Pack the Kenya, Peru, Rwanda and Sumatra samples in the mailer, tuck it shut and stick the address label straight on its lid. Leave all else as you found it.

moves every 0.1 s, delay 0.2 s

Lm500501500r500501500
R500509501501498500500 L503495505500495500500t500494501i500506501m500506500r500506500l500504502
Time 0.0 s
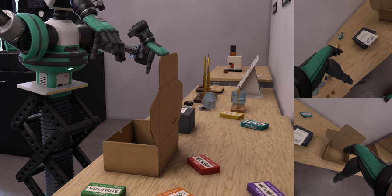C511 R469516514500600500586500450096t515488623i521606624m504606625r487607622l472604602e362464522 L512541607499600500414499551096t515512623i521394624m504394625r487393622l472396602e496528698

R501522502501495500500 L508488514499488500500t500489501i500511501m500512500r500512500l500509504
R501538503502493499500 L515480523498480499500t500492501i500507501m500512500r500512500l500508504
R502549505503490498500 L519475530497474499500t500494500i500505500m500505500r500505500e503482510
R502556506504489499500 L521471533497470500500i500501500r500503500l500502501e505470513
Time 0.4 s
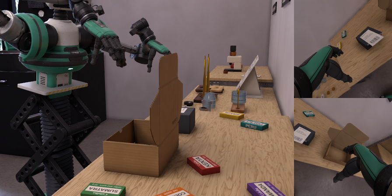C511 R469525515501600502589500455096t515488623i521606624m504606625r487607622l472604602e362467520 L516537613500600499407501537084t515503624i521404626m504404625r488404622l472403606e496527700

R502556506504489499500 L522470535497469500500t500490501i500505500m500501500r500501500e504463515
R502548505503490499500 L522470535498469500500t500498500i500502500e503463514
R501536503502492499500 L522471534498470500500t500494500i500503500m500502500e501459514
R501521502502496499500 L518475528498474500500t500503500i500500499l501502501e499459513
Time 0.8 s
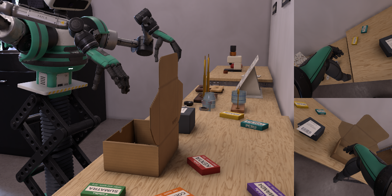C511 R470549517501600507596501471096t515488623i521606624m504606625r487607622l472604602e365475516 L525524628502600494401502488074t515497625i521407626m504407625r488406622l472405607e497513706

R500508501501499499500 L514480522498481499500i500499500e496464512
L508488514499489500500i500499500l500501501e497479506
L503494506500495500500l500499500e498489504
Le500497500
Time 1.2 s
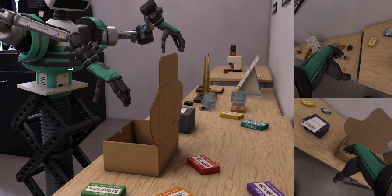C511 R470553517502600508596501473096t515488623i521606624m504606625r487607622l472604602e366477515 L530517636504600493406502465077t515499625i521407625m504407625r488406622l473406608e496499711

hold
hold
hold
hold
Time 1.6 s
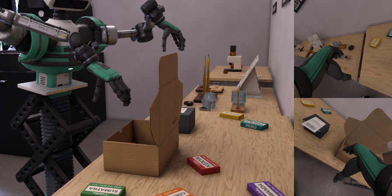C511 R470553517502600508596501473096t515488623i521606624m504606625r487607622l472604602e366477515 L530517636504600493407502464077t515499625i521407625m504407625r488406622l473405607e496499710

R500499500 L500499500
hold
R500499500
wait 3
B503496499
B509489498
B516481498
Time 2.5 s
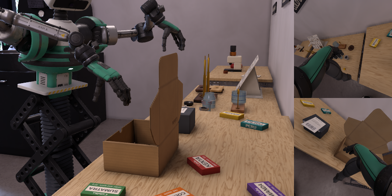C511 R470552517502600508596501473096t515488623i521606624m504606625r487607622l472604602e366477515 L531517636504600493407502464077t515499625i521407625m504407625r488406622l473405607e496499710

B521474497
B526467495
B531461494
B535457494
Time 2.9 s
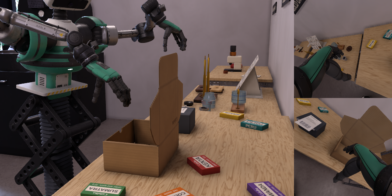C511 R471552506502600508596501472096t515488623i521606624m504606625r487607622l472604602e366477502 L532517625504600493406502465077t515499625i521407625m504407625r488406622l473405607e499499696

B537453494
B539450493
B541449493
B542448493
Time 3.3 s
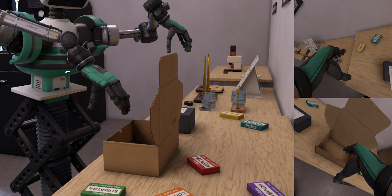C511 R472552481502600508595501470096t515488623i521606624m504606625r487607622l472604602e367477478 L535517599504600493406502467077t515499625i521407625m504407625r488406622l473405607e503499670

B541449493
B539451493
B537454493
B534457494
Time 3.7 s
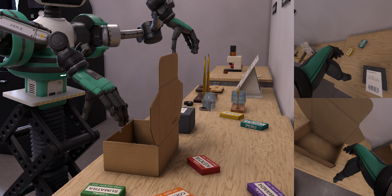C511 R472552452502600508595501468096t515488623i521606624m504606625r487607622l472604602e367477452 L538517568504600493405502469077t515499625i521407625m504407625r488406622l473405607e507499641

B530463495
B525469496
B520476496
B514482497
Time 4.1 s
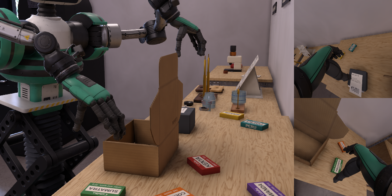C511 R472553429502600509594501467096t515488623i521606624m504606625r487607622l472604602e367477432 L539517543504600494405502470077t515499625i521407625m504407625r488406622l473405607e510499618

B508490498
hold
hold
hold
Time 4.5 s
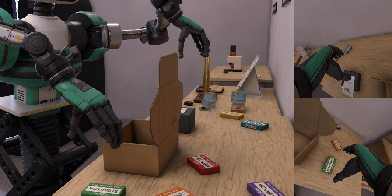C511 R472553420502600509594501466096t515488623i521606624m504606625r487607622l472604602e367477426 L540517534504600494404502471077t515499625i521407625m504407625r488406622l473405607e511499611

hold
hold
hold
hold
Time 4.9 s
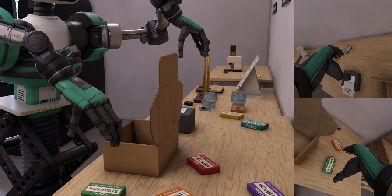C511 R472552421502600508594501466096t515488623i521606624m504606625r487607622l472604602e367477426 L540517535504600493404502471077t515499625i521407625m504407625r488406622l473405607e511499612

hold
R502514503500498500500 L511510505500498500500
R504530504501496499500 L523521508500495500500
R506545506502495499500 L535533512499492500500
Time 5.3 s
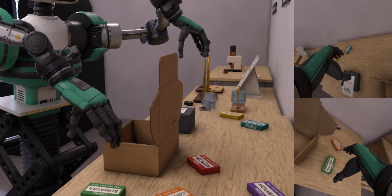C511 R472552421502600508594500466096t515488623i521606624m504606625r487607622l472604602e368477426 L540517535504600493404502471077t515499625i521407625m504407625r488406622l473405607e511499612

R507550507502494499500 L541538514499491500500
R505544507502494499500 L544541515499491499500
R504532505501496499500 L545542516499491499500
R502516502 L544541516499490499500
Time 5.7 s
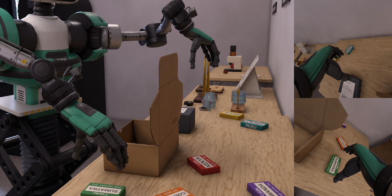C511 R474571424502599511596501474096t515488623i521606624m504606625r487607622l472604602e377481424 L555530540504600493408501460077t515499625i521407625m504407625r488406622l473405607e510504615

L544541515499490499500
L544541515499490499500e503508491
L545542516499490499500
L545541515499490499500
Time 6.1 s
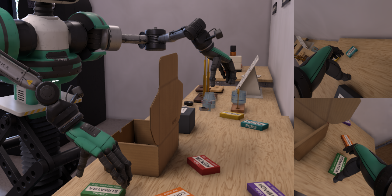C511 R475577424503599512597500476096t515488623i521606624m504606625r487607622l472604602e380482423 L573548546505600492414501448077t515499625i521407625m504407625r488406622l473405607e510508613

L544542515499490499500
L543541515499491499500
L542539514499491499500
L534531511499492499500
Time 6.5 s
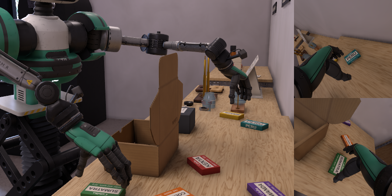C511 R475577424503599511597500476096t515488623i521606624m504606625r487607622l472604602e380482423 L592565553506599492423500437077t515499625i521407625m504407625r488406622l473405607e512514604

L524522507499494498500
L513511504
R499500501 L505503501500499499500
hold
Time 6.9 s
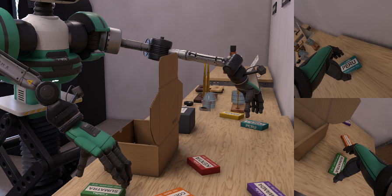C511 R475577424503599512597500476096t515488623i521606624m504606625r487607622l472604602e380482423 L605577557508599491429499429077t515499625i521407625m504407625r488406622l473405607e514518594

hold
L499500500
hold
R500504500 L499504499
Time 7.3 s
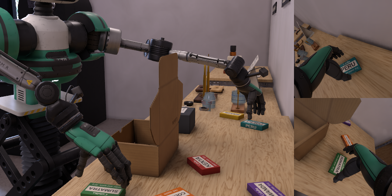C511 R475577425503599512597500476096t515488623i521606624m504606625r487607622l472604602e380483423 L605577557508599491429500429077t515499625i521407625m504407625r488406622l473405607e514518594

R501512500 L499512495
R501518500 L498519494
R501520500 L499521496
R500515500 L500516499
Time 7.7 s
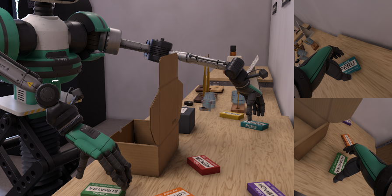C511 R475580425503599512597500476096t515488623i521606624m504606625r487607622l472604602e382484423 L605581556508599491429500429077t515499625i521407625m504407625r488406622l473405607e514520592

hold
L499501500
hold
hold
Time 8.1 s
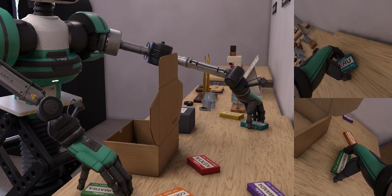C511 R476585425503599512597500476096t515488623i521606624m504606625r487607622l472604602e383487422 L605586555508599491429500429077t515499625i521407625m504407625r488406622l473405607e513521590

hold
hold
R500501500
hold
hold
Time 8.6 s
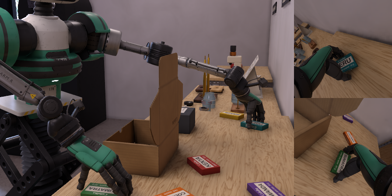C511 R475586425503599512597500475096t515488623i521606624m504606625r487607622l472604602e383487422 L605586555508599491429500429077t515499625i521407625m504407625r488406622l473405607e513521590

hold
Rt500505501i500495501m500495500r500495500l500497502 Lt500497500i500505500m500505500r500505500l500503501
hold
Rt500504501i500495501m500495500r500495500l500497502 Li500505500m500505500r500505500l500503501
Rt500506500i500494500m500495500r500495500l500496502 Lt500498500i500505500m500505500r500505500l500507501
Rt500506500m500495500r500495500 Lt500498500i500505500m500505500r500505500l500508501
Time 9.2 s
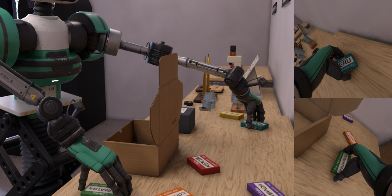C511 R476586425503599512597500475094t515492624i521601625m504602625r488602622l472602604e383487422 L605586555508599491429500429070t515497625i521411625m504411625r488411622l473408608e513521590

Ri500496500m500495500r500495500l500497501 Lt500498500i500505500m500505500r500505500l500507501
Rt500499500i500501500m500495500r500495500 Lt500497500i500505500m500505500r500505500l500505500
Rt500506501i500497501m500499500r500499500l500496502 Li500505500m500505500r500505500l500505500
Rt500514502i500493501m500499500r500499500l500496502 Lt500497500i500505500m500505500r500505500
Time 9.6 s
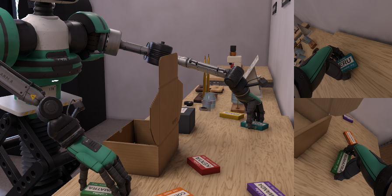C511 R476586425503599512597500475087t515495624i521597625m504597625r488597622l472598606e383487422 L605586555508599491429500429063t515495625i521417625m504417625r488417622l473417609e513521590

Rt500522502i500490501m500498500r500499500 Lt500497500i500505500m500505500r500505500l500504500
Rm500496500 Li500505500m500505500r500505500l500505500
Ri500490501r500497501 Lt500497500i500505500m500505500r500505500
Rt499517501m500495500 Lt500500499i500501500m500501500r500506500l500504500
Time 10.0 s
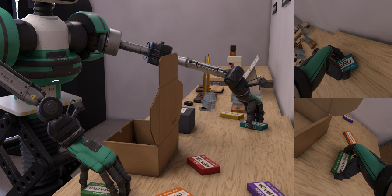C511 R476586425503599512597500475084t516497624i521597625m504597625r487597621l472593608e383487422 L605586555508599491429500429054t515492625i521423625m504423625r488423622l473422609e513521590

Lt500493500i500502500r500504500
Rr500498500 Lt500486499i500504499m500501499r500501500
Lt500483499i500507499m500503499r500503499
Li500508499m500504499
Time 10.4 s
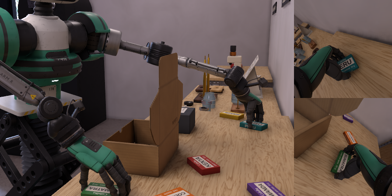C511 R476586425503599512597500475084t515498624i521596625m504597625r487597622l472593608e383487422 L605586555508599491429500429052t516492625i521425626m504425626r488427622l473427609e513521590

Lt500483498i500511498m500507499l500503500
Li500511498
hold
hold
hold
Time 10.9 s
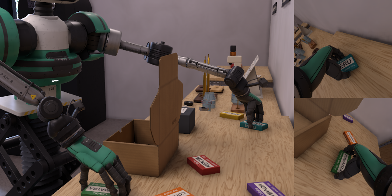C511 R476586425503599512597500475084t515498624i521596625m504597625r487597622l472593608e383487422 L605586555508599491429500429049t516491624i521426625m504426625r487427621l473429609e513521590

hold
L500500500
R499500500
hold
R500493500
R500479500 Lt498482498m500505499
R501465504
R503454512
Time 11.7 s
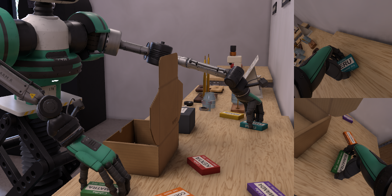C511 R475582424503599512597500475084t515498624i521597625m504597625r487597622l472593608e382485423 L605586555508599491429500429049t516491624i521426625m504426625r487427621l473429609e513521590

R505452522500501500500 L500492501e502494503
R507455532 L500479500e502487508
R508462541500502500500 L493468495500503500500e502486516
R510469547t501517501i499490501r501497500 L481464485500507500500
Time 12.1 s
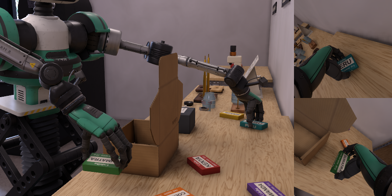C511 R477564433503599511597500474084t514498624i521597625m504597625r487597622l472593608e377476425 L605583555509599491429500429049t515491624i521426625m504426625r487427621l473429609e514519591

R513479551501502500500 L469467475500510500500
R518488552 L462473469500513500500
R523496550500501500500e539494506 L459477465500514501500
R528501546500501500500e544506504 L458479464500515501500
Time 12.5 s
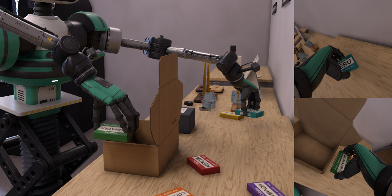C511 R482554453504599512596500472084t515498625i521597625m504597625r488596621l472593608e384469428 L594569547508599490421501439049t515491624i521426625m504426625r487427621l473429609e513515601

R528504539501502500500e541514502 L457479464500515501500
R524504527e532513502 L457479465500515501500
R516502516e520506503 L457479465500515501500
R507500506500500499500e509503502 L458479465499514501500
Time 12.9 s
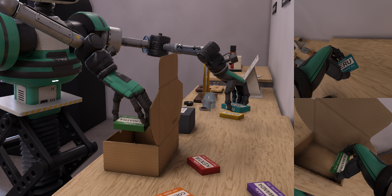C511 R492556469503599512595501470084t515498625i521597625m504597625r488596621l472593608e401472430 L576561532506599489410500457049t515491624i521426625m504426625r487427621l473429609e513513604

L463482470499512501500
L472486477500510500500
L483491485500507500500e502494495
L492496494e501496498
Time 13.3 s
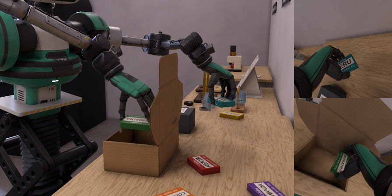C511 R494556471504599512595500470084t515498625i521597625m504597625r488596621l472593608e403473431 L562554520504599488404500473049t515491624i521426625m504426625r487427621l473429609e513512602

Rt501516501i499489501r499497501
hold
hold
Rr500499500
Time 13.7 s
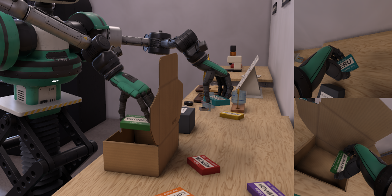C511 R494556471504599512595500470084t516498624i520596625m504597625r487595622l472593608e403473431 L560553518503599488403500476049t515491624i521426625m504426625r487427621l473429609e514511602

R500502500
R500514499500496500500
R501529498500492500500
R500540498500493500500
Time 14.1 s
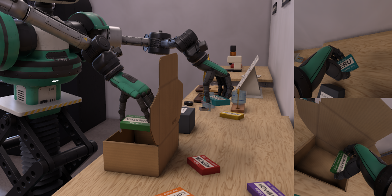C511 R494558471504599512596500472084t516498624i520596625m504597625r487595622l472593608e403474430 L560553518503599488403500476049t515491624i521426625m504426625r487427621l473429609e514511602

R500543499
R499541500t499517501i500490501
R499537501
R499528500 L500499500
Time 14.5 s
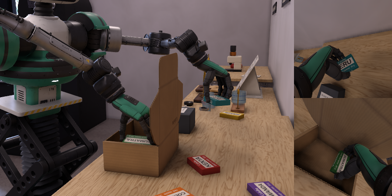C511 R495575470503599512597500477084t516498624i520596625m504597625r487595622l472593608e408484429 L560553518503599488403500476049t515491624i521426625m504426625r487427621l473429609e514511602

R499518500
R500508500
hold
hold
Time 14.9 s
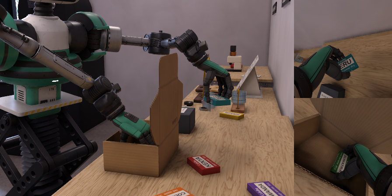C511 R495583470503599512597500478084t515497624i521596625m504597625r487596622l472593608e410490428 L560553518503599488403500476049t515491624i521426625m504426625r487427621l473429609e514511602

R500501499
Rt499512501i500492501m501497500 L499498501
R499500499t500504500i500497500m500499500r500499500e502496502 L493488506500502500500
R499496500t500499500i500501500m500501500r500501500e501492502 L486475512500505500500
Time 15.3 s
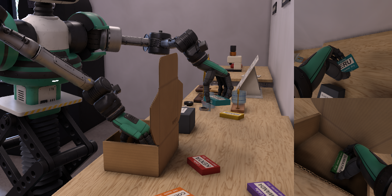C511 R495584470503599512597500477084t515497624i521596625m504597625r487596622l472593608e410490428 L559552519503599488403500476049t515491624i521426625m504426625r487427621l473429609e514511602

R500482500i500502500r500502500l500502500e496485501 L477463517500508500500
R500467501t500499500i500502500m500502500r500503500 L469457519500510500500
R501450500t500499500i500502500m500503500r500503500l500503499 L461455516500511500500
R498442498t500495500i500502501m500506500r500506500l500506497 L456457510500513501500
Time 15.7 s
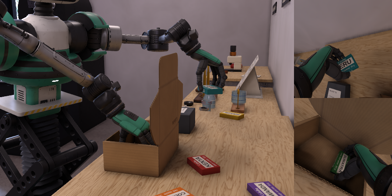C511 R495577470503599512597500477088t515495624i521599625m504598625r487598622l472594607e409484429 L551540524502599488401500486049t515491624i521426625m504426625r487427621l473429609e511506611

R488447489t500494499i500506499r500506500l500508496 L451464502500515501500
R476458478499500501500t500496499i500504499l500508496 L447471494500516501500e498487503
R464472467i500502499e444493491 L444479485500517501500t500482498
R457481461499501501500t500501500e435506489 L443486477500517501500
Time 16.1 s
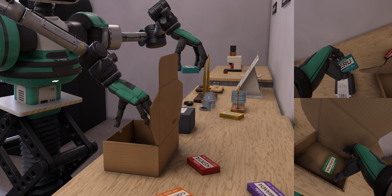C511 R490556466503599511597500477096t515489623i521603625m504604625r487605622l472600605e397471430 L531525526500599487400500506049t515491624i521426625m504426625r487427621l473429609e509502616

R453489458499501501500 L444496471501517501500
R454488458t501500500 L447502468500516500500
R454488458498500501500l500499500 L450509465500516501500
R454488459 L453513463500516501500e509502458
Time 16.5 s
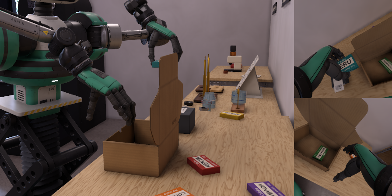C511 R470549447503599510597499476096t515490623i521604624m504604625r487605622l472604603e369476426 L506523513497599488405501532049t516491624i521426625m504426625r487427621l473429609e513500606

R455488460498500502500 L455517462500515501500e507504456
R457490461t499500500 L458520461499515500500e503506455
R464492468 L461525460500515500500e501509455
R474494476 L464527459500514500500e498510456
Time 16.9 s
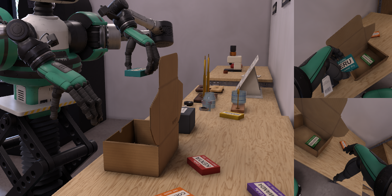C511 R454544432503600508597499476096t516489623i521604624m504604625r487605622l472603603e344501430 L490529499494599490413500550049t516491624i521426625m504426625r487427621l473429609e516502588

R485498487 L466529460499514501500e494512458
R494499494 L469528462499513501500
L477524469499510500500
L484518477499507500500
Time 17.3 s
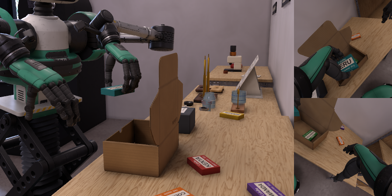C511 R447542426502600507597500476096t515490623i521604624m504604625r487605622l472603603e340514433 L476541483492599492425499566049t516491624i521426625m504426625r487427621l473429609e514506570

L492510488499504500500
hold
hold
hold
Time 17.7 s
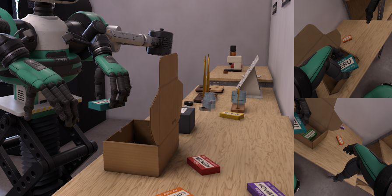C511 R447542425502600507597500476096t515490623i521604624m504604625r487605622l472603603e340513433 L472546476491599492430500571049t516491624i521426625m504426625r487427621l473429609e513509564

hold
R500500500
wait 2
R500500500
R500499498
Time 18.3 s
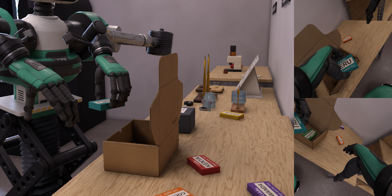C511 R447542425502600507597500476096t515490623i521604624m504604625r487605622l472603603e340513433 L472546476491599491429500571049t516491624i521426625m504426625r487427621l473429609e513509564

R499499494
R499498490
R499498487e503504499
R499498484499499501500e505507498
R499497482500498501500e506507497
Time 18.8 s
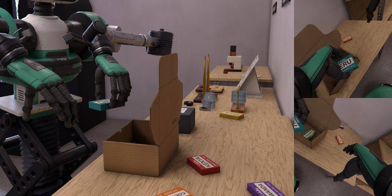C511 R446542422502600507597500476096t515490623i521604624m504604625r487605622l472603603e340513433 L472546476491599491429500571049t516491624i521426625m504426625r487427621l473429609e513509564

R499497481500497500500e507506497
R500497480500497500500e507507497
R501496479500496500500e510507496
R501495480500495500500e512507495
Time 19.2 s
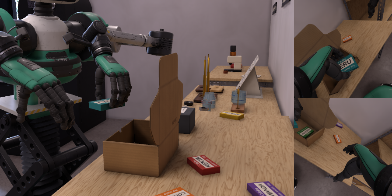C511 R446541415501600507598501479096t515490623i521604624m504604625r487605622l472603603e343516432 L472546476491599491429500571049t516491624i521426625m504426625r487427621l473429609e513509564

R502496481500495500500e514505494
R504495481500494500500e515503493
R505493482500493500500e516501492
R505493484500492500500e517501492
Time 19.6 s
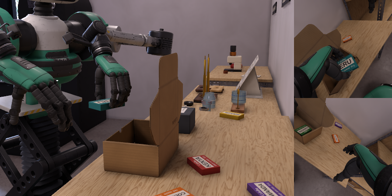C511 R447539406500600508599501486096t515490623i521604624m504604625r487605622l472603603e349518430 L472546476491599491429500571049t516491624i521426625m504426625r487427621l473429609e513509564

R505492485499492500500e516499493 L500499500
R505491486499492500500e516496493
R505490488499492500500e516495493
R505490490499493500500e514495494
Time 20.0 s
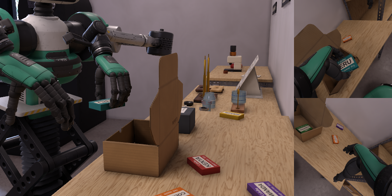C511 R449536400499600507600501498096t515490623i521604624m504604625r487605622l472603603e356518427 L472546476491599491429500571049t516491624i521426625m504426625r487427621l473429609e513509564

R505490491498493500500e512494495
R504491492498494500500e509493496
R503492493499495500500e509493496
R502493495499496500500e506496498
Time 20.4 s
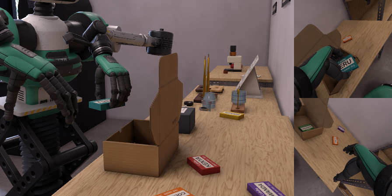C511 R451532395498600505600501510096t515490623i521604624m504604625r487605622l472603603e361516424 L472546476491599491429500571049t516491624i521426625m504426625r487427621l473429609e513509564

R502495497e503497499
R501497498499499500500
hold
hold
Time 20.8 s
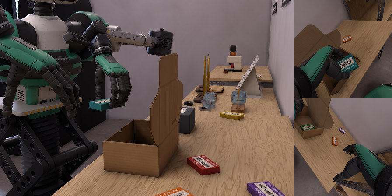C511 R452530393498600504599501513096t515490623i521604624m504604625r487605622l472603603e363514423 L472546476491599491429500571049t516491624i521426625m504426625r487427621l473429609e513509564

hold
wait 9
Lt499482498i499509498r501502500l499501500
hold
hold
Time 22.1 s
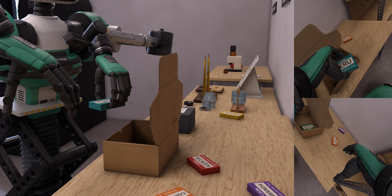C511 R452530393498600504599501513096t515490623i521604624m504604625r487605622l472603603e363514423 L472546476491599491429500571049t516491624i521426625m504426625r487427622l473429609e513509564

hold
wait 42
B500499503
B499496509
B497492517
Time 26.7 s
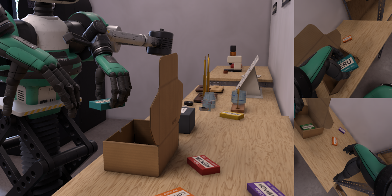C511 R452530393498600504599501513096t515490623i521604624m504604625r487605622l472603603e363514423 L472546476491599491429500571049t515491624i520426625m504426625r488426622l472430609e513509565

B496488526
B495484534
B494480542
B492476549
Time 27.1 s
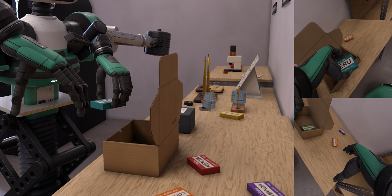C511 R458530394498600503598501519096t515490623i521604624m504604625r487605622l472603603e368514418 L473546478492599491425500567049t515491624i520426625m504426625r488426622l472430609e508509569

B492473556
B492470563
B491468569
Lt501482498i500509499m501506498r499502500l501501500 B490466574
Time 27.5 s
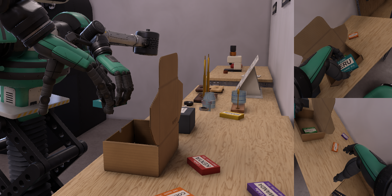C511 R471530397497600503594501533096t515490623i521604624m504604625r487605622l472603603e380514407 L474546483493599490416500555049t515491624i520426625m504426625r488426622l472430609e494509578

B490464577
B490461581
B489460584
Lt499483498r500503499 B489459586
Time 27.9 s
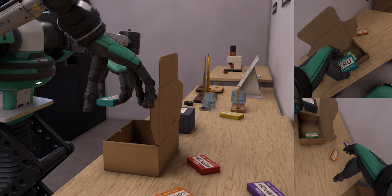C511 R491530406497600502585501553096t515490623i521604624m504604625r487605622l472603603e400514395 L474546490496599488407500536049t516490624i520426625m505426625r487427622l473430609e473509588

B489459586
B490459587
B490460586
B489460584
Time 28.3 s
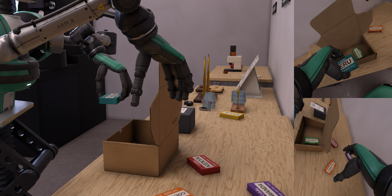C511 R509530420496600502569501572096t515490623i521604624m504604625r487605622l472603603e424514388 L473546497499599488401500512049t516491624i520426626m505427625r487427622l473431609e448509592

B489461582
B490463579
B491465574
B491467569
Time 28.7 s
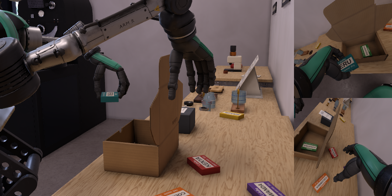C511 R524530438496600501550501587096t515490623i521604624m504604625r487605622l472603603e449514386 L470546504502599488401500487049t516491624i520426626m505427625r487427622l473431609e423509590

B491470564
Lt499482498r500502500l499500500 B492473558
B493476551
B494479544
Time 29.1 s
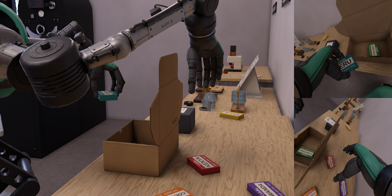C511 R533530455496600500532501595096t515490623i521604624m504604625r487605622l472603603e468514389 L467546509504599488405500468049t516491624i520426626m505427625r487427622l473431609e404509585

B494483536
B496487528
B497491520
B498495511
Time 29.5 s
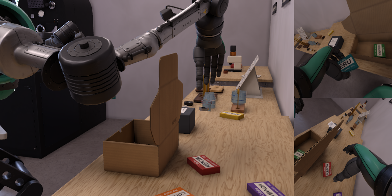C511 R537530466496600499520501598096t515490623i521604624m504604625r487605622l472603603e479514393 L465546512505599489410500457049t516491624i520426626m505427625r487427622l472430609e394509580

hold
hold
hold
hold
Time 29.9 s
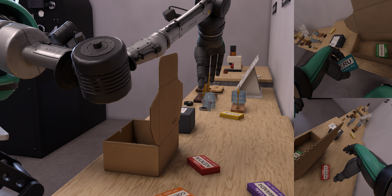C511 R537530469496600499517501598096t515490623i521604624m504604625r487605622l472603603e481514393 L464546513506599489411500454049t516491624i520426626m505427625r487427622l472430609e392509579

hold
hold
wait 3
R500502499500499500500t500503501i500499501m500497500r500497500l500498501 L502500499500501500500
R501515496500496501500t500498500i500502500m500502501r500502500l500502500 L511503494500506500500
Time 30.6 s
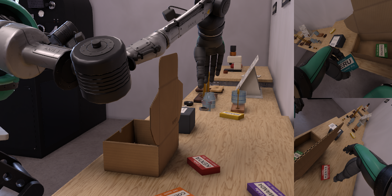C511 R537530469496600499518501598096t515490623i521604624m504604625r487605622l472603603e481514393 L464546513506599489411500454049t516491624i520426626m505427625r487427622l472430609e392509579

R502531493500492502500 L521506488500513500500
R503547489500487502500m500503500 L534509482500520500500
R504557487500484503500 L542511478500524499500t498482499i501509499m500505499r501503499
R504560486500483503500 L546513475500527499500
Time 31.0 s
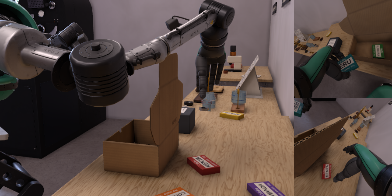C511 R538541466494600499507502600096t515488623i521606624m504606626r487607622l472604602e480517393 L472548508503599488405499470049t516491624i520426626m505427625r487427622l472430609e396510576

R503558487500484503500 L546513475500527499500e523505477
R502547489500487502500 L546512476500526499500e525503473
R501534493500490502500 L543511477500525498500e524503471
R501517496 L534509481500520498500
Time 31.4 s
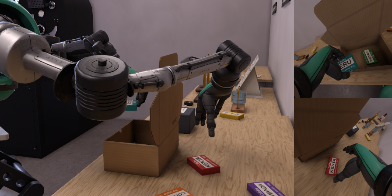C511 R539565461491600497485501599096t515488623i521606624m504606625r487607622l472604602e480524397 L491553498498599488400499507049t515491625i521427626m504426625r488427622l472430609e406512567

R500505499500498500500 L524506487500514498500
L512502493500507499500
L504500498t500482498r500502500
hold
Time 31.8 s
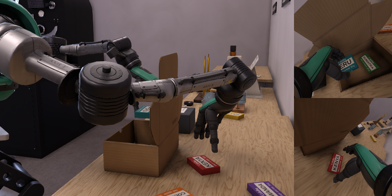C511 R540569460490599497480501598096t515488623i521606624m504606625r487607622l472604602e480525398 L501556493496599489404500529049t515491625i521427626m504426625r488427622l472430609e412514558

hold
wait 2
L498515498500502500500
L497530496
L497542497500502500500
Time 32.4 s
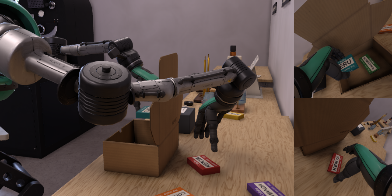C511 R540569460490599497480501598096t515488623i521606624m504606625r487607622l472604602e480525398 L501558492496599488405500530049t515491625i521427626m504426626r488426622l472430609e412515557

L498544499t501482498i499509498r500504499l500501500
L499544500e497518495
L499539500e498515495
L500529500e499511495
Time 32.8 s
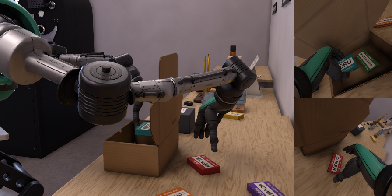C511 R540569460490599497480501598096t515488623i521606624m504606625r487607622l472604602e480525398 L501576492496599488405500532049t515491625i521426626m504426626r488427622l472431609e411523556

L499520499
L500509500
hold
hold
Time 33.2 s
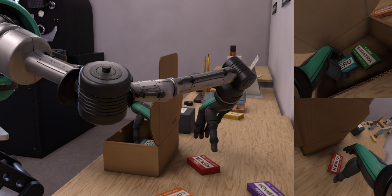C511 R540569460490599497480501598096t515488623i521606624m504606625r487607622l472604602e480525398 L501585491496599488405500532049t516491625i521426626m504426626r488427622l472431609e411527554

R498510502500496500500 L499498500t500486499i500507499m500504499r500502500
R496520504500491501500 L500495500t500495500i500502500m500501500r500501500
R496523505500490502500 L500484500t500501500i500499500m500499500r500499500l500499500
R497518504500492502500 L500470500t500501500i500499500m500499500r500499500l500498500
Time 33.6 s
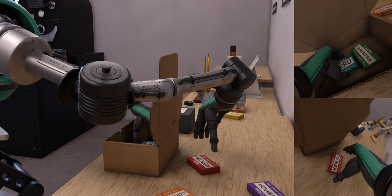C511 R539572461490599497476501597096t515488623i521606624m504606625r487607622l472604602e481527401 L501585491496599489405500532049t516491625i521426626m504426626r487427622l472431609e411527554

R497511502500495501500 L500455500t500501500i500498500m500498500r500498500l500497500
R498504501 L501445501t500502500i500498500m500497500r500497500l500497500
L501442507500498500500t500505500i500493500m500493500r500493500l500493500e502472509
L502445516500495499500t499506500i500489500m500489500r500488500l500486500e499472512
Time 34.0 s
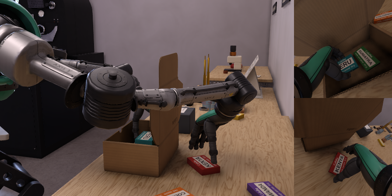C511 R538578462488599496466500594096t515488623i521606624m504606625r487607622l472604602e482529405 L501571491496599488405500532054t516493625i521424626m504424626r487425622l472429609e411520557

L503453529500491498500t499502500l500484500e494477516
L504461541500487498500t499498500e489482519
L505465547500485497500t500495500e487483520
L506465548500485497500t500496500
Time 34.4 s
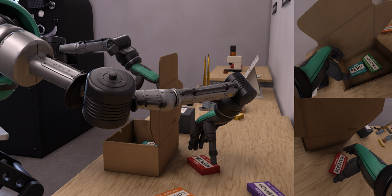C511 R538579462488599496466500594096t515488623i521606624m504606625r487607622l472604602e482529405 L502550500500599488403502522069t515498625i521413626m504414626r487414622l472412609e409510563

L505466547500485497500
L506465547501486497500
L505465547501486497500
L506465547501485497500
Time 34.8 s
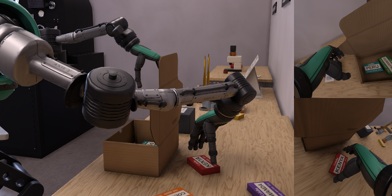C511 R538579462488599496466500594096t515488623i521606624m504606625r487607622l472604602e482529405 L504536520507599489400507501066t515494625i521413626m504413626r487413622l472410609e404504570

L506465548500485497500
L505465547500485497500e493482506
L505465548501485497500e494481504
L505465547501485497500e497482501
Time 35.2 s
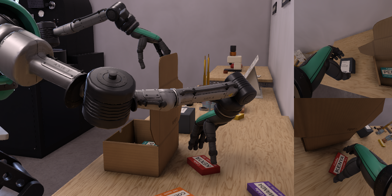C511 R538578462488599496466500594096t515488623i521606624m504606625r487607622l472604602e482529405 L507521540513599492403511480065t515494625i521413626m504413626r487413622l472411609e400498573

L505466546501485496500e498483500
L505468543501486497500
L504474535501489497500
L503481525500492498500
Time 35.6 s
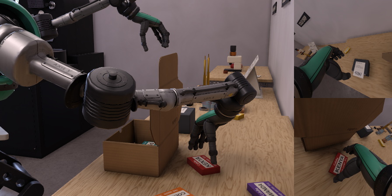C511 R538579462488599496466500594096t515488623i521606624m504606625r487607622l472604602e482529404 L509507559519598496410516460065t515494625i521413626m504413626r487413622l472411609e399491573

L501491513
hold
L500499499501500500500
L500500500
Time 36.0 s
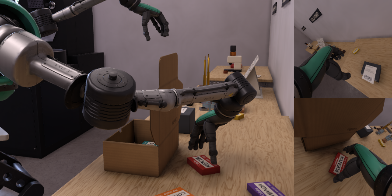C511 R538578462488599496466500594096t515488623i521606624m504606625r487607622l472604602e482529404 L510500568521598498414517451065t515494625i521413626m504413626r487413622l472411609e399488572

R500500500 L500500500
R500505500
R500509500
R500512501
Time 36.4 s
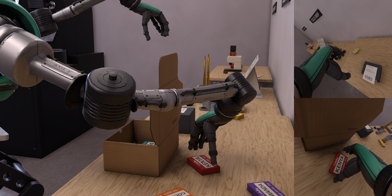C511 R538579462488599496466500594096t515488623i521606624m504606625r487607622l472604602e482530405 L510500568521598498415518451065t515494625i521413626m504413626r487413622l472411609e399488572

R500512501
R499512501
R499511501
R500507500
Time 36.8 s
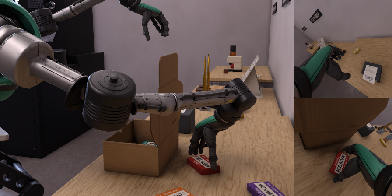C511 R538584462488599496466500594096t515488623i521606624m504606625r487607622l472604602e481531406 L510500568521598498414518451065t515494625i521413626m504413626r487413622l472411609e399488572

R500502500
hold
hold
Rt500507502i500498501m500496501r501497500l500498501
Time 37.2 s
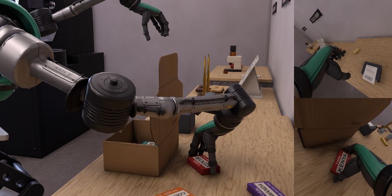C511 R538586463488599496467500594096t515488623i521606624m504606625r487607622l472604602e481532406 L510500568521598498414518451065t515494625i521413626m504413626r487413622l472411609e399488572

Rt500510501i500495501m500494500r501495500l500497502
Rr500495500
Rt500505500i500494500m500494500r500495500
Rt500499500i500499500m500494500r500495500l500497501
Rm500493500r500495500l500497502
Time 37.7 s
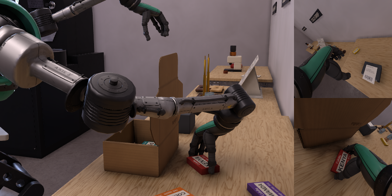C511 R538586463488599496466500594089t515497624i521601625m504602625r488601622l472602604e481532406 L510500568521598498414518451065t515494625i521413626m504413626r487413622l472411609e399488572

Rm500494501r500495500
Rm500494501r499500500l500501500
Rm500494501r500501500l501499500
Rl501498501
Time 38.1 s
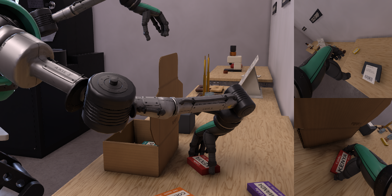C511 R538586463488599496466500594090t515494624i521600625m504598625r487597621l472599605e481532406 L510500568521598498414518451065t515494625i521413626m504413626r487413622l472411609e399488572

Rt500508502i500496501m500498501r500499500l501495502
Rt500514502i500493501m500497500
Rt501519502i499491502m500495500r500498500
Rt500517501m500494500r500497500
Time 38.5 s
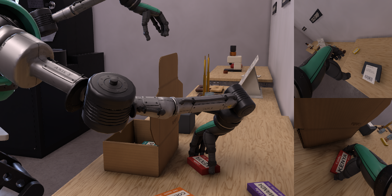C511 R538586463488599496467500594087t515496625i521598626m504597625r487598621l473595607e481532406 L510500568521598498414518451065t515494625i521413626m504413626r487413622l472411609e399488572

Rm500493500
Ri500491501r500496501
Rt499514501
hold
R500498500
R500485500
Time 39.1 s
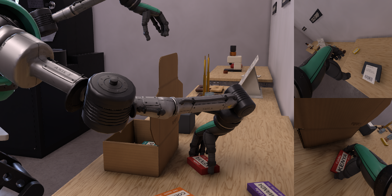C511 R538586463488599496466500594084t515498625i521597626m504597625r487597622l473594607e481532406 L510500568521598498414518451065t515494625i521413626m504413626r487413622l472411609e399488572

R501468501t499515501i500493501r501498500e503487494
R504451504500503500500e505482495
R507442507500506500500e506481498
R509438510500509500500
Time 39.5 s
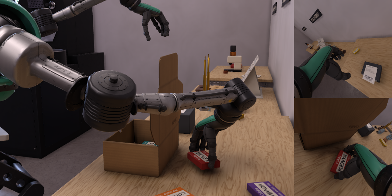C511 R539575463489599496468500595084t515497625i521597626m504597625r488597622l473594607e482528405 L510500568521598498414518451065t515494625i521413626m504413626r487413622l472411609e399488572

R509438512500510500500
R508438514500512500500
R506438515500512500500
R504438516500513500500
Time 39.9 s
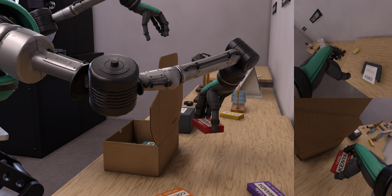C511 R542552467488599497479500598084t515497624i521597626m504597625r488597622l473594607e486520406 L510500568521598498414518451065t515494625i521413626m504413626r487413622l472411609e399488572

R502439517500514500500
R498440519500515500500
R494440521500516499500e505479508
R489442523500518499500
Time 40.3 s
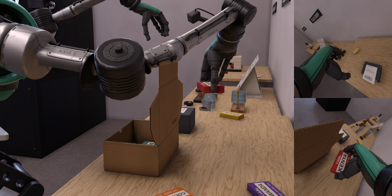C511 R543527474487599500498500600084t515497624i521597626m504597625r488597622l473594607e489513411 L510500568521598499414518451065t515494625i521413626m504413626r487413622l472411609e399488572

R484444524500520500500
R476449528501523500500
R469456531501526499500
R460468533501529499500
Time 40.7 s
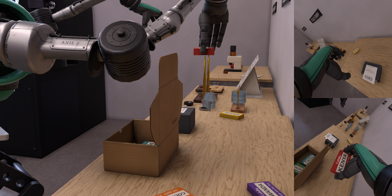C511 R537503483488599503525500597084t515497624i521597626m504597625r488597622l473594607e490505415 L510500568521598499414518451065t515494625i521413626m504413626r487413622l472411609e399488572

R453480533500531500500
R448497531501532501500
R447511528501532501500e501500505
R450527523501531501500e501503506
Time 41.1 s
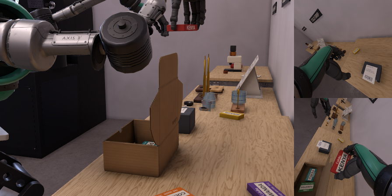C511 R520492496491599507562500578084t515497624i521597626m504597625r488597622l473594607e491503417 L510500568521598498414518451065t515494625i521413626m504413626r487413622l472411609e399488572

R454536517501531500500e500497503
R461547511500530500500e500494499
R468552504500529500500t501515502r499497500e500492499
R478558498500527501500e500496499
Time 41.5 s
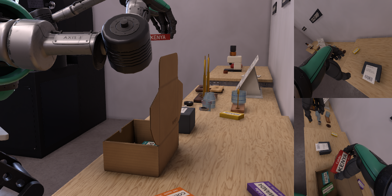C511 R500504505496599511590499543084t515497624i521597626m504597625r488597622l473594607e491502418 L510500568521598498414518451065t515494625i521413626m504413626r487413622l472411609e399488572

R487559493501526501500e499503501
R497561488501525501500e499514499
R504560484500524501500e499520495
R512557480500522501500e497521492
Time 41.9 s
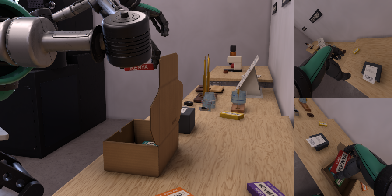C511 R492528504500599512600499506084t516497625i521597626m504597625r487596621l473594607e491504417 L510500568521598498414518451065t515494625i521413626m504413626r487413622l472411609e399488572

R518550478500520500500t499515501e495518488
R518540480500515500500e495513488
R514527485500510500500
R507514492500505500500
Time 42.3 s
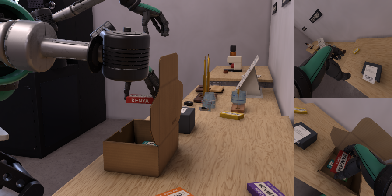C511 R498551496503599512597500475084t516497625i521597626m504597625r487596621l473594607e489511412 L510500568521598498414518451065t515494625i521413626m504413626r487413622l472411609e399488572

R503504497
R500500500
Rt498515501
hold
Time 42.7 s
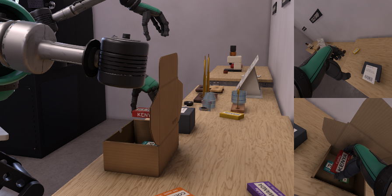C511 R501556493503599512595500469084t516497625i521597626m504597625r487596621l473594607e489512411 L510500568521598498414518451065t515494625i521413626m504413626r487413622l472411609e399488572

hold
hold
R499499501
hold
R500499500
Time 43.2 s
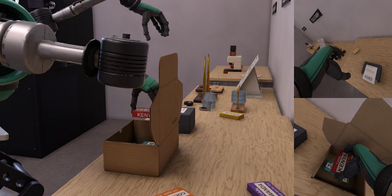C511 R501556493503599512595500469084t514497625i521597626m504597625r487597621l473594607e489513411 L510500568521598498414518451065t515494625i521413626m504413626r487413622l472411609e399488572

hold
hold
R501512501
R502526501499499500500
R501536501
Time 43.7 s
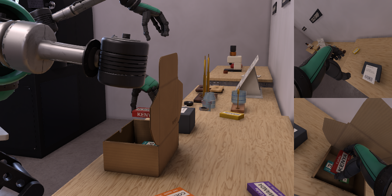C511 R502560494503599512595501469084t514497625i521597626m504597625r487597621l473594607e489513411 L510500568521598498414518451065t515494625i521413626m504413626r487413622l472411609e399488572

R500538500500499499500
R500536499
R499530499e498507501
R499522500
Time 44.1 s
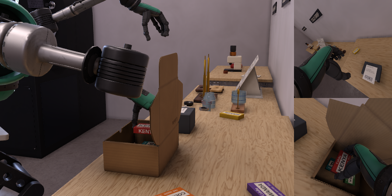C511 R502573494504599511595500470084t514497624i521597626m504597625r487597621l473594607e488519411 L510500568521598498414518451065t515494625i521413626m504413626r487413622l472411609e399488572

R500515500
R499509500r501496501
hold
hold
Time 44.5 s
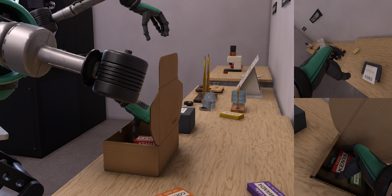C511 R502580494504599512595500470084t514497624i521597626m504597625r487597621l473594607e487520412 L510500568521598498414518451065t515494625i521413626m504413626r487413622l472411609e399488572

Rr500498500
Rt500511501i500495501m500496500
R500498500t500504500i500498500m500499500r500499500
R500495500t500499500i500501500m500501500r500501500
R500482500t500499500i500501500l500502500
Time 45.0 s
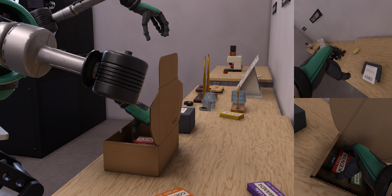C511 R502580494504599512595500470085t515496624i521597626m504597625r487597622l473594607e487520412 L510500568521598498414518451065t515494625i521413626m504413626r487413622l472411609e399488572

R500466500t500499500i500502500m500502500r500502500l500503499
R500450500t500499500i500502500m500503500r500503500l500503499
R499440499t500495500i500504500m500507500r500506500l500505498e504478499
R494436498500499501500i500505499m500505500r500506500l500506497e504476499
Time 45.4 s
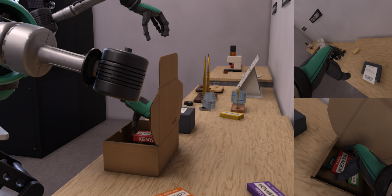C511 R502571494504599512595500470089t515494624i521599626m504599625r487598622l473596606e488517411 L510500568521598498414518451065t515494625i521413626m504413626r487413622l472411609e399488572

R490436497500498501500i500503499l499507496e503477500
R488436495500497500500l499504498e502472501
R488436493500497500500e500459497
R490437490499497500500e497452491
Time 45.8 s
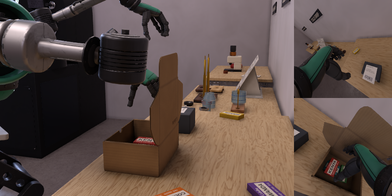C511 R499545493503599512596500472096t514489623i521604625m504604625r487605622l473602603e489506411 L510500568521598498414518451065t515494625i521413626m504413626r487413622l472411609e399488572

R493436488499497500500e492452488 Le500499500
R499438484500496501500e487459482
R506439480500495501500e483465475
R516446473500494501500e483481473
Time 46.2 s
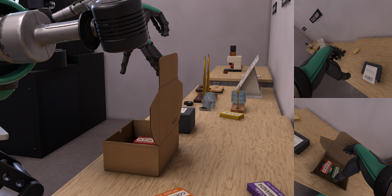C511 R495519488504599512597499477096t514489623i521604624m504604625r487605622l472603603e486487406 L510500568521598498414518451065t515494625i521413626m504413626r487413622l472411609e399488572

R527455467500493500500e485498472
R538472462500493500500e485510468
R545490460500493500500
R548507460500494500500
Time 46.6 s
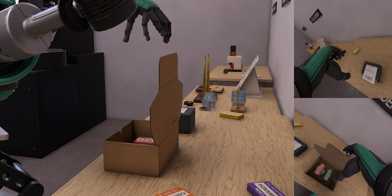C511 R503498477501599512599500486096t514489623i521604624m504604625r487605622l472603603e480484394 L510500568521598498414518451065t515494625i521413626m504413626r487413622l472411609e399488572

R549518462499495499500
R547527464499495499500
R545533467500495499500
R543538468500495499500
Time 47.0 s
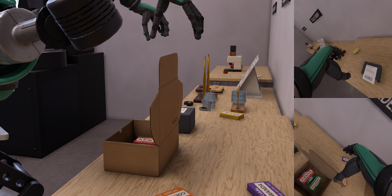C511 R523501461500599512600501494096t514489623i521604624m504604625r487605622l472603603e474493383 L510500568521598498414518451065t515494625i521413626m504413626r487413622l472411609e399488572

R541541469500496499500
R538544471500496499500
R536547473500496499500
R534549473500496499500
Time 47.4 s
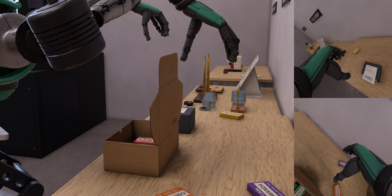C511 R541517448499599513600501501096t514489623i521604624m504604625r487605622l472603603e468499377 L510500568521598498414518451065t515494625i521413626m504413626r487413622l472411609e399488572

R532551474499496500500
R529553475500496500500
R526554476500496499500
R523556476500496499500
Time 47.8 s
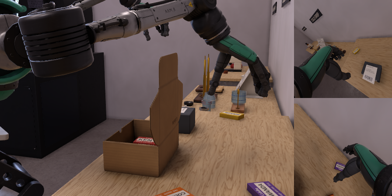C511 R557539436498599512600501508096t514489623i521604624m504604625r487605622l472603603e467502375 L510500568521598498414518451065t515494625i521413626m504413626r487413622l472411609e399488572

R520558477500496499500
R516559479500496500500
R512557480500496500500
R507547484
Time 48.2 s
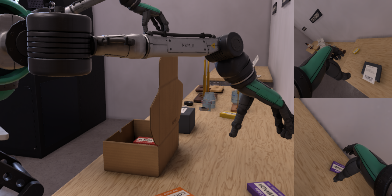C511 R566559427498599512599500513096t514489623i521604624m504604625r487605622l472603603e469503377 L510500568521598498414518451065t515494625i521413626m504413626r487413622l472411609e399488572

R503535489500498499500
R501520496
R500507499
hold
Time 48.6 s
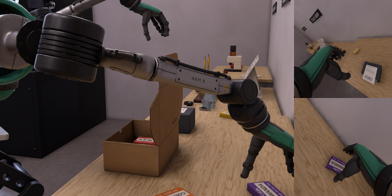C511 R569577421498599512599500517096t514489623i521604624m504604625r487605622l472603603e471505379 L510500568521598498414518451065t515494625i521413626m504413626r487413622l472411609e399488572

hold
hold
hold
R499508500t501508501i500492501m500494500r500495500l500496502
R498516500
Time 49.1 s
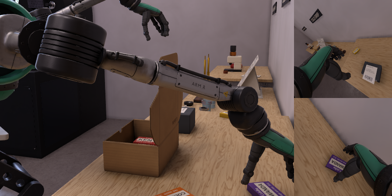C511 R569578421498599512599500517096t514489623i521604624m504604625r487605622l472603603e471505379 L510500568521598498414518451065t515494625i521413626m504413626r487413622l472411609e399488572

R497520500m500494500r500495500
R498516501t500504500i500495500m500494500r500495500
R499510500t500504500i500495500m500494500r500495500
Rt500504500i500495500m500494500r500495500l500503498
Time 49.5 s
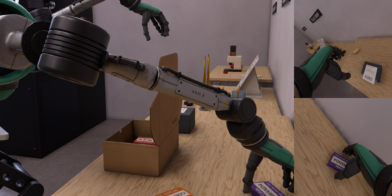C511 R568585421498599512599500517083t515498625i521595625m504597625r487599622l472599605e472506380 L510500568521598498414518451065t515494625i521413626m504413626r487413622l472411609e399488572

Rt500505500i500495500m500495500r500495500l500504498
Rt500505500i500495500m500495500r500495500l500505498
Rt500505500i500495500m500495500r500495500
Rt500504500i500495500m500495500r500495500
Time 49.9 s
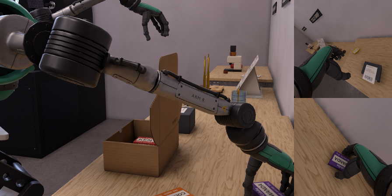C511 R568586421498599512599500517071t515503624i521588625m504590625r487592622l472604603e472506381 L510500568521598498414518451065t515494625i521413626m504413626r487413622l472411609e399488572

Rt500504500i500495500m500495500r500495500
Rt500504500i500495500m500495500r500495500
Rt500504500i500495500m500495500r500495500
Rt500504500i500495500m500495500r500495500
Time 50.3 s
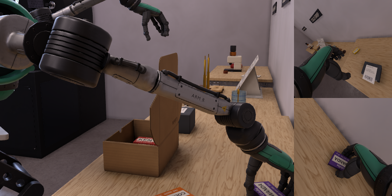C511 R568586421498599512599500517060t515508624i521582625m504584625r487586622l472603603e472506381 L510500568521598498414518451065t515494625i521413626m504413626r487413622l472411609e399488572

Rt500504500i500495500m500495500r500495500
Rt500504500i500495500m500495500r500495500
R499500500t500499500i500501500m500495500r500495500
Rt500503500i500498500m500501500r500493500l500499501
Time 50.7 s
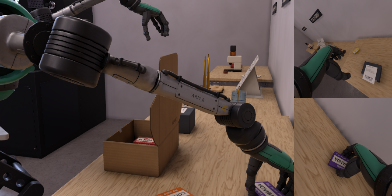C511 R568586421498599512599500517052t515511624i521578626m504578625r487580622l472603603e472506381 L510500568521598498414518451065t515494625i521413626m504413626r487413622l472411609e399488572

Rt500510499i500496499m500500499
R500500500t500517499i500492499m500499500r500498500
Rt500517498i500492499m500497499r500498500
Rt500517498i500491499m500496500l500501499
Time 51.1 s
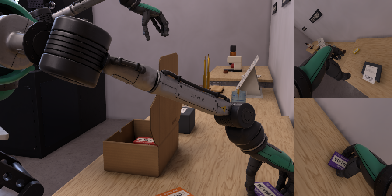C511 R568586421498599512599500517051t516511624i521577625m504578625r487576622l472602604e472506381 L510500568521598498414518451065t515494625i521413626m504413626r487413622l472411609e399488572

Rm500495499
R500498500l500502499
R500486501r501497499
R500471503
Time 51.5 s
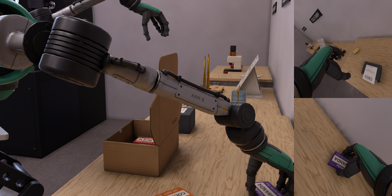C511 R568586421498599512599500517049t516513624i521577625m504577625r487577622l472603603e472506381 L510500568521598498414518451065t515494625i521413626m504413626r487413622l472411609e399488572

R501462517500498500500
R502461532500496500500
R503464546500494500500
R503469552500493500500
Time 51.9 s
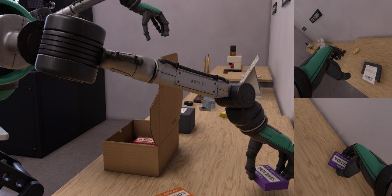C511 R568570429498599512598499520049t516513624i521577625m504577625r488576622l472604603e472504380 L510500568521598499415518451065t515494625i521413626m504413626r487413622l472411609e399488572

R504472554500492500500
R504473554500492501500
R503472553500492500500e518493525
R503472554500493500500e518491528
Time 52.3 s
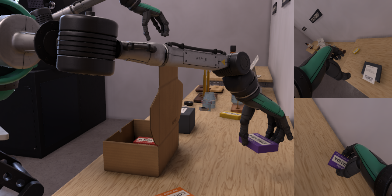C511 R569560449496599512595500530049t516513624i521577625m504577625r488576622l472604603e478503388 L510500568521598499414518451065t515494625i521413626m504413626r487413622l472411609e399488572

R503472552500493500500
R503475550500493500500
R502478540500494499500t499516498r500498500l500499500
R501484529500496499500
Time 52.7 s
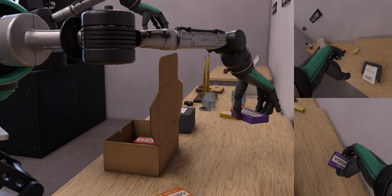C511 R570549471495599511592500540049t516513624i521577625m504577625r488576622l472604603e485500400 L510500568521598499414518451065t515494625i521413626m504413626r487413622l472411609e399488572

R501491514
R500497505
Rl501484507
hold
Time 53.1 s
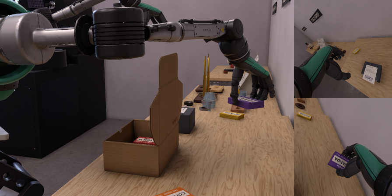C511 R570545478495599511590500543049t515513624i521577625m504577625r488577622l472603603e488499406 L510500568521598498414518451065t515494625i521413626m504413626r487413622l472411609e399488572

hold
hold
B500501498
Rr500497499l500501500 B499505491
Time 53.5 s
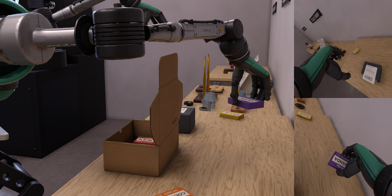C511 R570545479495599511590500543049t515513624i521577625m504577625r488577622l473587610e488499405 L510500568521598498414518451065t515494625i521413626m504413626r487413622l472411609e399488572

B498510481
B497515470
Rr500498500l500502499 B497519460
B496524450
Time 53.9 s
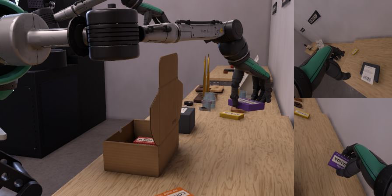C511 R568545471496599511592500539049t515513624i521577625m504577625r487577621l473588610e482499402 L512500564521598497412518456065t515494625i521413626m504413626r487413622l472411609e402488573

B496528442
B496532435
B495535429
B495538423
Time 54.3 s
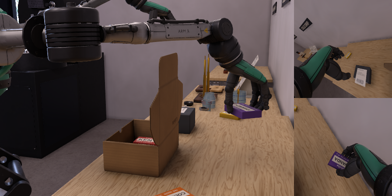C511 R558545448498599512597500523049t515513624i521577625m504577625r487577622l473586610e462499394 L518500548520598494406518470065t515494625i521413626m504413626r487413622l472411609e411488576

B495540420
B495541417
B495541416
B495541416
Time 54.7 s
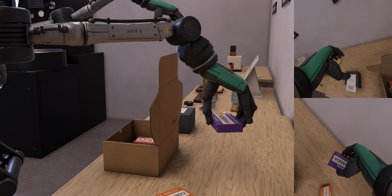C511 R535545416501599512600500497049t515513624i521577625m504577625r487577622l473586610e432499389 L522500523518598489402518495065t515494625i521413626m504413626r487413622l472411609e423488577

B495540418
B495539421
B495537425
B495534431
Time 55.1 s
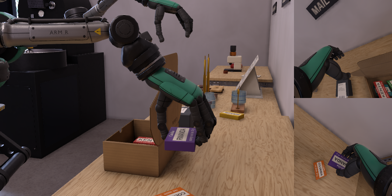C511 R511545395503599512597500477049t515513624i521577625m504577625r487577622l473586610e401499390 L520500503516598485403518516065t515494625i521413626m504413626r487413622l472411609e437488575

B496530438
B496527445
B496523454
B497518464
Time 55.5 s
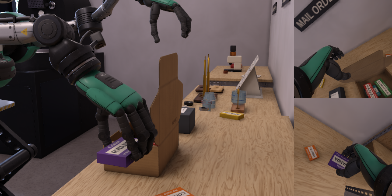C511 R486545381505599511591499459049t515513624i521577625m504577625r487577622l473587610e377499396 L515500485513598483407518533065t515494625i521413626m504413626r487413622l472411609e447488572

B498512474
R500500499 B499507484
hold
hold
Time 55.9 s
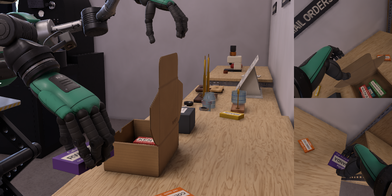C511 R474545377506599510588499452049t515513624i521577625m504577625r487577622l473587610e367499401 L512500478511598482411518541065t515494625i521413626m504413626r487413622l472411609e451488570

hold
hold
hold
R500500515500499500500
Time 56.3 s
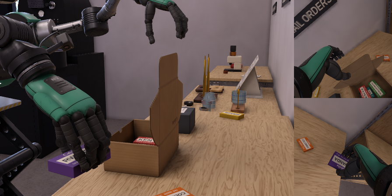C511 R474545376506599510588500452049t515513624i521577625m504577625r487577622l473587610e367499401 L512500477511598482411518541065t515494625i521413626m504413626r487413622l472411609e451488570

R500501530500498500500
R501501545500497500500
R501502554500497500500
R503504559500497500500
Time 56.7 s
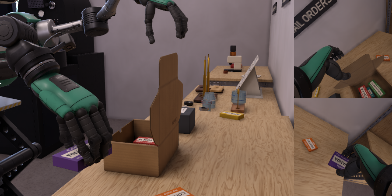C511 R474545387506599510589499454049t515513624i521577625m504577625r487577622l473587610e365499400 L512500477511598482411518541065t515494625i521413626m504413626r487413622l472411609e451488570

R504505559501496500500e504498501
R506505559501496500500e511495503
R507506559501496500500
R508507558500496500500
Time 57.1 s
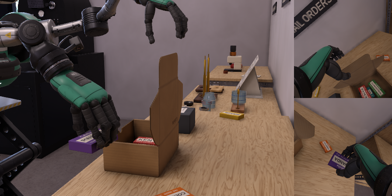C511 R476547411505599511591499458049t515513624i521577625m504577625r487577622l473587610e366499400 L512500477511598482411518541065t515494625i521413626m504413626r487413622l472411609e451488570

R510509558500496501500
R513508557501496500500
R516509556501496500500e533500514
R519508555500497500500e535499517
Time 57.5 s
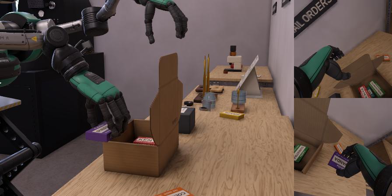C511 R479551435504599511593500463049t515513624i521577625m504577625r487577622l473587610e376499404 L512500477511598482411518541065t515494625i521413626m504413626r487413622l472411609e451488570

R521507555500497500500e539499522
R523507552500497500500e538501525
R524507548500497499500e536502527
R521505539500497499500
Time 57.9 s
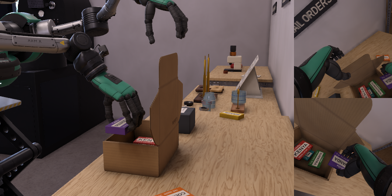C511 R488554458503599511595501468049t515513624i521577625m504577625r487577622l473588610e391499413 L512500477511598482411518541065t515494625i521413626m504413626r487413622l472411609e451488570

R515503528
R508501514
hold
hold
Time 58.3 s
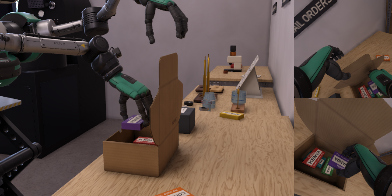C511 R494556470503599511595500470049t515513624i521577625m504577625r487577622l473588610e400500421 L512500478511598482411518541065t515494625i521413626m504413626r487413622l472411609e451488570

hold
hold
hold
R500512501
R500525501
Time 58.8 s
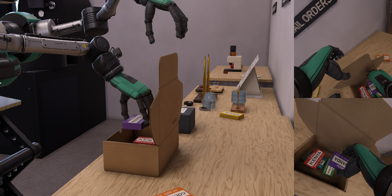C511 R494556470504599512595500470049t515513624i521577625m504577625r487577622l473588610e400500421 L512500477511598482411518541065t515494625i521413626m504413626r487413622l472411609e451488570

R499536501
R500538501e502514503
R499536500
R499530500
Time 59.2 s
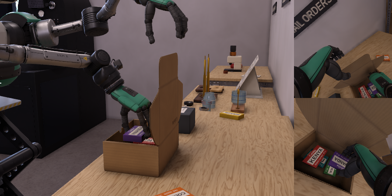C511 R494569471504599512595500470049t515513624i521577625m504577625r487577622l473588609e401506422 L512500477511598482411518541065t515494625i521413626m504413626r487413622l472411609e451488570

R499522501
R500516500
R500508500
Rt501516498i499491499
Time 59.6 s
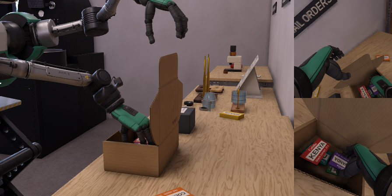C511 R494579471504599512595500470049t515513624i521577625m504577625r487577622l473588609e402510423 L512500477511598482411518541065t515494625i521413626m504413626r487413622l472411609e451488570

hold
hold
hold
R500498500t500512499i500493499m500496499l500501500 L506502504500499500500t500498500m500503500r500502500l500501500
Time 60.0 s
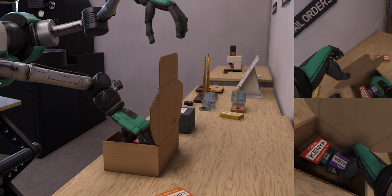C511 R494580471504599512595500470049t516513624i521577625m504577625r487577622l473588609e402511423 L512500477511598482411518541065t515494625i521413626m504413626r487413622l472411609e451488570

R500495500t500504500i500498500m500499500r500499500 L512505508500498500500t500492500i500506500m500508500r500508500l500507500
R500483500t500499500i500501500m500501500r500501500 L514506510499497500500t500489500i500510500m500512500r500511500l500511500
R500468500t500499500m500502500r500502500l500501500e499483496 L511504509499497500500t500489500m500513500r500512500l500511500
R500452500t500499500i500502500m500502500r500503500l500502499e498476495 L506501505t500490500i500510500m500508500r500511500l500510500
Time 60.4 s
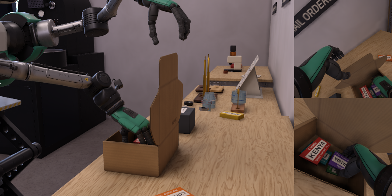C511 R494578471504599512595500470051t516511625i521578626m504578625r487577622l473589609e402510423 L516502480511598482410518539053t515487625i521418626m504420626r487419622l472418610e451489570

R497444497501500500500t500498500i500502500m500503500r500503500l500502499e492475491 L502500502t500492500m500506500r500506500l500504500
R487447484507501496500t500495500i500508500m500506500r500507500l500506498e476482477 L500499500500500499500t500497500i500507500r500504500l500504500
R477457470513502493500m500507500r500508500 Li500503499m500501499
R471470456517503491500t499498500l499506498 Lt500496499i500505499m500502499
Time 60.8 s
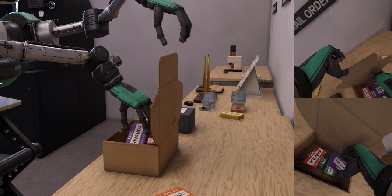C511 R493557469506599515595499469058t516509625i521582626m504582625r487581622l473589609e397501418 L518502481512597481409518537033t515477625i521428626m504430626r487429622l472426609e451489571

R471478447518503490500l500501500 Lt500498500i500501500m500501500
R475487442518503490500
R482490440518504490500l500497501e444505481
R494492440519504489500l500497501
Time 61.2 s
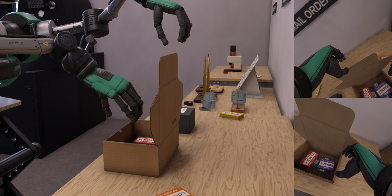C511 R482546449521590538593493465065t515506625i521587626m504587625r487587622l473594608e372503402 L518502481512597481409519537029t515475624i521431626m504431626r487430622l472428610e451489571

R507493442520504488500l500496501
R527495456520504488500l500498501
R542495473519505489500 L500500500
R543496492514503492500
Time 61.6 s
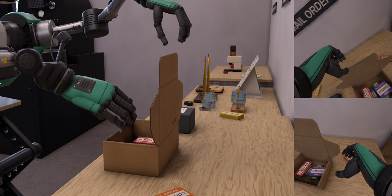C511 R486542427537572559590490457065t515507625i521587626m504587625r487587622l473590609e362506399 L517502481513597481409519537030t515476625i521430626m504431626r487430622l473428610e451489571

R533498502509502495500
R518499505504501497500
hold
hold
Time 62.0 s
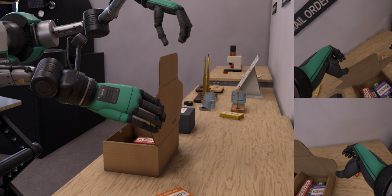C511 R500541425544559568587489453065t515507625i521587626m504587625r487587622l472590609e373512403 L518503481512597481409519537030t515476625i521430626m504431626r487430622l472428610e451489571

hold
Rt500502500i500498500m500497500r500497500l500498500 L497508499t500497500i500504500m500504500r500504500l500503500
Rt500507500i500492500m500492500r500492500l500493500 L495517499500501500500t500494500i500507500m500506500r500506500l500505500
R500499501t500511500i500489500m500488500r500488500l500489500 L496522499r500506500
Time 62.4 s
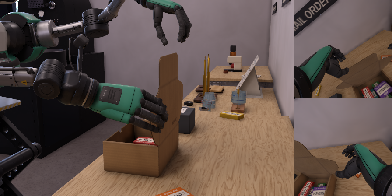C511 R500541425544559568587489452064t515507625i521587626m504586625r487587622l473589609e373512403 L517503481513597481409519537029t515475625i521431626m504432626r487431622l472428610e451490571

Rt500510500i500489500m500489500r500488500l500489500 L498522500t499495500i500507500m500506500r500506500l500505500
Rt500509500i500495500m500495500r500495500l500496500 L499520500t499495500i500507500m500506500r500506500l500506500
Rt500503500i500496500m500497500r500497500l500496500 L499517500t500495500i500507500m500506500r500506499l500506500
Rt500503500 L499510500t500495500i500507500m500506500r500506499l500506500
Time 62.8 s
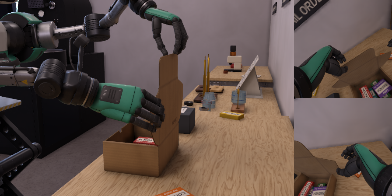C511 R500541426544559568587489453041t515518625i521575626m504574625r487574622l473577609e373512403 L516512481512597481409519538014t515469625i521440626m504439626r487439622l473435610e452495574

Rt500503499i500496499m500498500 Lt500495500i500507500m500506500r500506500l500506500
Rt500502500i500499500m500499500 Lt500495499i500506499m500506499l500506500
Lt500494500m500505499r500505500l500506500
Lt500496498i500505498m500501499r500506500l500507500
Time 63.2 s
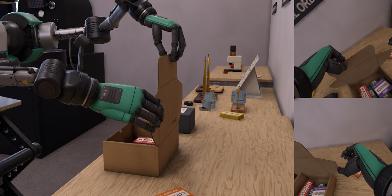C511 R500541426544559568587489453035t515522624i521572625m504572625r487573622l472575609e373512403 L516515481512597481409519538001t515463625i521447626m504447626r487446622l472443610e452496574

Lt501488496i499509497m500502499r500506500l500507500
Lt502482492i499513495m500504497
L499499500500500499500t502479492i499513495r501504498
L494499502498500493500m500504498r501505498l501502499e500500514
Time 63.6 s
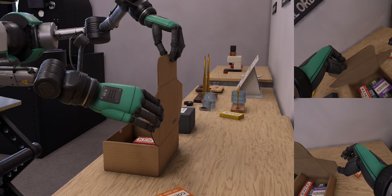C511 R500541426544559568587489453035t515522625i521572626m504572625r487573622l472575609e373512403 L516515481512597481409519538000t515462624i521448626m504449625r487451623l472450610e452496574

L487500504495500485500
L479503507492500478500r501504498
L474507509491500473500i498513495
L472510508490500471500
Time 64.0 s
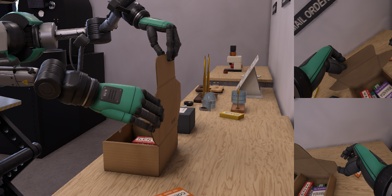C511 R500541426544559568587489453035t515522625i521572626m504572625r487573622l472575609e373511403 L512515482531592476415538536000t515462624i522448626m504449624r487452622l472451609e452498584

L473514508490500471500
L475519507490500471500e494531520
L477523507491500471500e493532513
L482526505491500472500e493534507
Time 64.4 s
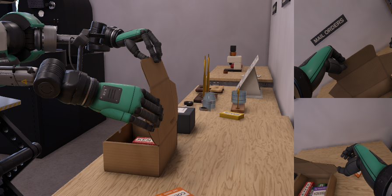C511 R500540426544559568587489453035t515522625i521572626m504572625r487573622l472575609e373512403 L501519486569563463443578527000t515461624i521447626m504449624r487451622l472451610e450509595

L487526503492500475500e493532501
L491524502494500480500e495525498
L494518501495500486500
L498512500497500493500
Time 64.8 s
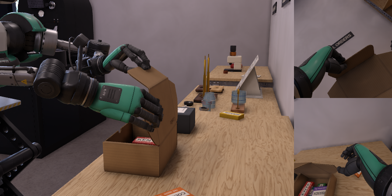C511 R500540426544559568587489453035t515522625i521572626m504572625r487573622l472575609e373512403 L496525487584536458470593519000t515461624i521448626m504449625r487451622l473451609e447521598

hold
hold
Li499514494l499500500
hold
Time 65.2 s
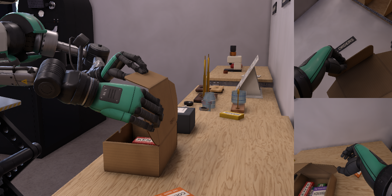C511 R500540426544559568587489453035t515522625i521572626m504572625r487573622l472575609e373512403 L495526488586528457476596516000t515461624i522448626m504449625r487451622l472452609e447523597

hold
R501501499
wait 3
L501504498t501490497i499507498m500502500r500502499
L501506499500499501500t500499500i500501500m500501500r500501500
L501511499497498503500t500501500i500499500m500499500r500499500l500499500
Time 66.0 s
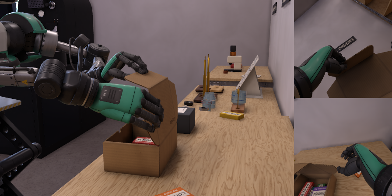C511 R500541426544559568587489453035t515522625i521572626m504572625r487573622l472575609e373512403 L495527488586528457476596516000t515461624i522448626m504449625r487451622l472452609e447523597

L501516498494497506500t500501500i500496501m500498500r500498500l500498500
L501521498496498508500t500502500i500497500m500497500r500498500l500497500
L501524499500499508500t500502500i501493501m500497500r500498500l500496500
L502524499502499508500t500508499i500491498m500491500r501492499l499486501e499504497
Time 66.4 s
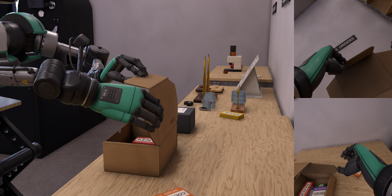C511 R500541426544559568587489453035t515522625i521572626m504572625r487573622l472575609e373512403 L495530487585530458471595510002t515463625i522446627m504447625r487448623l472450609e446527595

L504524498502499508500t500514498i500481496m501486499r501481498l499483500e499502497
L508523497503500508500t501519498i499481497m501480499r500480497l500481500
L511523497503500508500t500510500i499488499m501485498r502483497
L514520496503499507500t500502501i499497501m501492498r501495500l501493500
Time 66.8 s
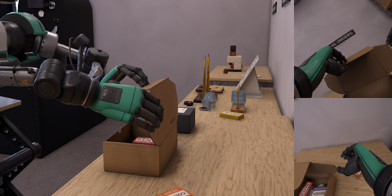C511 R500541426544559568587489453035t515522625i521572626m504572625r487573622l472575609e373511403 L495539487582539459462592512025t515474624i522434624m504432625r487434622l471435610e445528594

L515517496502499506500m500499499
L511512497i500503501m500503500r499504501
L505505499m499506501r499506500
L497495502t500499500i500501500m499507501r499507500
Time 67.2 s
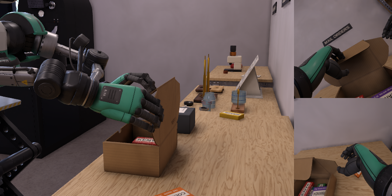C511 R500541425544559568587489453035t515522625i521572626m504572625r487573622l472575609e373512403 L500547485579547460455588514041t515480624i521427625m505420624r488422621l472426610e445529593

L490485506m499506501r500506500
L484477510500500503500m500506501e501489514
L483475516498501506500r501500500e500486521
L487479533495503512500m500504500r500499500e493483540
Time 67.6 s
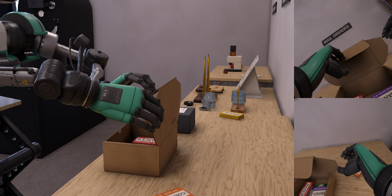C511 R500541425544559568587489453035t515522625i521572626m504572625r487573622l472575609e373512403 L497543487578548460454588515037t515479624i521428625m504425625r487428621l472426610e445527596

L494487550492505518500r500498500e482480559
L508494559489506523500e471477568
R500499501 L521501559488507526500m500499500e465474562
L530505557488508528500m500498500e464473552
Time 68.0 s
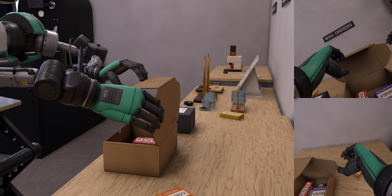C511 R500541425544559568587489453035t515522625i521572626m504572625r487573622l472575609e373512403 L492536502566558452438578510035t515479624i521428625m504430625r488427621l472426610e439519617

L534506552488508528500e470475537
L535505539489506525500e483481520
L534503525490505521500e497484505
L532503517491505518500e506483496
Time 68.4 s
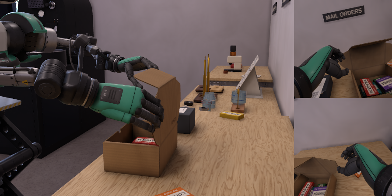C511 R500541425544559568587489453035t515522625i521572626m504572625r487573622l472575609e373512403 L503539523535568435414550507035t515479624i521428625m504428626r487427621l472426610e427510632

L527501510493504514500e510482492
L521500505495502510500e510484491
L514502500497502508500
L513501499497502506500
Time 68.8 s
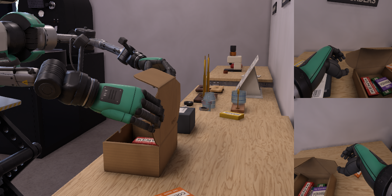C511 R500541425544559568587489453035t515522625i521572626m504572625r487573622l472575609e373512403 L514540529514565425405530508035t515479624i521428625m504428626r487427621l472426610e430503630

L516500501498500505500e510488489
L518500502498499505500e507506492
L516502502498500506500e506518494
L515500502497501506500
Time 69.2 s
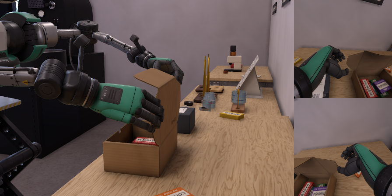C511 R500541425544559568587489452035t515522625i521572626m504572625r487573622l472575609e373512403 L520540529508563423403522509035t515479624i521428625m504428626r487427621l472426610e434499626

L515502499497502506500
L519501492497502505500
L519501488498501504500
L511500491
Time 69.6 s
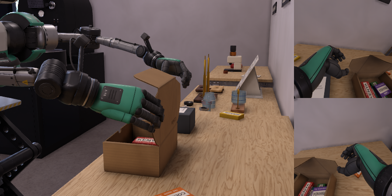C511 R500541426544559568587489453035t515522625i521572626m504572625r487573622l472575609e373512403 L526540529500560420402514511035t515479624i521428625m504428626r487427621l472426610e438506621

hold
hold
hold
L500500501
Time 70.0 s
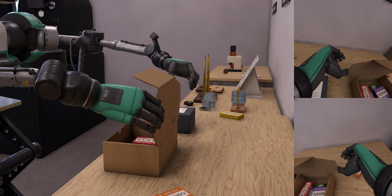C511 R500541425544559568587489453035t515522625i521572626m504572625r487573622l472575609e373512403 L530540526498559419401511511035t515479624i521428625m504428626r487427621l472426610e440507618

hold
Le500507500
Le499513500
Le499517499
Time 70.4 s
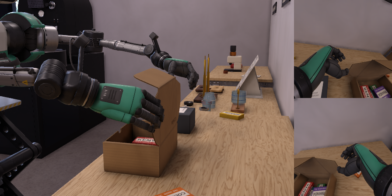C511 R500541425544559568587489453035t515522625i521572626m504572625r487573622l472575609e373512403 L530540526498559419401512511035t515479624i521428625m504428626r487427621l472426610e440508618

Le497519499
Le497521498
Le498522496
Le497522495
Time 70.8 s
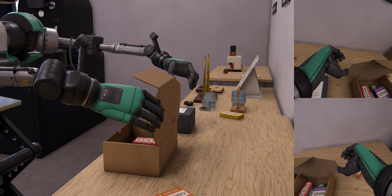C511 R500541425544559568587489453035t515522625i521572626m504572625r487573622l472575609e373512403 L530540526498559419401512511035t515479624i521428625m504428626r487427621l472426610e438516618

Le497522494
Le497523492
L499500499e497524490
Le497524488
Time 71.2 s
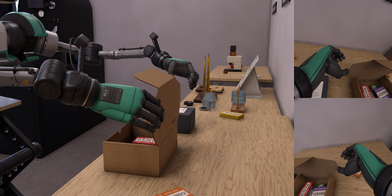C511 R500541425544559568587489453035t515522625i521572626m504572625r487573622l472575609e373512403 L530540526498559419401512511035t515479624i521428625m504428626r487427621l472426610e437525616

L500500499e497524486
Le496525484
L500500500500500501500e496525481
Rt500501500i500499500r500499500 Lt500499500m500501500e496524479
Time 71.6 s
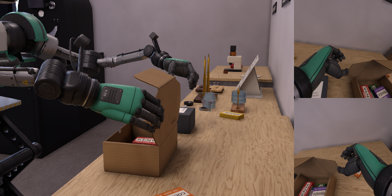C511 R500541425544559568587489453035t515522625i521572626m504572625r487573622l472575609e373512403 L530540526498559419401512511035t515479624i521428625m504428626r487427621l472426610e436535610

R501499505t500506500i500494500m500495500r500495500l500496500 L497500495t500495500i500504500m500505500r500505500l500504500e496519482
R503499512r500495500 L494500486500499500500
R506499519500499500500t500506500i500494500m500495500r500495500l500495500 L492500480t500495500i500504500m500506500r500505500l500505500
R506500520t500505500i500494500m500495500r500494500l500495500e510495503 L491500478500499499500t500496500i500504500m500506500r500505500l500505500
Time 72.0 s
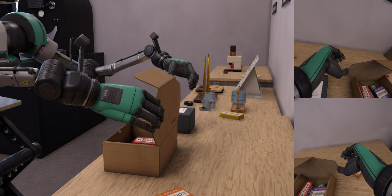C511 R500541427544559568587489453030t515525625i521569626m504570625r487571622l472573609e374511403 L530540525497559419401511511031t515476624i521430625m504430626r487429621l472428610e434543603

R506499520500499500500t500505500i500494500m500495500r500495500l500495500e507493502 L492500479t500496500i500504500m500506500r500505500l500506500
R505498518t500505500i500494500m500495500r500494500l500495500e507494502 L492500480500499500500t500496500i500504500m500506500r500505500l500506500
R503500512500499500500t500505500i500494500m500495500r500494500l500494500e505497502 L494501486t500496500i500504500m500506500r500505500l500506500
R502499505t500505500i500494500m500495500r500494500l500494500 Lt500496500i500504500m500506500r500505500l500506500
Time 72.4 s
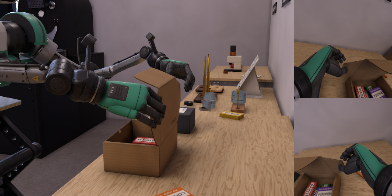C511 R503541435543559568588489454017t515531625i521562626m504564625r487564622l472567609e377509404 L527541516499559419401511509020t515471624i521435625m504438626r487436621l472434610e435545600

Rt500505500i500493500m500495500r500494500l500494500 L499499499t500496500i500504500m500506500r500505500l500506500
Rt500505500i500493500m500495500r500494500l500494500 Lt499495500i500505500m500506500r500505500l500506500
Rt500506499m500495500r500494500l500494500 Lt499495500i500505500m500506499r500505500l500506500
Rt500504500m500495500r500495500l501494500 Lt500495500i500505500m500504499r500505500
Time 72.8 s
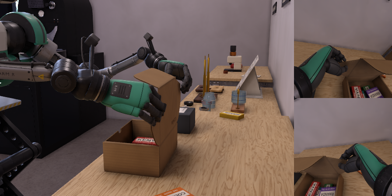C511 R503541437543559568588489454004t515537625i521555626m504558625r487557622l472559609e378509405 L525541513499559419401511509009t516466624i521440625m504445626r487442622l472441610e434544600

Rt500503499i500496499m500499500r500498499l501495500 Lt500499500i500505500m500501499r500505500
Rt500509497i500494498m500500499r501497499l500494500 Li500505500
Rt501514495i500492497m500499499 Lt500497499i500503500m500501499r500501500l500502500
Rt501516494i499491496m500498498 Lt501491498i500501499m500503499r500501499l500504500
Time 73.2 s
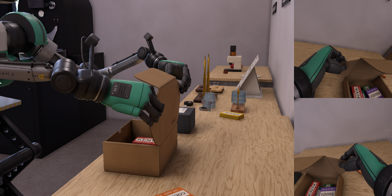C511 R503541437543559568588489454001t515537625i521552626m504554626r487553622l473552610e377509405 L526541513499559419401511509002t515464625i521446626m504447626r487447622l472446610e435544600

R497500501499503500500r500497499 L497500501500498499500t501487496i500503498m501504499r500502499
R493500503499507499500 L493500501500494499500t501485495i500504497m501505498
R489501505499508499500t501514495i499490496e489491495 L489500502500491499500i500505498
R487501507500509499500r501496498e487502495 L487500501500490498500i499506498r501503499
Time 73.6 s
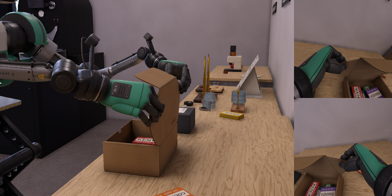C511 R503541437545559567587488452000t515539624i521552626m504554624r487553622l472549610e376506404 L525541513501559419401512507000t515461624i521447625m504448626r487447622l472450610e433546601

R487501510499512498500 L484500499500488497500m500506497
R486500513498515497500 L481500497500485497500i499505498
R486500515499517496500 L478500494499483497500e483521493
R488500518499518495500 L478500491498483496500
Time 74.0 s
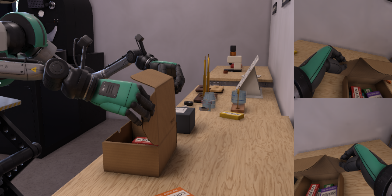C511 R497541440558560556576485437000t515540624i520553626m504554624r488553622l472549610e370511402 L519541514519559422402516487000t514461624i520447625m504448626r487447622l472450610e427551602

R490500521499517495500r500499499 L479501488498484495500
R492500523499516495500 L481501486498484495500
R494501524499516493500 L482501484497484495500t501489496i500508497m500504499
R497501524499515492500t500511496i500487496 L483502483497485494500
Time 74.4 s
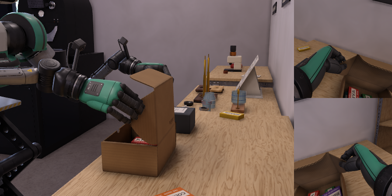C511 R493541445572557540559480422000t516540624i520555627m504553624r488550621l472549610e370519404 L513541512539556427408521466000t516460624i520445625m504449625r488450621l472450610e419561595

R499502524499515492500 L486503482497485493500t499489496i500508497m500501500e482515468
R501502523498515492500 L487503480497485492500e488509472
R501503521498511492500 L488504481497489493500t496489496i500510497e492506480
R499504520499506494500t496511496 L488505484498495494500
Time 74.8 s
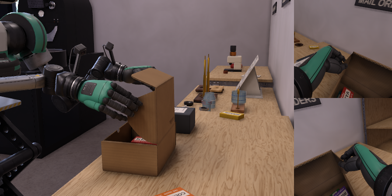C511 R492542451585548521537473411000t518540624i521557627m504552623r488551621l472549610e379527410 L509542508561549437421527445000t519460624i520442626m504450625r488450621l472450610e413567583

R491509518499501495500 L483510489498500495500t492491496
R483516517500498496500t493510497 L477516495498502496500
R478522515500497496500 L474523499497503497500
R479525513500497497500e489509500 L475528500498504498500t493492497m501507497e470509513
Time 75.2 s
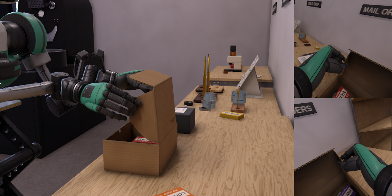C511 R490544456591541510524469408001t519540624i521560628m504552623r488551621l472549610e381533414 L504544505571541443430531436002t519459624i520437627m503446627r488450621l472450610e407570581

R482529511501496498500e489507499 L479531500498504499500e472507514
R485531508501495499500 L483533501498505500500
R489529502502494500500t499513495 L489530503499507502500
R493524497502492502500 L495524506499508503500
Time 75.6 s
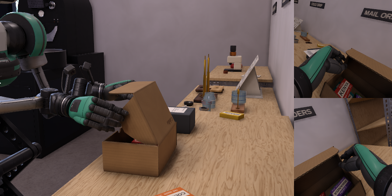C511 R481553459593535511523469408005t515537625i522561628m504552623r488551621l472549610e376537413 L495553507573535441431532435005t515462624i521436628m503447627r488450621l472450610e396573587

R497515497 L499516504
R500508500t501514495 L500509500500504502500
Lt501488496
R502503502500498502500
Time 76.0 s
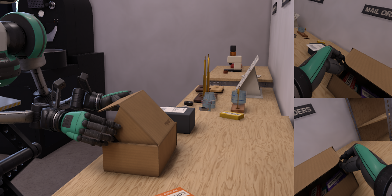C511 R478560457592534517528470409004t513537625i522559628m504552623r488551621l472549610e371537411 L493560510569534436427530438005t512463625i521439627m504447627r488450621l472450610e393572592

hold
R502503503t502512496i498485495
Rt501505499i499494499
Rt500499500i500501500
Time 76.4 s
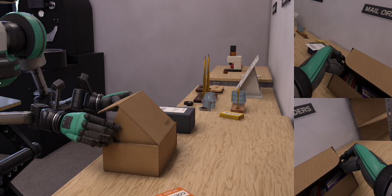C511 R478560457592534518529470409004t514537625i522559628m504552623r488551621l472549610e371537411 L493560510568535435427529439005t513463625i521439627m504447627r488450621l472450610e393572593

Rm500501500r500501500l500501500 Lt501488496i499515495m501505497
Rt499498500i500501500m500503500r500503500l500503500
Rt499498500i500501500m500504500r500504500l500504500
Rt499496499i500502499m500505500r500506500l500505500
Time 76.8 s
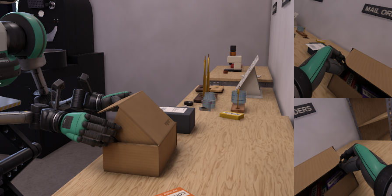C511 R478560458592535519529471409007t514535625i522562628m504552623r488551621l472549610e371537411 L493561510568535435427529439004t513463625i521440627m504447626r488450621l472450610e393572593

Rt500491499i499508497m500511501r500511501l500515500
Rt501487500i499513497m500514502r500511500l500519500 Lt502488497
Rt501485500i499515495m500518502r500513501l500520500
Rt501487500i499516495m500516501r500515501l500513500 Li499515495
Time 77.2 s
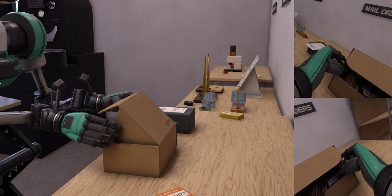C511 R478561458592535519530471409026t514526624i521571626m504564624r488563621l472564610e371537411 L493561510568535435426529439004t514463625i521440627m504447626r488450621l472450610e393572593

R500500499t500493499i500506499m500510500l501512500 Li499516494m500504498
Rt500497500i500500502r500509500
Rt500499500i501496503 Lt500487496i498514495
Rl500501499
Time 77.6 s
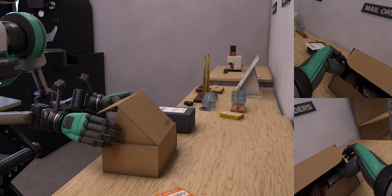C511 R478561458591536519530471409051t515515624i521584623m504579625r488576622l472579610e371537411 L493561510567535435426529439003t515463625i522441627m504449625r488450621l472450610e393572592

Ri500498501 Li498515494
R500499500i500499500
R500497500
R499496500
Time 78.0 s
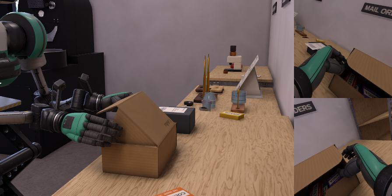C511 R478561458591536519530471409050t515514624i521580626m504579625r488580622l473581609e371537411 L493561509567535435426529439002t515463625i520442626m504449625r488450621l472450610e393572592

R488497500500499500500
R474498500500498501500
R471496482496495507500e469475479
R478491461491490515500e457454471 Li500513495m500502499
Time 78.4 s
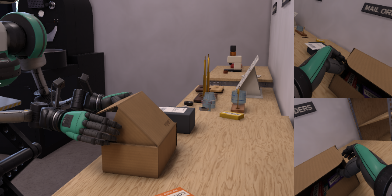C511 R475560458591536520531471410050t515514624i521579625m504579625r488580622l472582609e367535409 L493561509567535435426529439002t515463625i520443626m504449625r488450621l472450610e393572593

R489479458487485520500
R497467472485482522500
R505458488484480521500 Li500512496
R509455498483479520500
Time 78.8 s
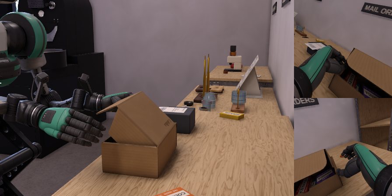C511 R467555446577557527551468421050t515514624i521579625m504579625r488580622l472582609e352517399 L493561509567536435426529439002t515463625i520443626m504449625r488450621l472450610e393572592

R514460512483479520500
R520467526483479520500
R525477542484480519500e559486509
R527485552485482518500e568484517
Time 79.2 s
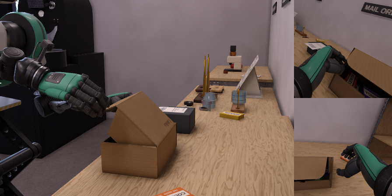C511 R470539447549582528580470448050t515514624i521579625m504579625r488580622l472582609e358508399 L493561509567536435426529439002t516463625i521442626m504449625r488450621l472450610e393572592

R528494556486484516500e570486526
R527500556488486514500e566489533
R524508551491489510500e555493534
R520514543493492507500
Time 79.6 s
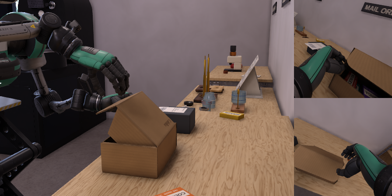C511 R481534471518597517597486478050t515514624i521579625m504579625r488580622l472582609e386502409 L493561509567536435426529439002t516463625i521442626m504449625r488450621l472450610e393572592

R513518528496495503500 Lt498488496i499513495m500501500
R506518514499498501500
R501514504500500500500
hold
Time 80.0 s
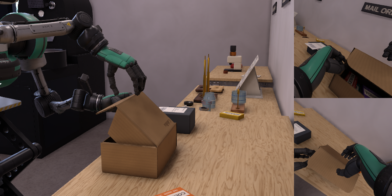C511 R486540484510599511599491487050t515514624i521579625m504579625r488580622l472582609e398502419 L493561509567536435426529439002t516463625i521442626m504449625r488450621l472450610e393573592

hold
hold
hold
hold
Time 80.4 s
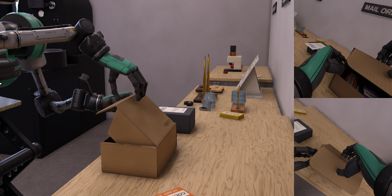C511 R486542484510599511599491487050t515514624i521579625m504579625r488580622l472582609e399503419 L493561509567536435426529439002t516463625i521442626m504449625r488450621l472450610e393573592

hold
R500499500
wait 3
R496503497500501500500 Lt498493498i500508497m500500501
R493506494500502500500 Lt500499500i500501500m500501500
R492506495 L500499500t500501500i500499500m500499500r500499500l500499500
R495504499 L500498500t500501500i500499500m500498500r500498500l500498500
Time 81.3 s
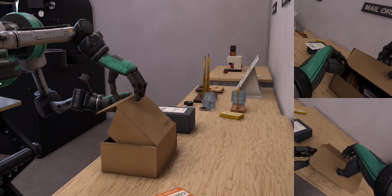C511 R485543483511599511599491485050t515514624i521579625m504579625r488580622l472582609e397504418 L493561509567536435426529439003t516463625i521442626m504449626r488450621l472450610e393573592

L500497500t500502500i500498500m500497500r500497500l500497500
R499502501 L499496501t500502500i500498500m500497500r500497500l500496500
L489496506500501500500t499507499i500494499m500490499r500492500l500490500
Ri500499500 L480498513500502500500t499510499i500489499m500488499r500486500l500481500e488495521
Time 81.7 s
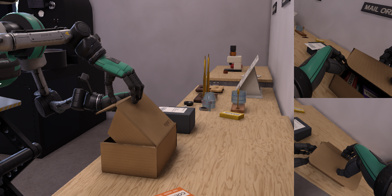C511 R484544483511599511598491485051t515514624i521580625m504580625r488580622l472582609e397504417 L493560509567536435425529440008t516466625i521439627m504446626r488447621l472447610e393573593

L486499524500506502500t499514499i500486499m500484500r500482501l500484500e493488537
L500500531501510504500i500490500m500486501l500486500e505480549
L514500532501514506500i500496500m500491500r500491500l500491499
Rm500498500 L522500525501515507500
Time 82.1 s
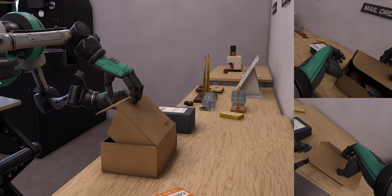C511 R484544483511599511598491485051t515514624i521580625m504580625r488580622l472582609e397504417 L488560518560538430420527446036t515479624i521426625m504430625r488430622l473429610e391568606

L528499508500513506500
L532501492500510505500l500499500
L534502483501509505500
L533503481501508504500
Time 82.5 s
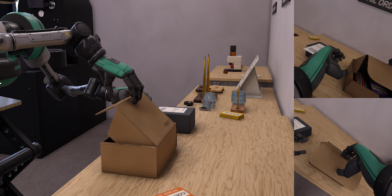C511 R484544483511599511598491485050t515514624i521580625m504580625r488580622l472582609e397504417 L498561522543543420410520462040t515481624i521425626m504426625r488426621l472423609e403558618

Ri500499500 L524506481501506503500
Ri500499501 L514509482500504502500
Rm501499501 L505510486500502501500
L500509493
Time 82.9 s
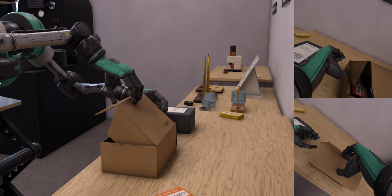C511 R484544483511599511598491485050t515514624i521579625m504579625r488580622l472582609e397504417 L508563514533545417406516471040t515481624i521425626m504426625r488426621l472423609e415556613

hold
Rm500499500 L499502500
Ri500499499
Rm500499499
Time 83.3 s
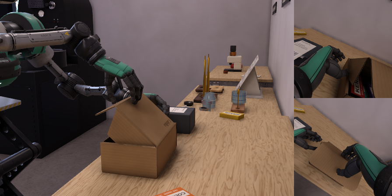C511 R484544483511599511598491485050t515514624i521579626m504579626r488580622l472582609e397504417 L508565512532545417405516472039t516480624i521425626m504426625r488426621l472423609e415557611

R500501499
R502504497499500498500 L500501500
R504507495499501496500 L500502500e503497502
R505510495498501492500 Le503497502
R505512496497500490500 Lt498502501
R505513497497499491500m499500500 Lt497502501
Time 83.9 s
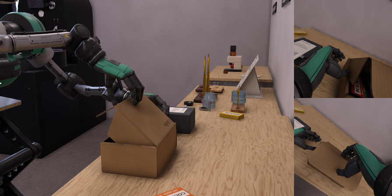C511 R485546482515598510598487484050t515513624i521579625m504579625r488580622l472582609e396506416 L508566512532545417405516472039t517480624i521425626m504426625r488426621l472423609e415556611

R507512497498500494500i499500500
R507512497t499501500 Lt496503500
R507511498499500498500t499502500m500501500
R503511499498500495500t498502500i500501500
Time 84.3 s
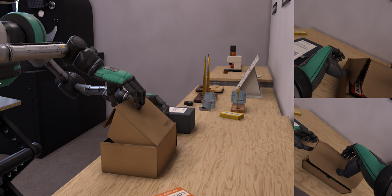C511 R488550481526596507596476485050t516513624i521579625m504579625r488580622l472582609e395509416 L508566513532545417405516472039t517479625i521425626m504426625r488426621l472423609e415556612

R499513500497500492500e496507498 Lt495503500
R493515501496500488500i501500500
R491516502495500485500
R489516503496500486500 Lt495504500
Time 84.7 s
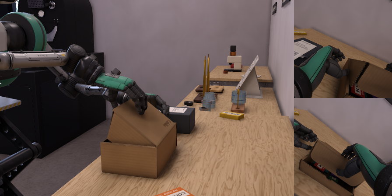C511 R488555480533594504594468486051t515513624i520580625m504580625r488580622l472582609e394512416 L508565512532545417405516472039t516480625i521425626m504426625r488426621l472423609e415556611

R491513503497499490500t499503500
R494508502498499495500i500499500r500499500l500499500
R498503501499500498500t500506500i500496500r500496500l500496500 L500502499
Rt500508499i500494500m500496499 Lt495504499
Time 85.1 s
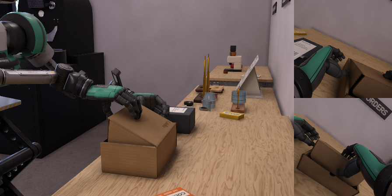C511 R485560481549587499587452488053t515514624i521582625m504582625r488580622l472582609e391518415 L508565512532545417405516472039t516480625i521425626m504426625r488426621l472423609e415556612

Rt500507499r500499500
Rr500499500
Lt494504500
R498501501501500504500 L500501500t494505500i500499500m500499500r500498500l500499500
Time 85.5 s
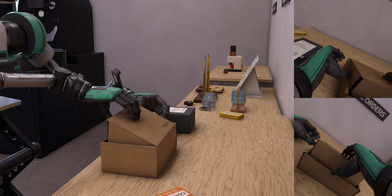C511 R485560481550587499586451488051t515515624i521582625m504581625r488578622l472578609e391518415 L508565512532545417405516472040t516480624i521425626m504426625r488426621l472423609e415556611

R493503504505500514500 L500497501
R490505505508500523500i500495500e507484501 L501494504
R492508504508500526500t499503500i500497500m501498500 L504491512
R497509502507500523500t500501500i500499500 L507488521t499501501
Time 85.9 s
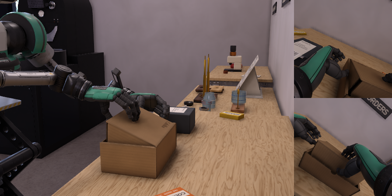C511 R483561482538592503592462486049t515517624i521580625m503582625r487578622l472578609e392515415 L508565512532545417405516472043t513483624i521425626m504425625r488424621l473422609e416555612

R499508501506500518500t500499500i500499500m500496500r500502500l500504500 L509484528501501499500t504498501
R500507501505500513500t500495500i500501500m500497500 L507483532505501497500t505497501
R500511500503500508500 L499484535515501491500t504497500
R500513500501500504500m500497501 L489489536525500485500
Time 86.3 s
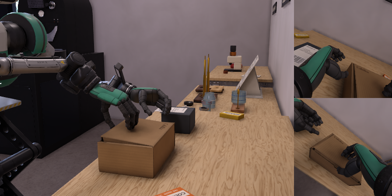C511 R480564483510599512598492485045t515519624i521578625m504581625r488578622l472580609e395512417 L511560522532546417405517472045t512484625i521425626m504425625r488424621l473422609e416548621

R499509500i500501500 L483497535529501482500
R498507500r500501500 L481504534530501482500e485472528
R498502500 L482512535531501483500e485471526
R499494499 L485517536531501482500e485472523
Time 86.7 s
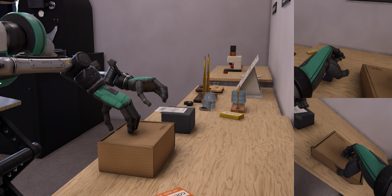C511 R480566484506599513599496485049t515515624i521579625m504580624r488579622l472582609e396513417 L506557538543564436412544484042t515482625i521425626m504425625r488424621l473422609e411537633

R500483496501499502500 L492521540530501482500
R503474489500496502500 L500521540527501484500
R506475472497488503500m500501500 L507518535521501488500
R511481457495480503500e486484487 L510512525514501492500
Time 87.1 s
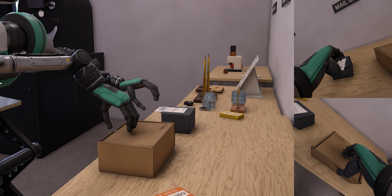C511 R480562483504599513599498486049t515515624i521579625m504578626r487580622l472582609e395510416 L502564555560572467426566509042t515482625i521425626m504425625r488424621l473422609e405526641

R515487449494475504500m500501499 L507506512507500496500
R516492449494472504500
R515497452494472504500 L500500500
R513502458494474504500
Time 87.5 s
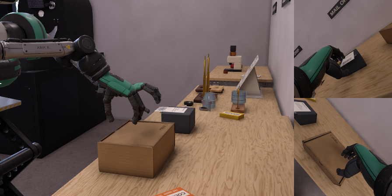C511 R485554465496600506599503515049t515515624i521579625m504579625r487580622l472582609e391505412 L505568564567571479433571521042t515482625i521425626m504425625r488424621l473422609e405525642

R510506469495479503500
R506506480496485502500
R503504490
hold
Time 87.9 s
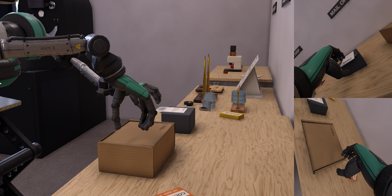C511 R490556449491600496587510548049t515515624i521579625m504579625r487580622l472582609e394507415 L505569564567571479432571521042t515482625i521425626m504425625r488424621l473422609e405525642

hold
L507500498t500499500i500502500m500501500l500502500
L514501495t500495500i500506500m500505500r500504500l500506500
R500500500500499500500 L516501494
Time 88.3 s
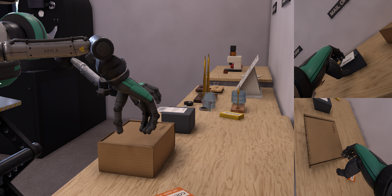C511 R491556448491599495586510549049t515515624i521579625m504579625r487580622l472582609e394507415 L505568564567571479432571521042t515482625i521425626m504425625r488424621l473422609e405526641

L513501494500499500500t500495500i500506500m500504500r500504500l500505500
R499500500500500500500 L508500497t500495500i500506500m500505500r500504500l500505500
R499499500 Lt500495500i500506500r500504500l500505500
Lt500495500i500506500m500505500r500504500l500505500
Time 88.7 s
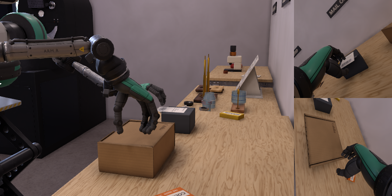C511 R491556448491599495586510550049t515515624i521579625m504579625r487580622l472582609e394507415 L511569561567571479432570520031t515477625i521431626m504430625r488428621l473428609e407532638

Lt500495500i500506500m500505500r500504500l500505500
Lt500495500i500506500m500505500r500504500l500505500
Lt500495500i500506500m500505500r500504500l500505500
R500500500 Lt500495500i500506500m500505500r500504500l500505500
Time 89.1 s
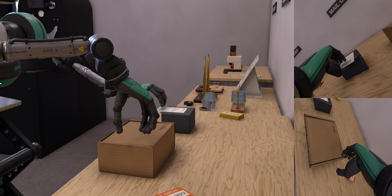C511 R490556448491599495586510550049t515515624i521579625m504579625r487580622l472582609e394507415 L512569561567571479432570520018t515471625i521439626m504436625r488433621l473435609e407532638

Lt500495500i500506500m500505500r500504500l500505500
Lt500495499i500506499m500505500r500504500l500505500
Lt500495500m500505500r500504500l500505500
Lt500494500i500502499m500505500r500504500l500505500
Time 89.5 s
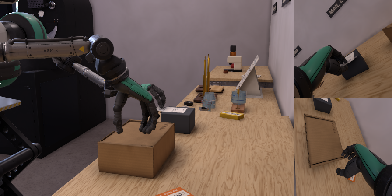C511 R490556448491599495586510550049t515515624i521579625m504579625r487580622l472582609e394507415 L512569561567571479432570520006t515466625i521446626m504442625r488438621l473441609e407532638

Lt500498500m500505500r500504500l500504500
Lt500493497i499505498m500500499r500508500l500505500
Lt501487495i499508497m500502498r500510500
Lt502481492i499510496m500503497
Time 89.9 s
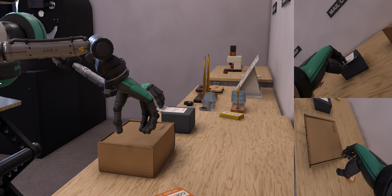C511 R490556448491599495586510550049t515515624i521579625m504579625r487580622l472582609e394507415 L511569561568571479432571520003t515465625i521447626m504446626r488443621l473447609e407532638

L500499500t502484494
L500494500i499511496m501505498r500503499
L499487500r501504498
L497481501m501503499
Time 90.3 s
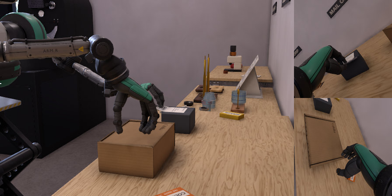C511 R490556448491599495586510550049t515515624i521579625m504579625r487580622l472582609e394507415 L512568561568571480432571520000t515460623i521447625m504447624r487449622l473450609e407531638

L494477501i499511496l500501500
L492474502t501489496
L490471503
L490468503
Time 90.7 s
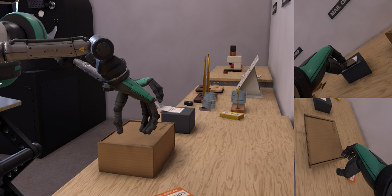C511 R490556448491599495586510550049t515515624i521579625m504579625r487580622l472582609e394507415 L510561562567571479432570520000t515459623i521449625m505447624r488453620l473450609e407523641

L489466501
L488465494500500499500
L486467484499500498500
L484477466499500497500e505532493
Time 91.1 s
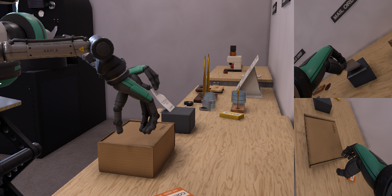C511 R491556448491599495586510550049t515515624i521579625m504579625r487580622l472582609e394507415 L506547563568571480432571520000t515459623i520449625m505447624r488453620l473451609e407508644

L483487452499500496500e511566480
L484493442498500495500e517577466
L486495440498500495500
L488496439498500495500
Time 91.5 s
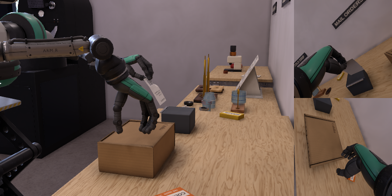C511 R490556448491599495586510550049t515515624i521579625m504579625r487580622l472582609e394507415 L499539547570568479435574519000t515459623i520449625m505447624r488453620l473451609e412529637

L489499439499501496500
L491500439499501496500e519538443
L492501440499500497500e517529442
L494502440499500497500e513523441
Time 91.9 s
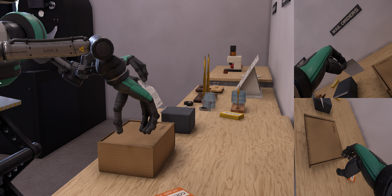C511 R490556448491599495586510550049t515515624i521579625m504579625r487580622l472582609e394507415 L495538522574563477440578519000t515459623i520449625m505447624r488453620l473451609e420550614

L495503439498501497500e509517442
L496505440498501497500t502489496m500504498r499499500e507512444
L497505444e505507447
L498505455500500498500e503503458
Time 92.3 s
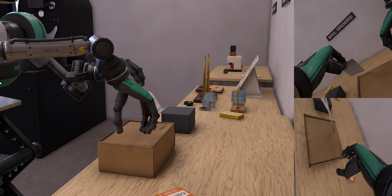C511 R491556448491599495586510550049t515515624i521579625m504579625r487580622l472582609e394507415 L493539497577559476443580517000t515459623i520449625m505447624r488453620l473451609e425558590

L499504468e502500471
L500503484
L500500495
hold
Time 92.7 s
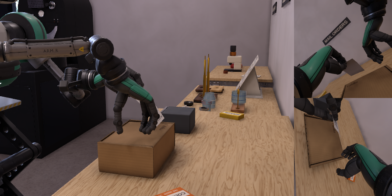C511 R491556448491599495586510550049t515515624i521579625m504579625r487580622l472582609e394507415 L493540479578558477445582517000t515459623i520449625m505447624r487452620l473451609e426558576

hold
hold
hold
L500501501
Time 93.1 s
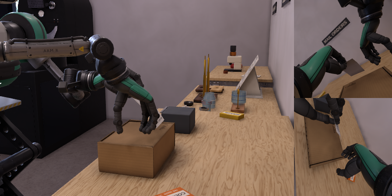C511 R491556448491599495586510550049t515515624i521579625m504579625r487580622l472582609e394507415 L493540479578558476445582517000t515459623i520449625m504447624r487452620l473451609e426558576

hold
hold
hold
L497508503497499501500
L494517506496498501500
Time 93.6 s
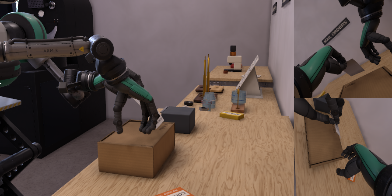C511 R490556448491599495586510550049t515515624i521579625m504579625r487580622l472582609e394507415 L493541479578558476445582517000t515459623i520449625m504447624r487452620l473451609e426558576

L492523507497498501500t502490497i500510496
R500500503 L492523505
R502501514 L491524503
R505502526 L490523503e493505507
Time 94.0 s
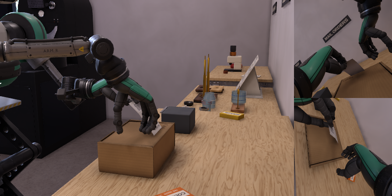C511 R491556448491599495586510550049t515515624i521579625m504579625r487580622l472582609e394507415 L490549481578557476444582512000t515459623i522449625m504447624r487452620l473451609e422562579

R507504535500501500500 L489522504e493504507
R509505539 L490522504e492504507
R510507539 L492522503e492504505
R511508536 L494520502e494504504
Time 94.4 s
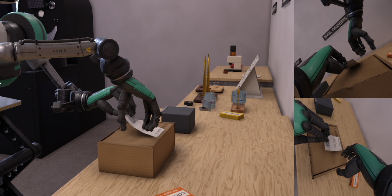C511 R493558461491599495587511549049t515515624i521579625m504579625r487580622l472582609e399507420 L486558483578557476444582512000t516459623i522449625m504447624r487452620l473451609e418564582

R509510527 L496513501
R505511517
R502512507 L500501499
R501512503 Lt502488496i498510496m500505498r501503499
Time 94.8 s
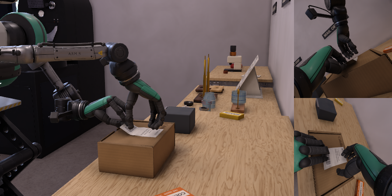C511 R496562473490599495587511549049t515515624i521579625m504579625r487580622l472582609e405509426 L484564483578557476444582512000t516460624i522449625m505447624r487451621l473451609e417565583

R500508500
hold
R499504499499500500500
hold
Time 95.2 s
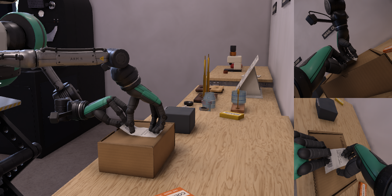C511 R497564474491600496587510549049t515515624i521578625m504579625r487580622l472582609e405510427 L484564483578557476444582512000t515460624i521450625m504448624r488451621l473451609e417565583

Ri500502500
Lt502491497i499507497m500503499
Lt501497499i500503499m500501500r500501500
R500504499i500503501 Lt500501500i500499500m500499500r500499500l500499500
R500501499 L501499500t500501500i500499500r500498500l500498500
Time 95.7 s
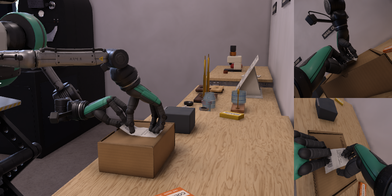C511 R497564474492600495587509549049t515515624i521578625m504579625r487580622l472582609e405510427 L484564483578557476444582512000t515460624i521450625m504448625r488451621l473451609e417565583

R498497499 Lt500502500i500498500m500498500r500497500l500497500
R492494501e497493495 L501498500t500502500i500497500m500497500r500497500l500497500
R487494504e493493491 Lt500506500i500492500m500493500r500493500l499493500
R485497505i500499499e493496491 L499498500t500509500i500490500m500493500r500492500l500491500
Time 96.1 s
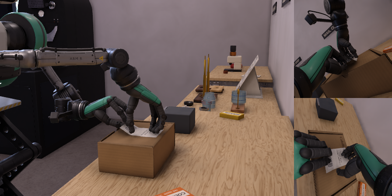C511 R496563474491599495587510549050t515515624i521581626m504579625r487580622l472582609e404509426 L485564483578558476444582512001t515463624i521448625m504446625r488448621l473448609e417565583

R487504504 L499499500t500509500m500494500r500491500l500491500
R493508503i500499500 Lt500508500m500497501r500494500l500493500
R498510501 Ll500495500
R500507500 L497500501
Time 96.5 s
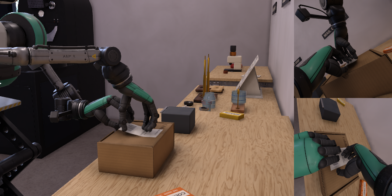C511 R491564476491599495587510549049t515515624i521579625m504579625r487580622l472582609e402509423 L484563483578557476444582512019t515472624i521438625m504439625r488439621l473438609e417565583

L493500502
L489499503t500501501
Ri500506501 L486499504
Ri500508501m500502501 L484498505t499500501
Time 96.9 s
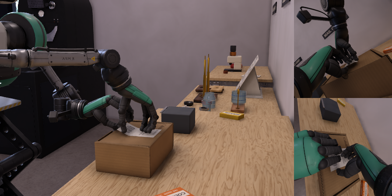C511 R491565476492600495587509549046t515515624i521574625m504578625r487580622l472582609e402509423 L483563484578557476444582512020t515473624i521438625m504438626r487438621l473435609e416565583

Ri500509500 L484497505
Ri499510500 L488497503t499499500
Ri499510500m500503501 Lt500497499
R500506498i499508501 Lt500496499
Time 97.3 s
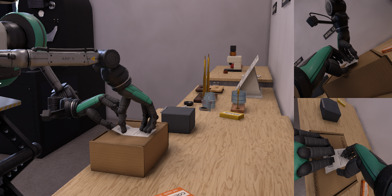C511 R491564476492600495587509549048t515515624i521577625m504578625r487580622l472582609e402509423 L477562486578557476444582512020t515473625i521438625m504438626r487438621l473435609e413566585

Ri500507501m500503501
Lt500498500
Ri500507501
hold
Rm500503502 L502501499
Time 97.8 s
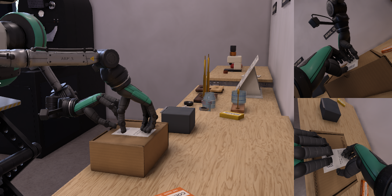C511 R491564476493600496587509549049t515515624i521579625m504579625r487580622l472582609e402509423 L476562486578557476444582512016t515469624i521438625m504438626r487438621l473435609e413566585

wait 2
R501507499499500502500m499503501 L502500500
hold
R500503499 L497499505t500505500i500495500m500494500r500494500l500495500
R501497499 L488496514500501500500t500511500i500489500m500489500r500489500l500489500
R496493501 L482493523500502500500t500516500i500484500m500486500r500489501l500486500e496497527
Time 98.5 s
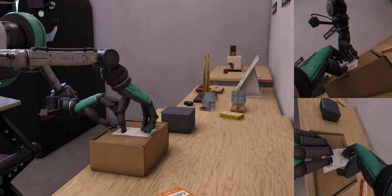C511 R491564476492600495587509549050t515515624i521580626m504579626r487580622l472582609e402509423 L477562486578557476444582512016t515469624i521438625m504438626r487438621l473435609e413566586

R488492506500502501500i500500499m500501500 L482490530501502500500t500518500i500483500m500485500r500484501l500484500e497493534
R482495508i500495499m500498499 L487488535m500487500r500487500l500490500
R482501508i500494500 L493488536501501499500t500507500
R487507505i500496500 L498488536501502499500l500497500
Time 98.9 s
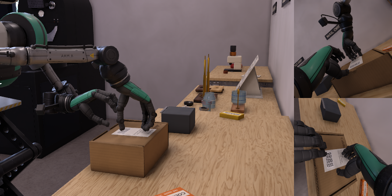C511 R488562477491599495587510548053t515515624i521584626m504582626r487580622l472582609e400508421 L470559496578558474444582514051t515487625i521420626m504421626r487422622l473417609e411564599

R494512502 L500488536502502500500
R499511500 L501488534502501500500e500477537
L501489530e501477532
R499501500m501501500 L500493522e500483523
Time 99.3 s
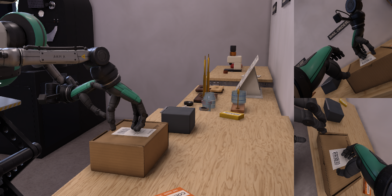C511 R483565479491599495588510547049t515515624i521579625m504579625r487580622l472582609e398509419 L469554511577558474445582517060t515491625i522416625m504415626r487415621l473413609e410556615

R499496500 L501497510501500500500e499492511
R494492502 Le500498503
R485491505
R478496507 L499500500
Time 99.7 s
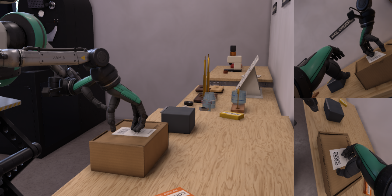C511 R483564479491599495588510547050t515515624i521579625m504580625r487580622l472582609e398508419 L469551518577558474445582519060t515491625i521416625m504415626r487415621l473413609e410552621

R479502507
R486507506e495499495
R493512503
R498510501
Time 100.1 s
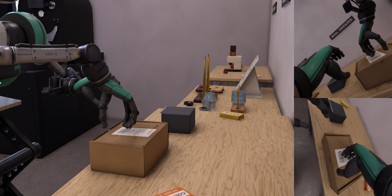C511 R475563481491599495588510547050t515515624i521579625m504580625r487580622l472582609e395508416 L468551518578558474446582519060t515491625i521416625m504415626r487415621l473413609e410552621

hold
R499497499m499500501
R499483498
R495471493499503500500
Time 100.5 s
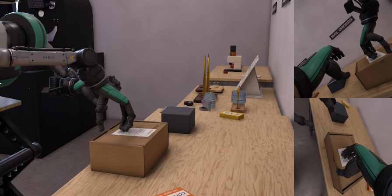C511 R474565482491600495588510547049t515515624i521579625m504579625r487580622l472582609e394508415 L469551518578558474446582519060t515491625i521416625m504415626r487415621l473413609e410552621

R486467483499506500500
R477471474499508500500
R473475469500510500500e467487479
R471479468499511500500
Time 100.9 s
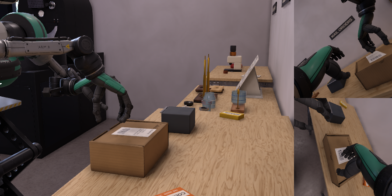C511 R470554477491599495590511542050t515515624i521579625m504579626r487580622l472582609e388503411 L469551518577558474445582518060t515491625i521416625m504415626r487415621l473413609e410552621

R471480467499511500500
R471481467499511500500
R471481467499511500500
R474483470499510500500
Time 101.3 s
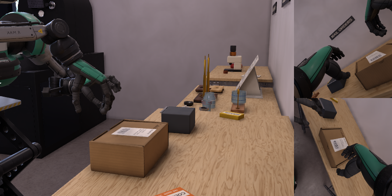C511 R459545463491600495596510528049t515515624i521579625m503579626r487580622l472582609e373500403 L469551518577558474445582519060t515491625i521416625m504415626r487415621l473413609e410552621

R479486476499508500500
R486490484499505500500
hold
R499499498
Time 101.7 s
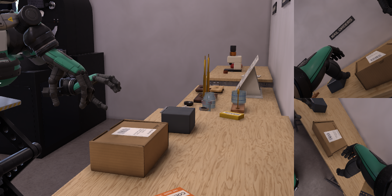C511 R448539451492600495599509515049t515515624i521579625m503579626r487580622l472582609e361499399 L469551518578558474445582519060t515491625i521416625m504415626r487415621l473413609e410552621

R500500500500500501500
hold
hold
hold
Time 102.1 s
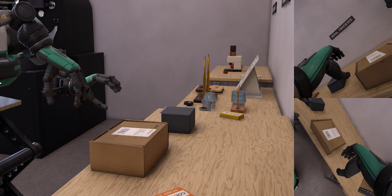C511 R448539451491599495599510514049t515515624i521579625m503579626r487580622l472582609e360499399 L469551518577558474445582519060t515491625i521416625m504415626r487415621l473413609e410552621

hold
L499499500
L498499500
hold
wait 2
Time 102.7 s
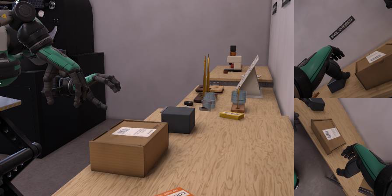C511 R448539451491599495599510514049t515515624i521579625m503579626r487580622l472582609e360499399 L468551518578558474445582519060t515491625i521416625m504415626r487415621l473413609e410552621

hold
hold
hold
hold
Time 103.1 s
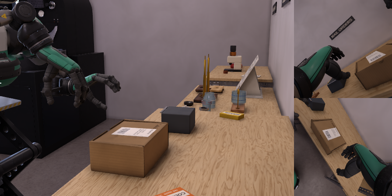C511 R448539451491599495599510514049t515515624i521579625m503579626r487580622l472582609e360499399 L468551518577558474445582519060t515491625i521416625m504415626r487415621l473413609e410552621

hold
hold
hold
hold
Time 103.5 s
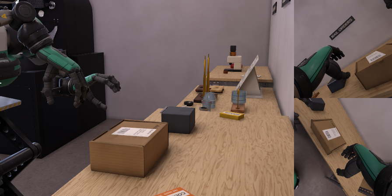C511 R448539451491599495599510514049t515515624i521579625m503579626r487580622l472582609e360499399 L468551518577558474445582519060t515491625i521416625m504415626r487415621l473413609e410552621

done
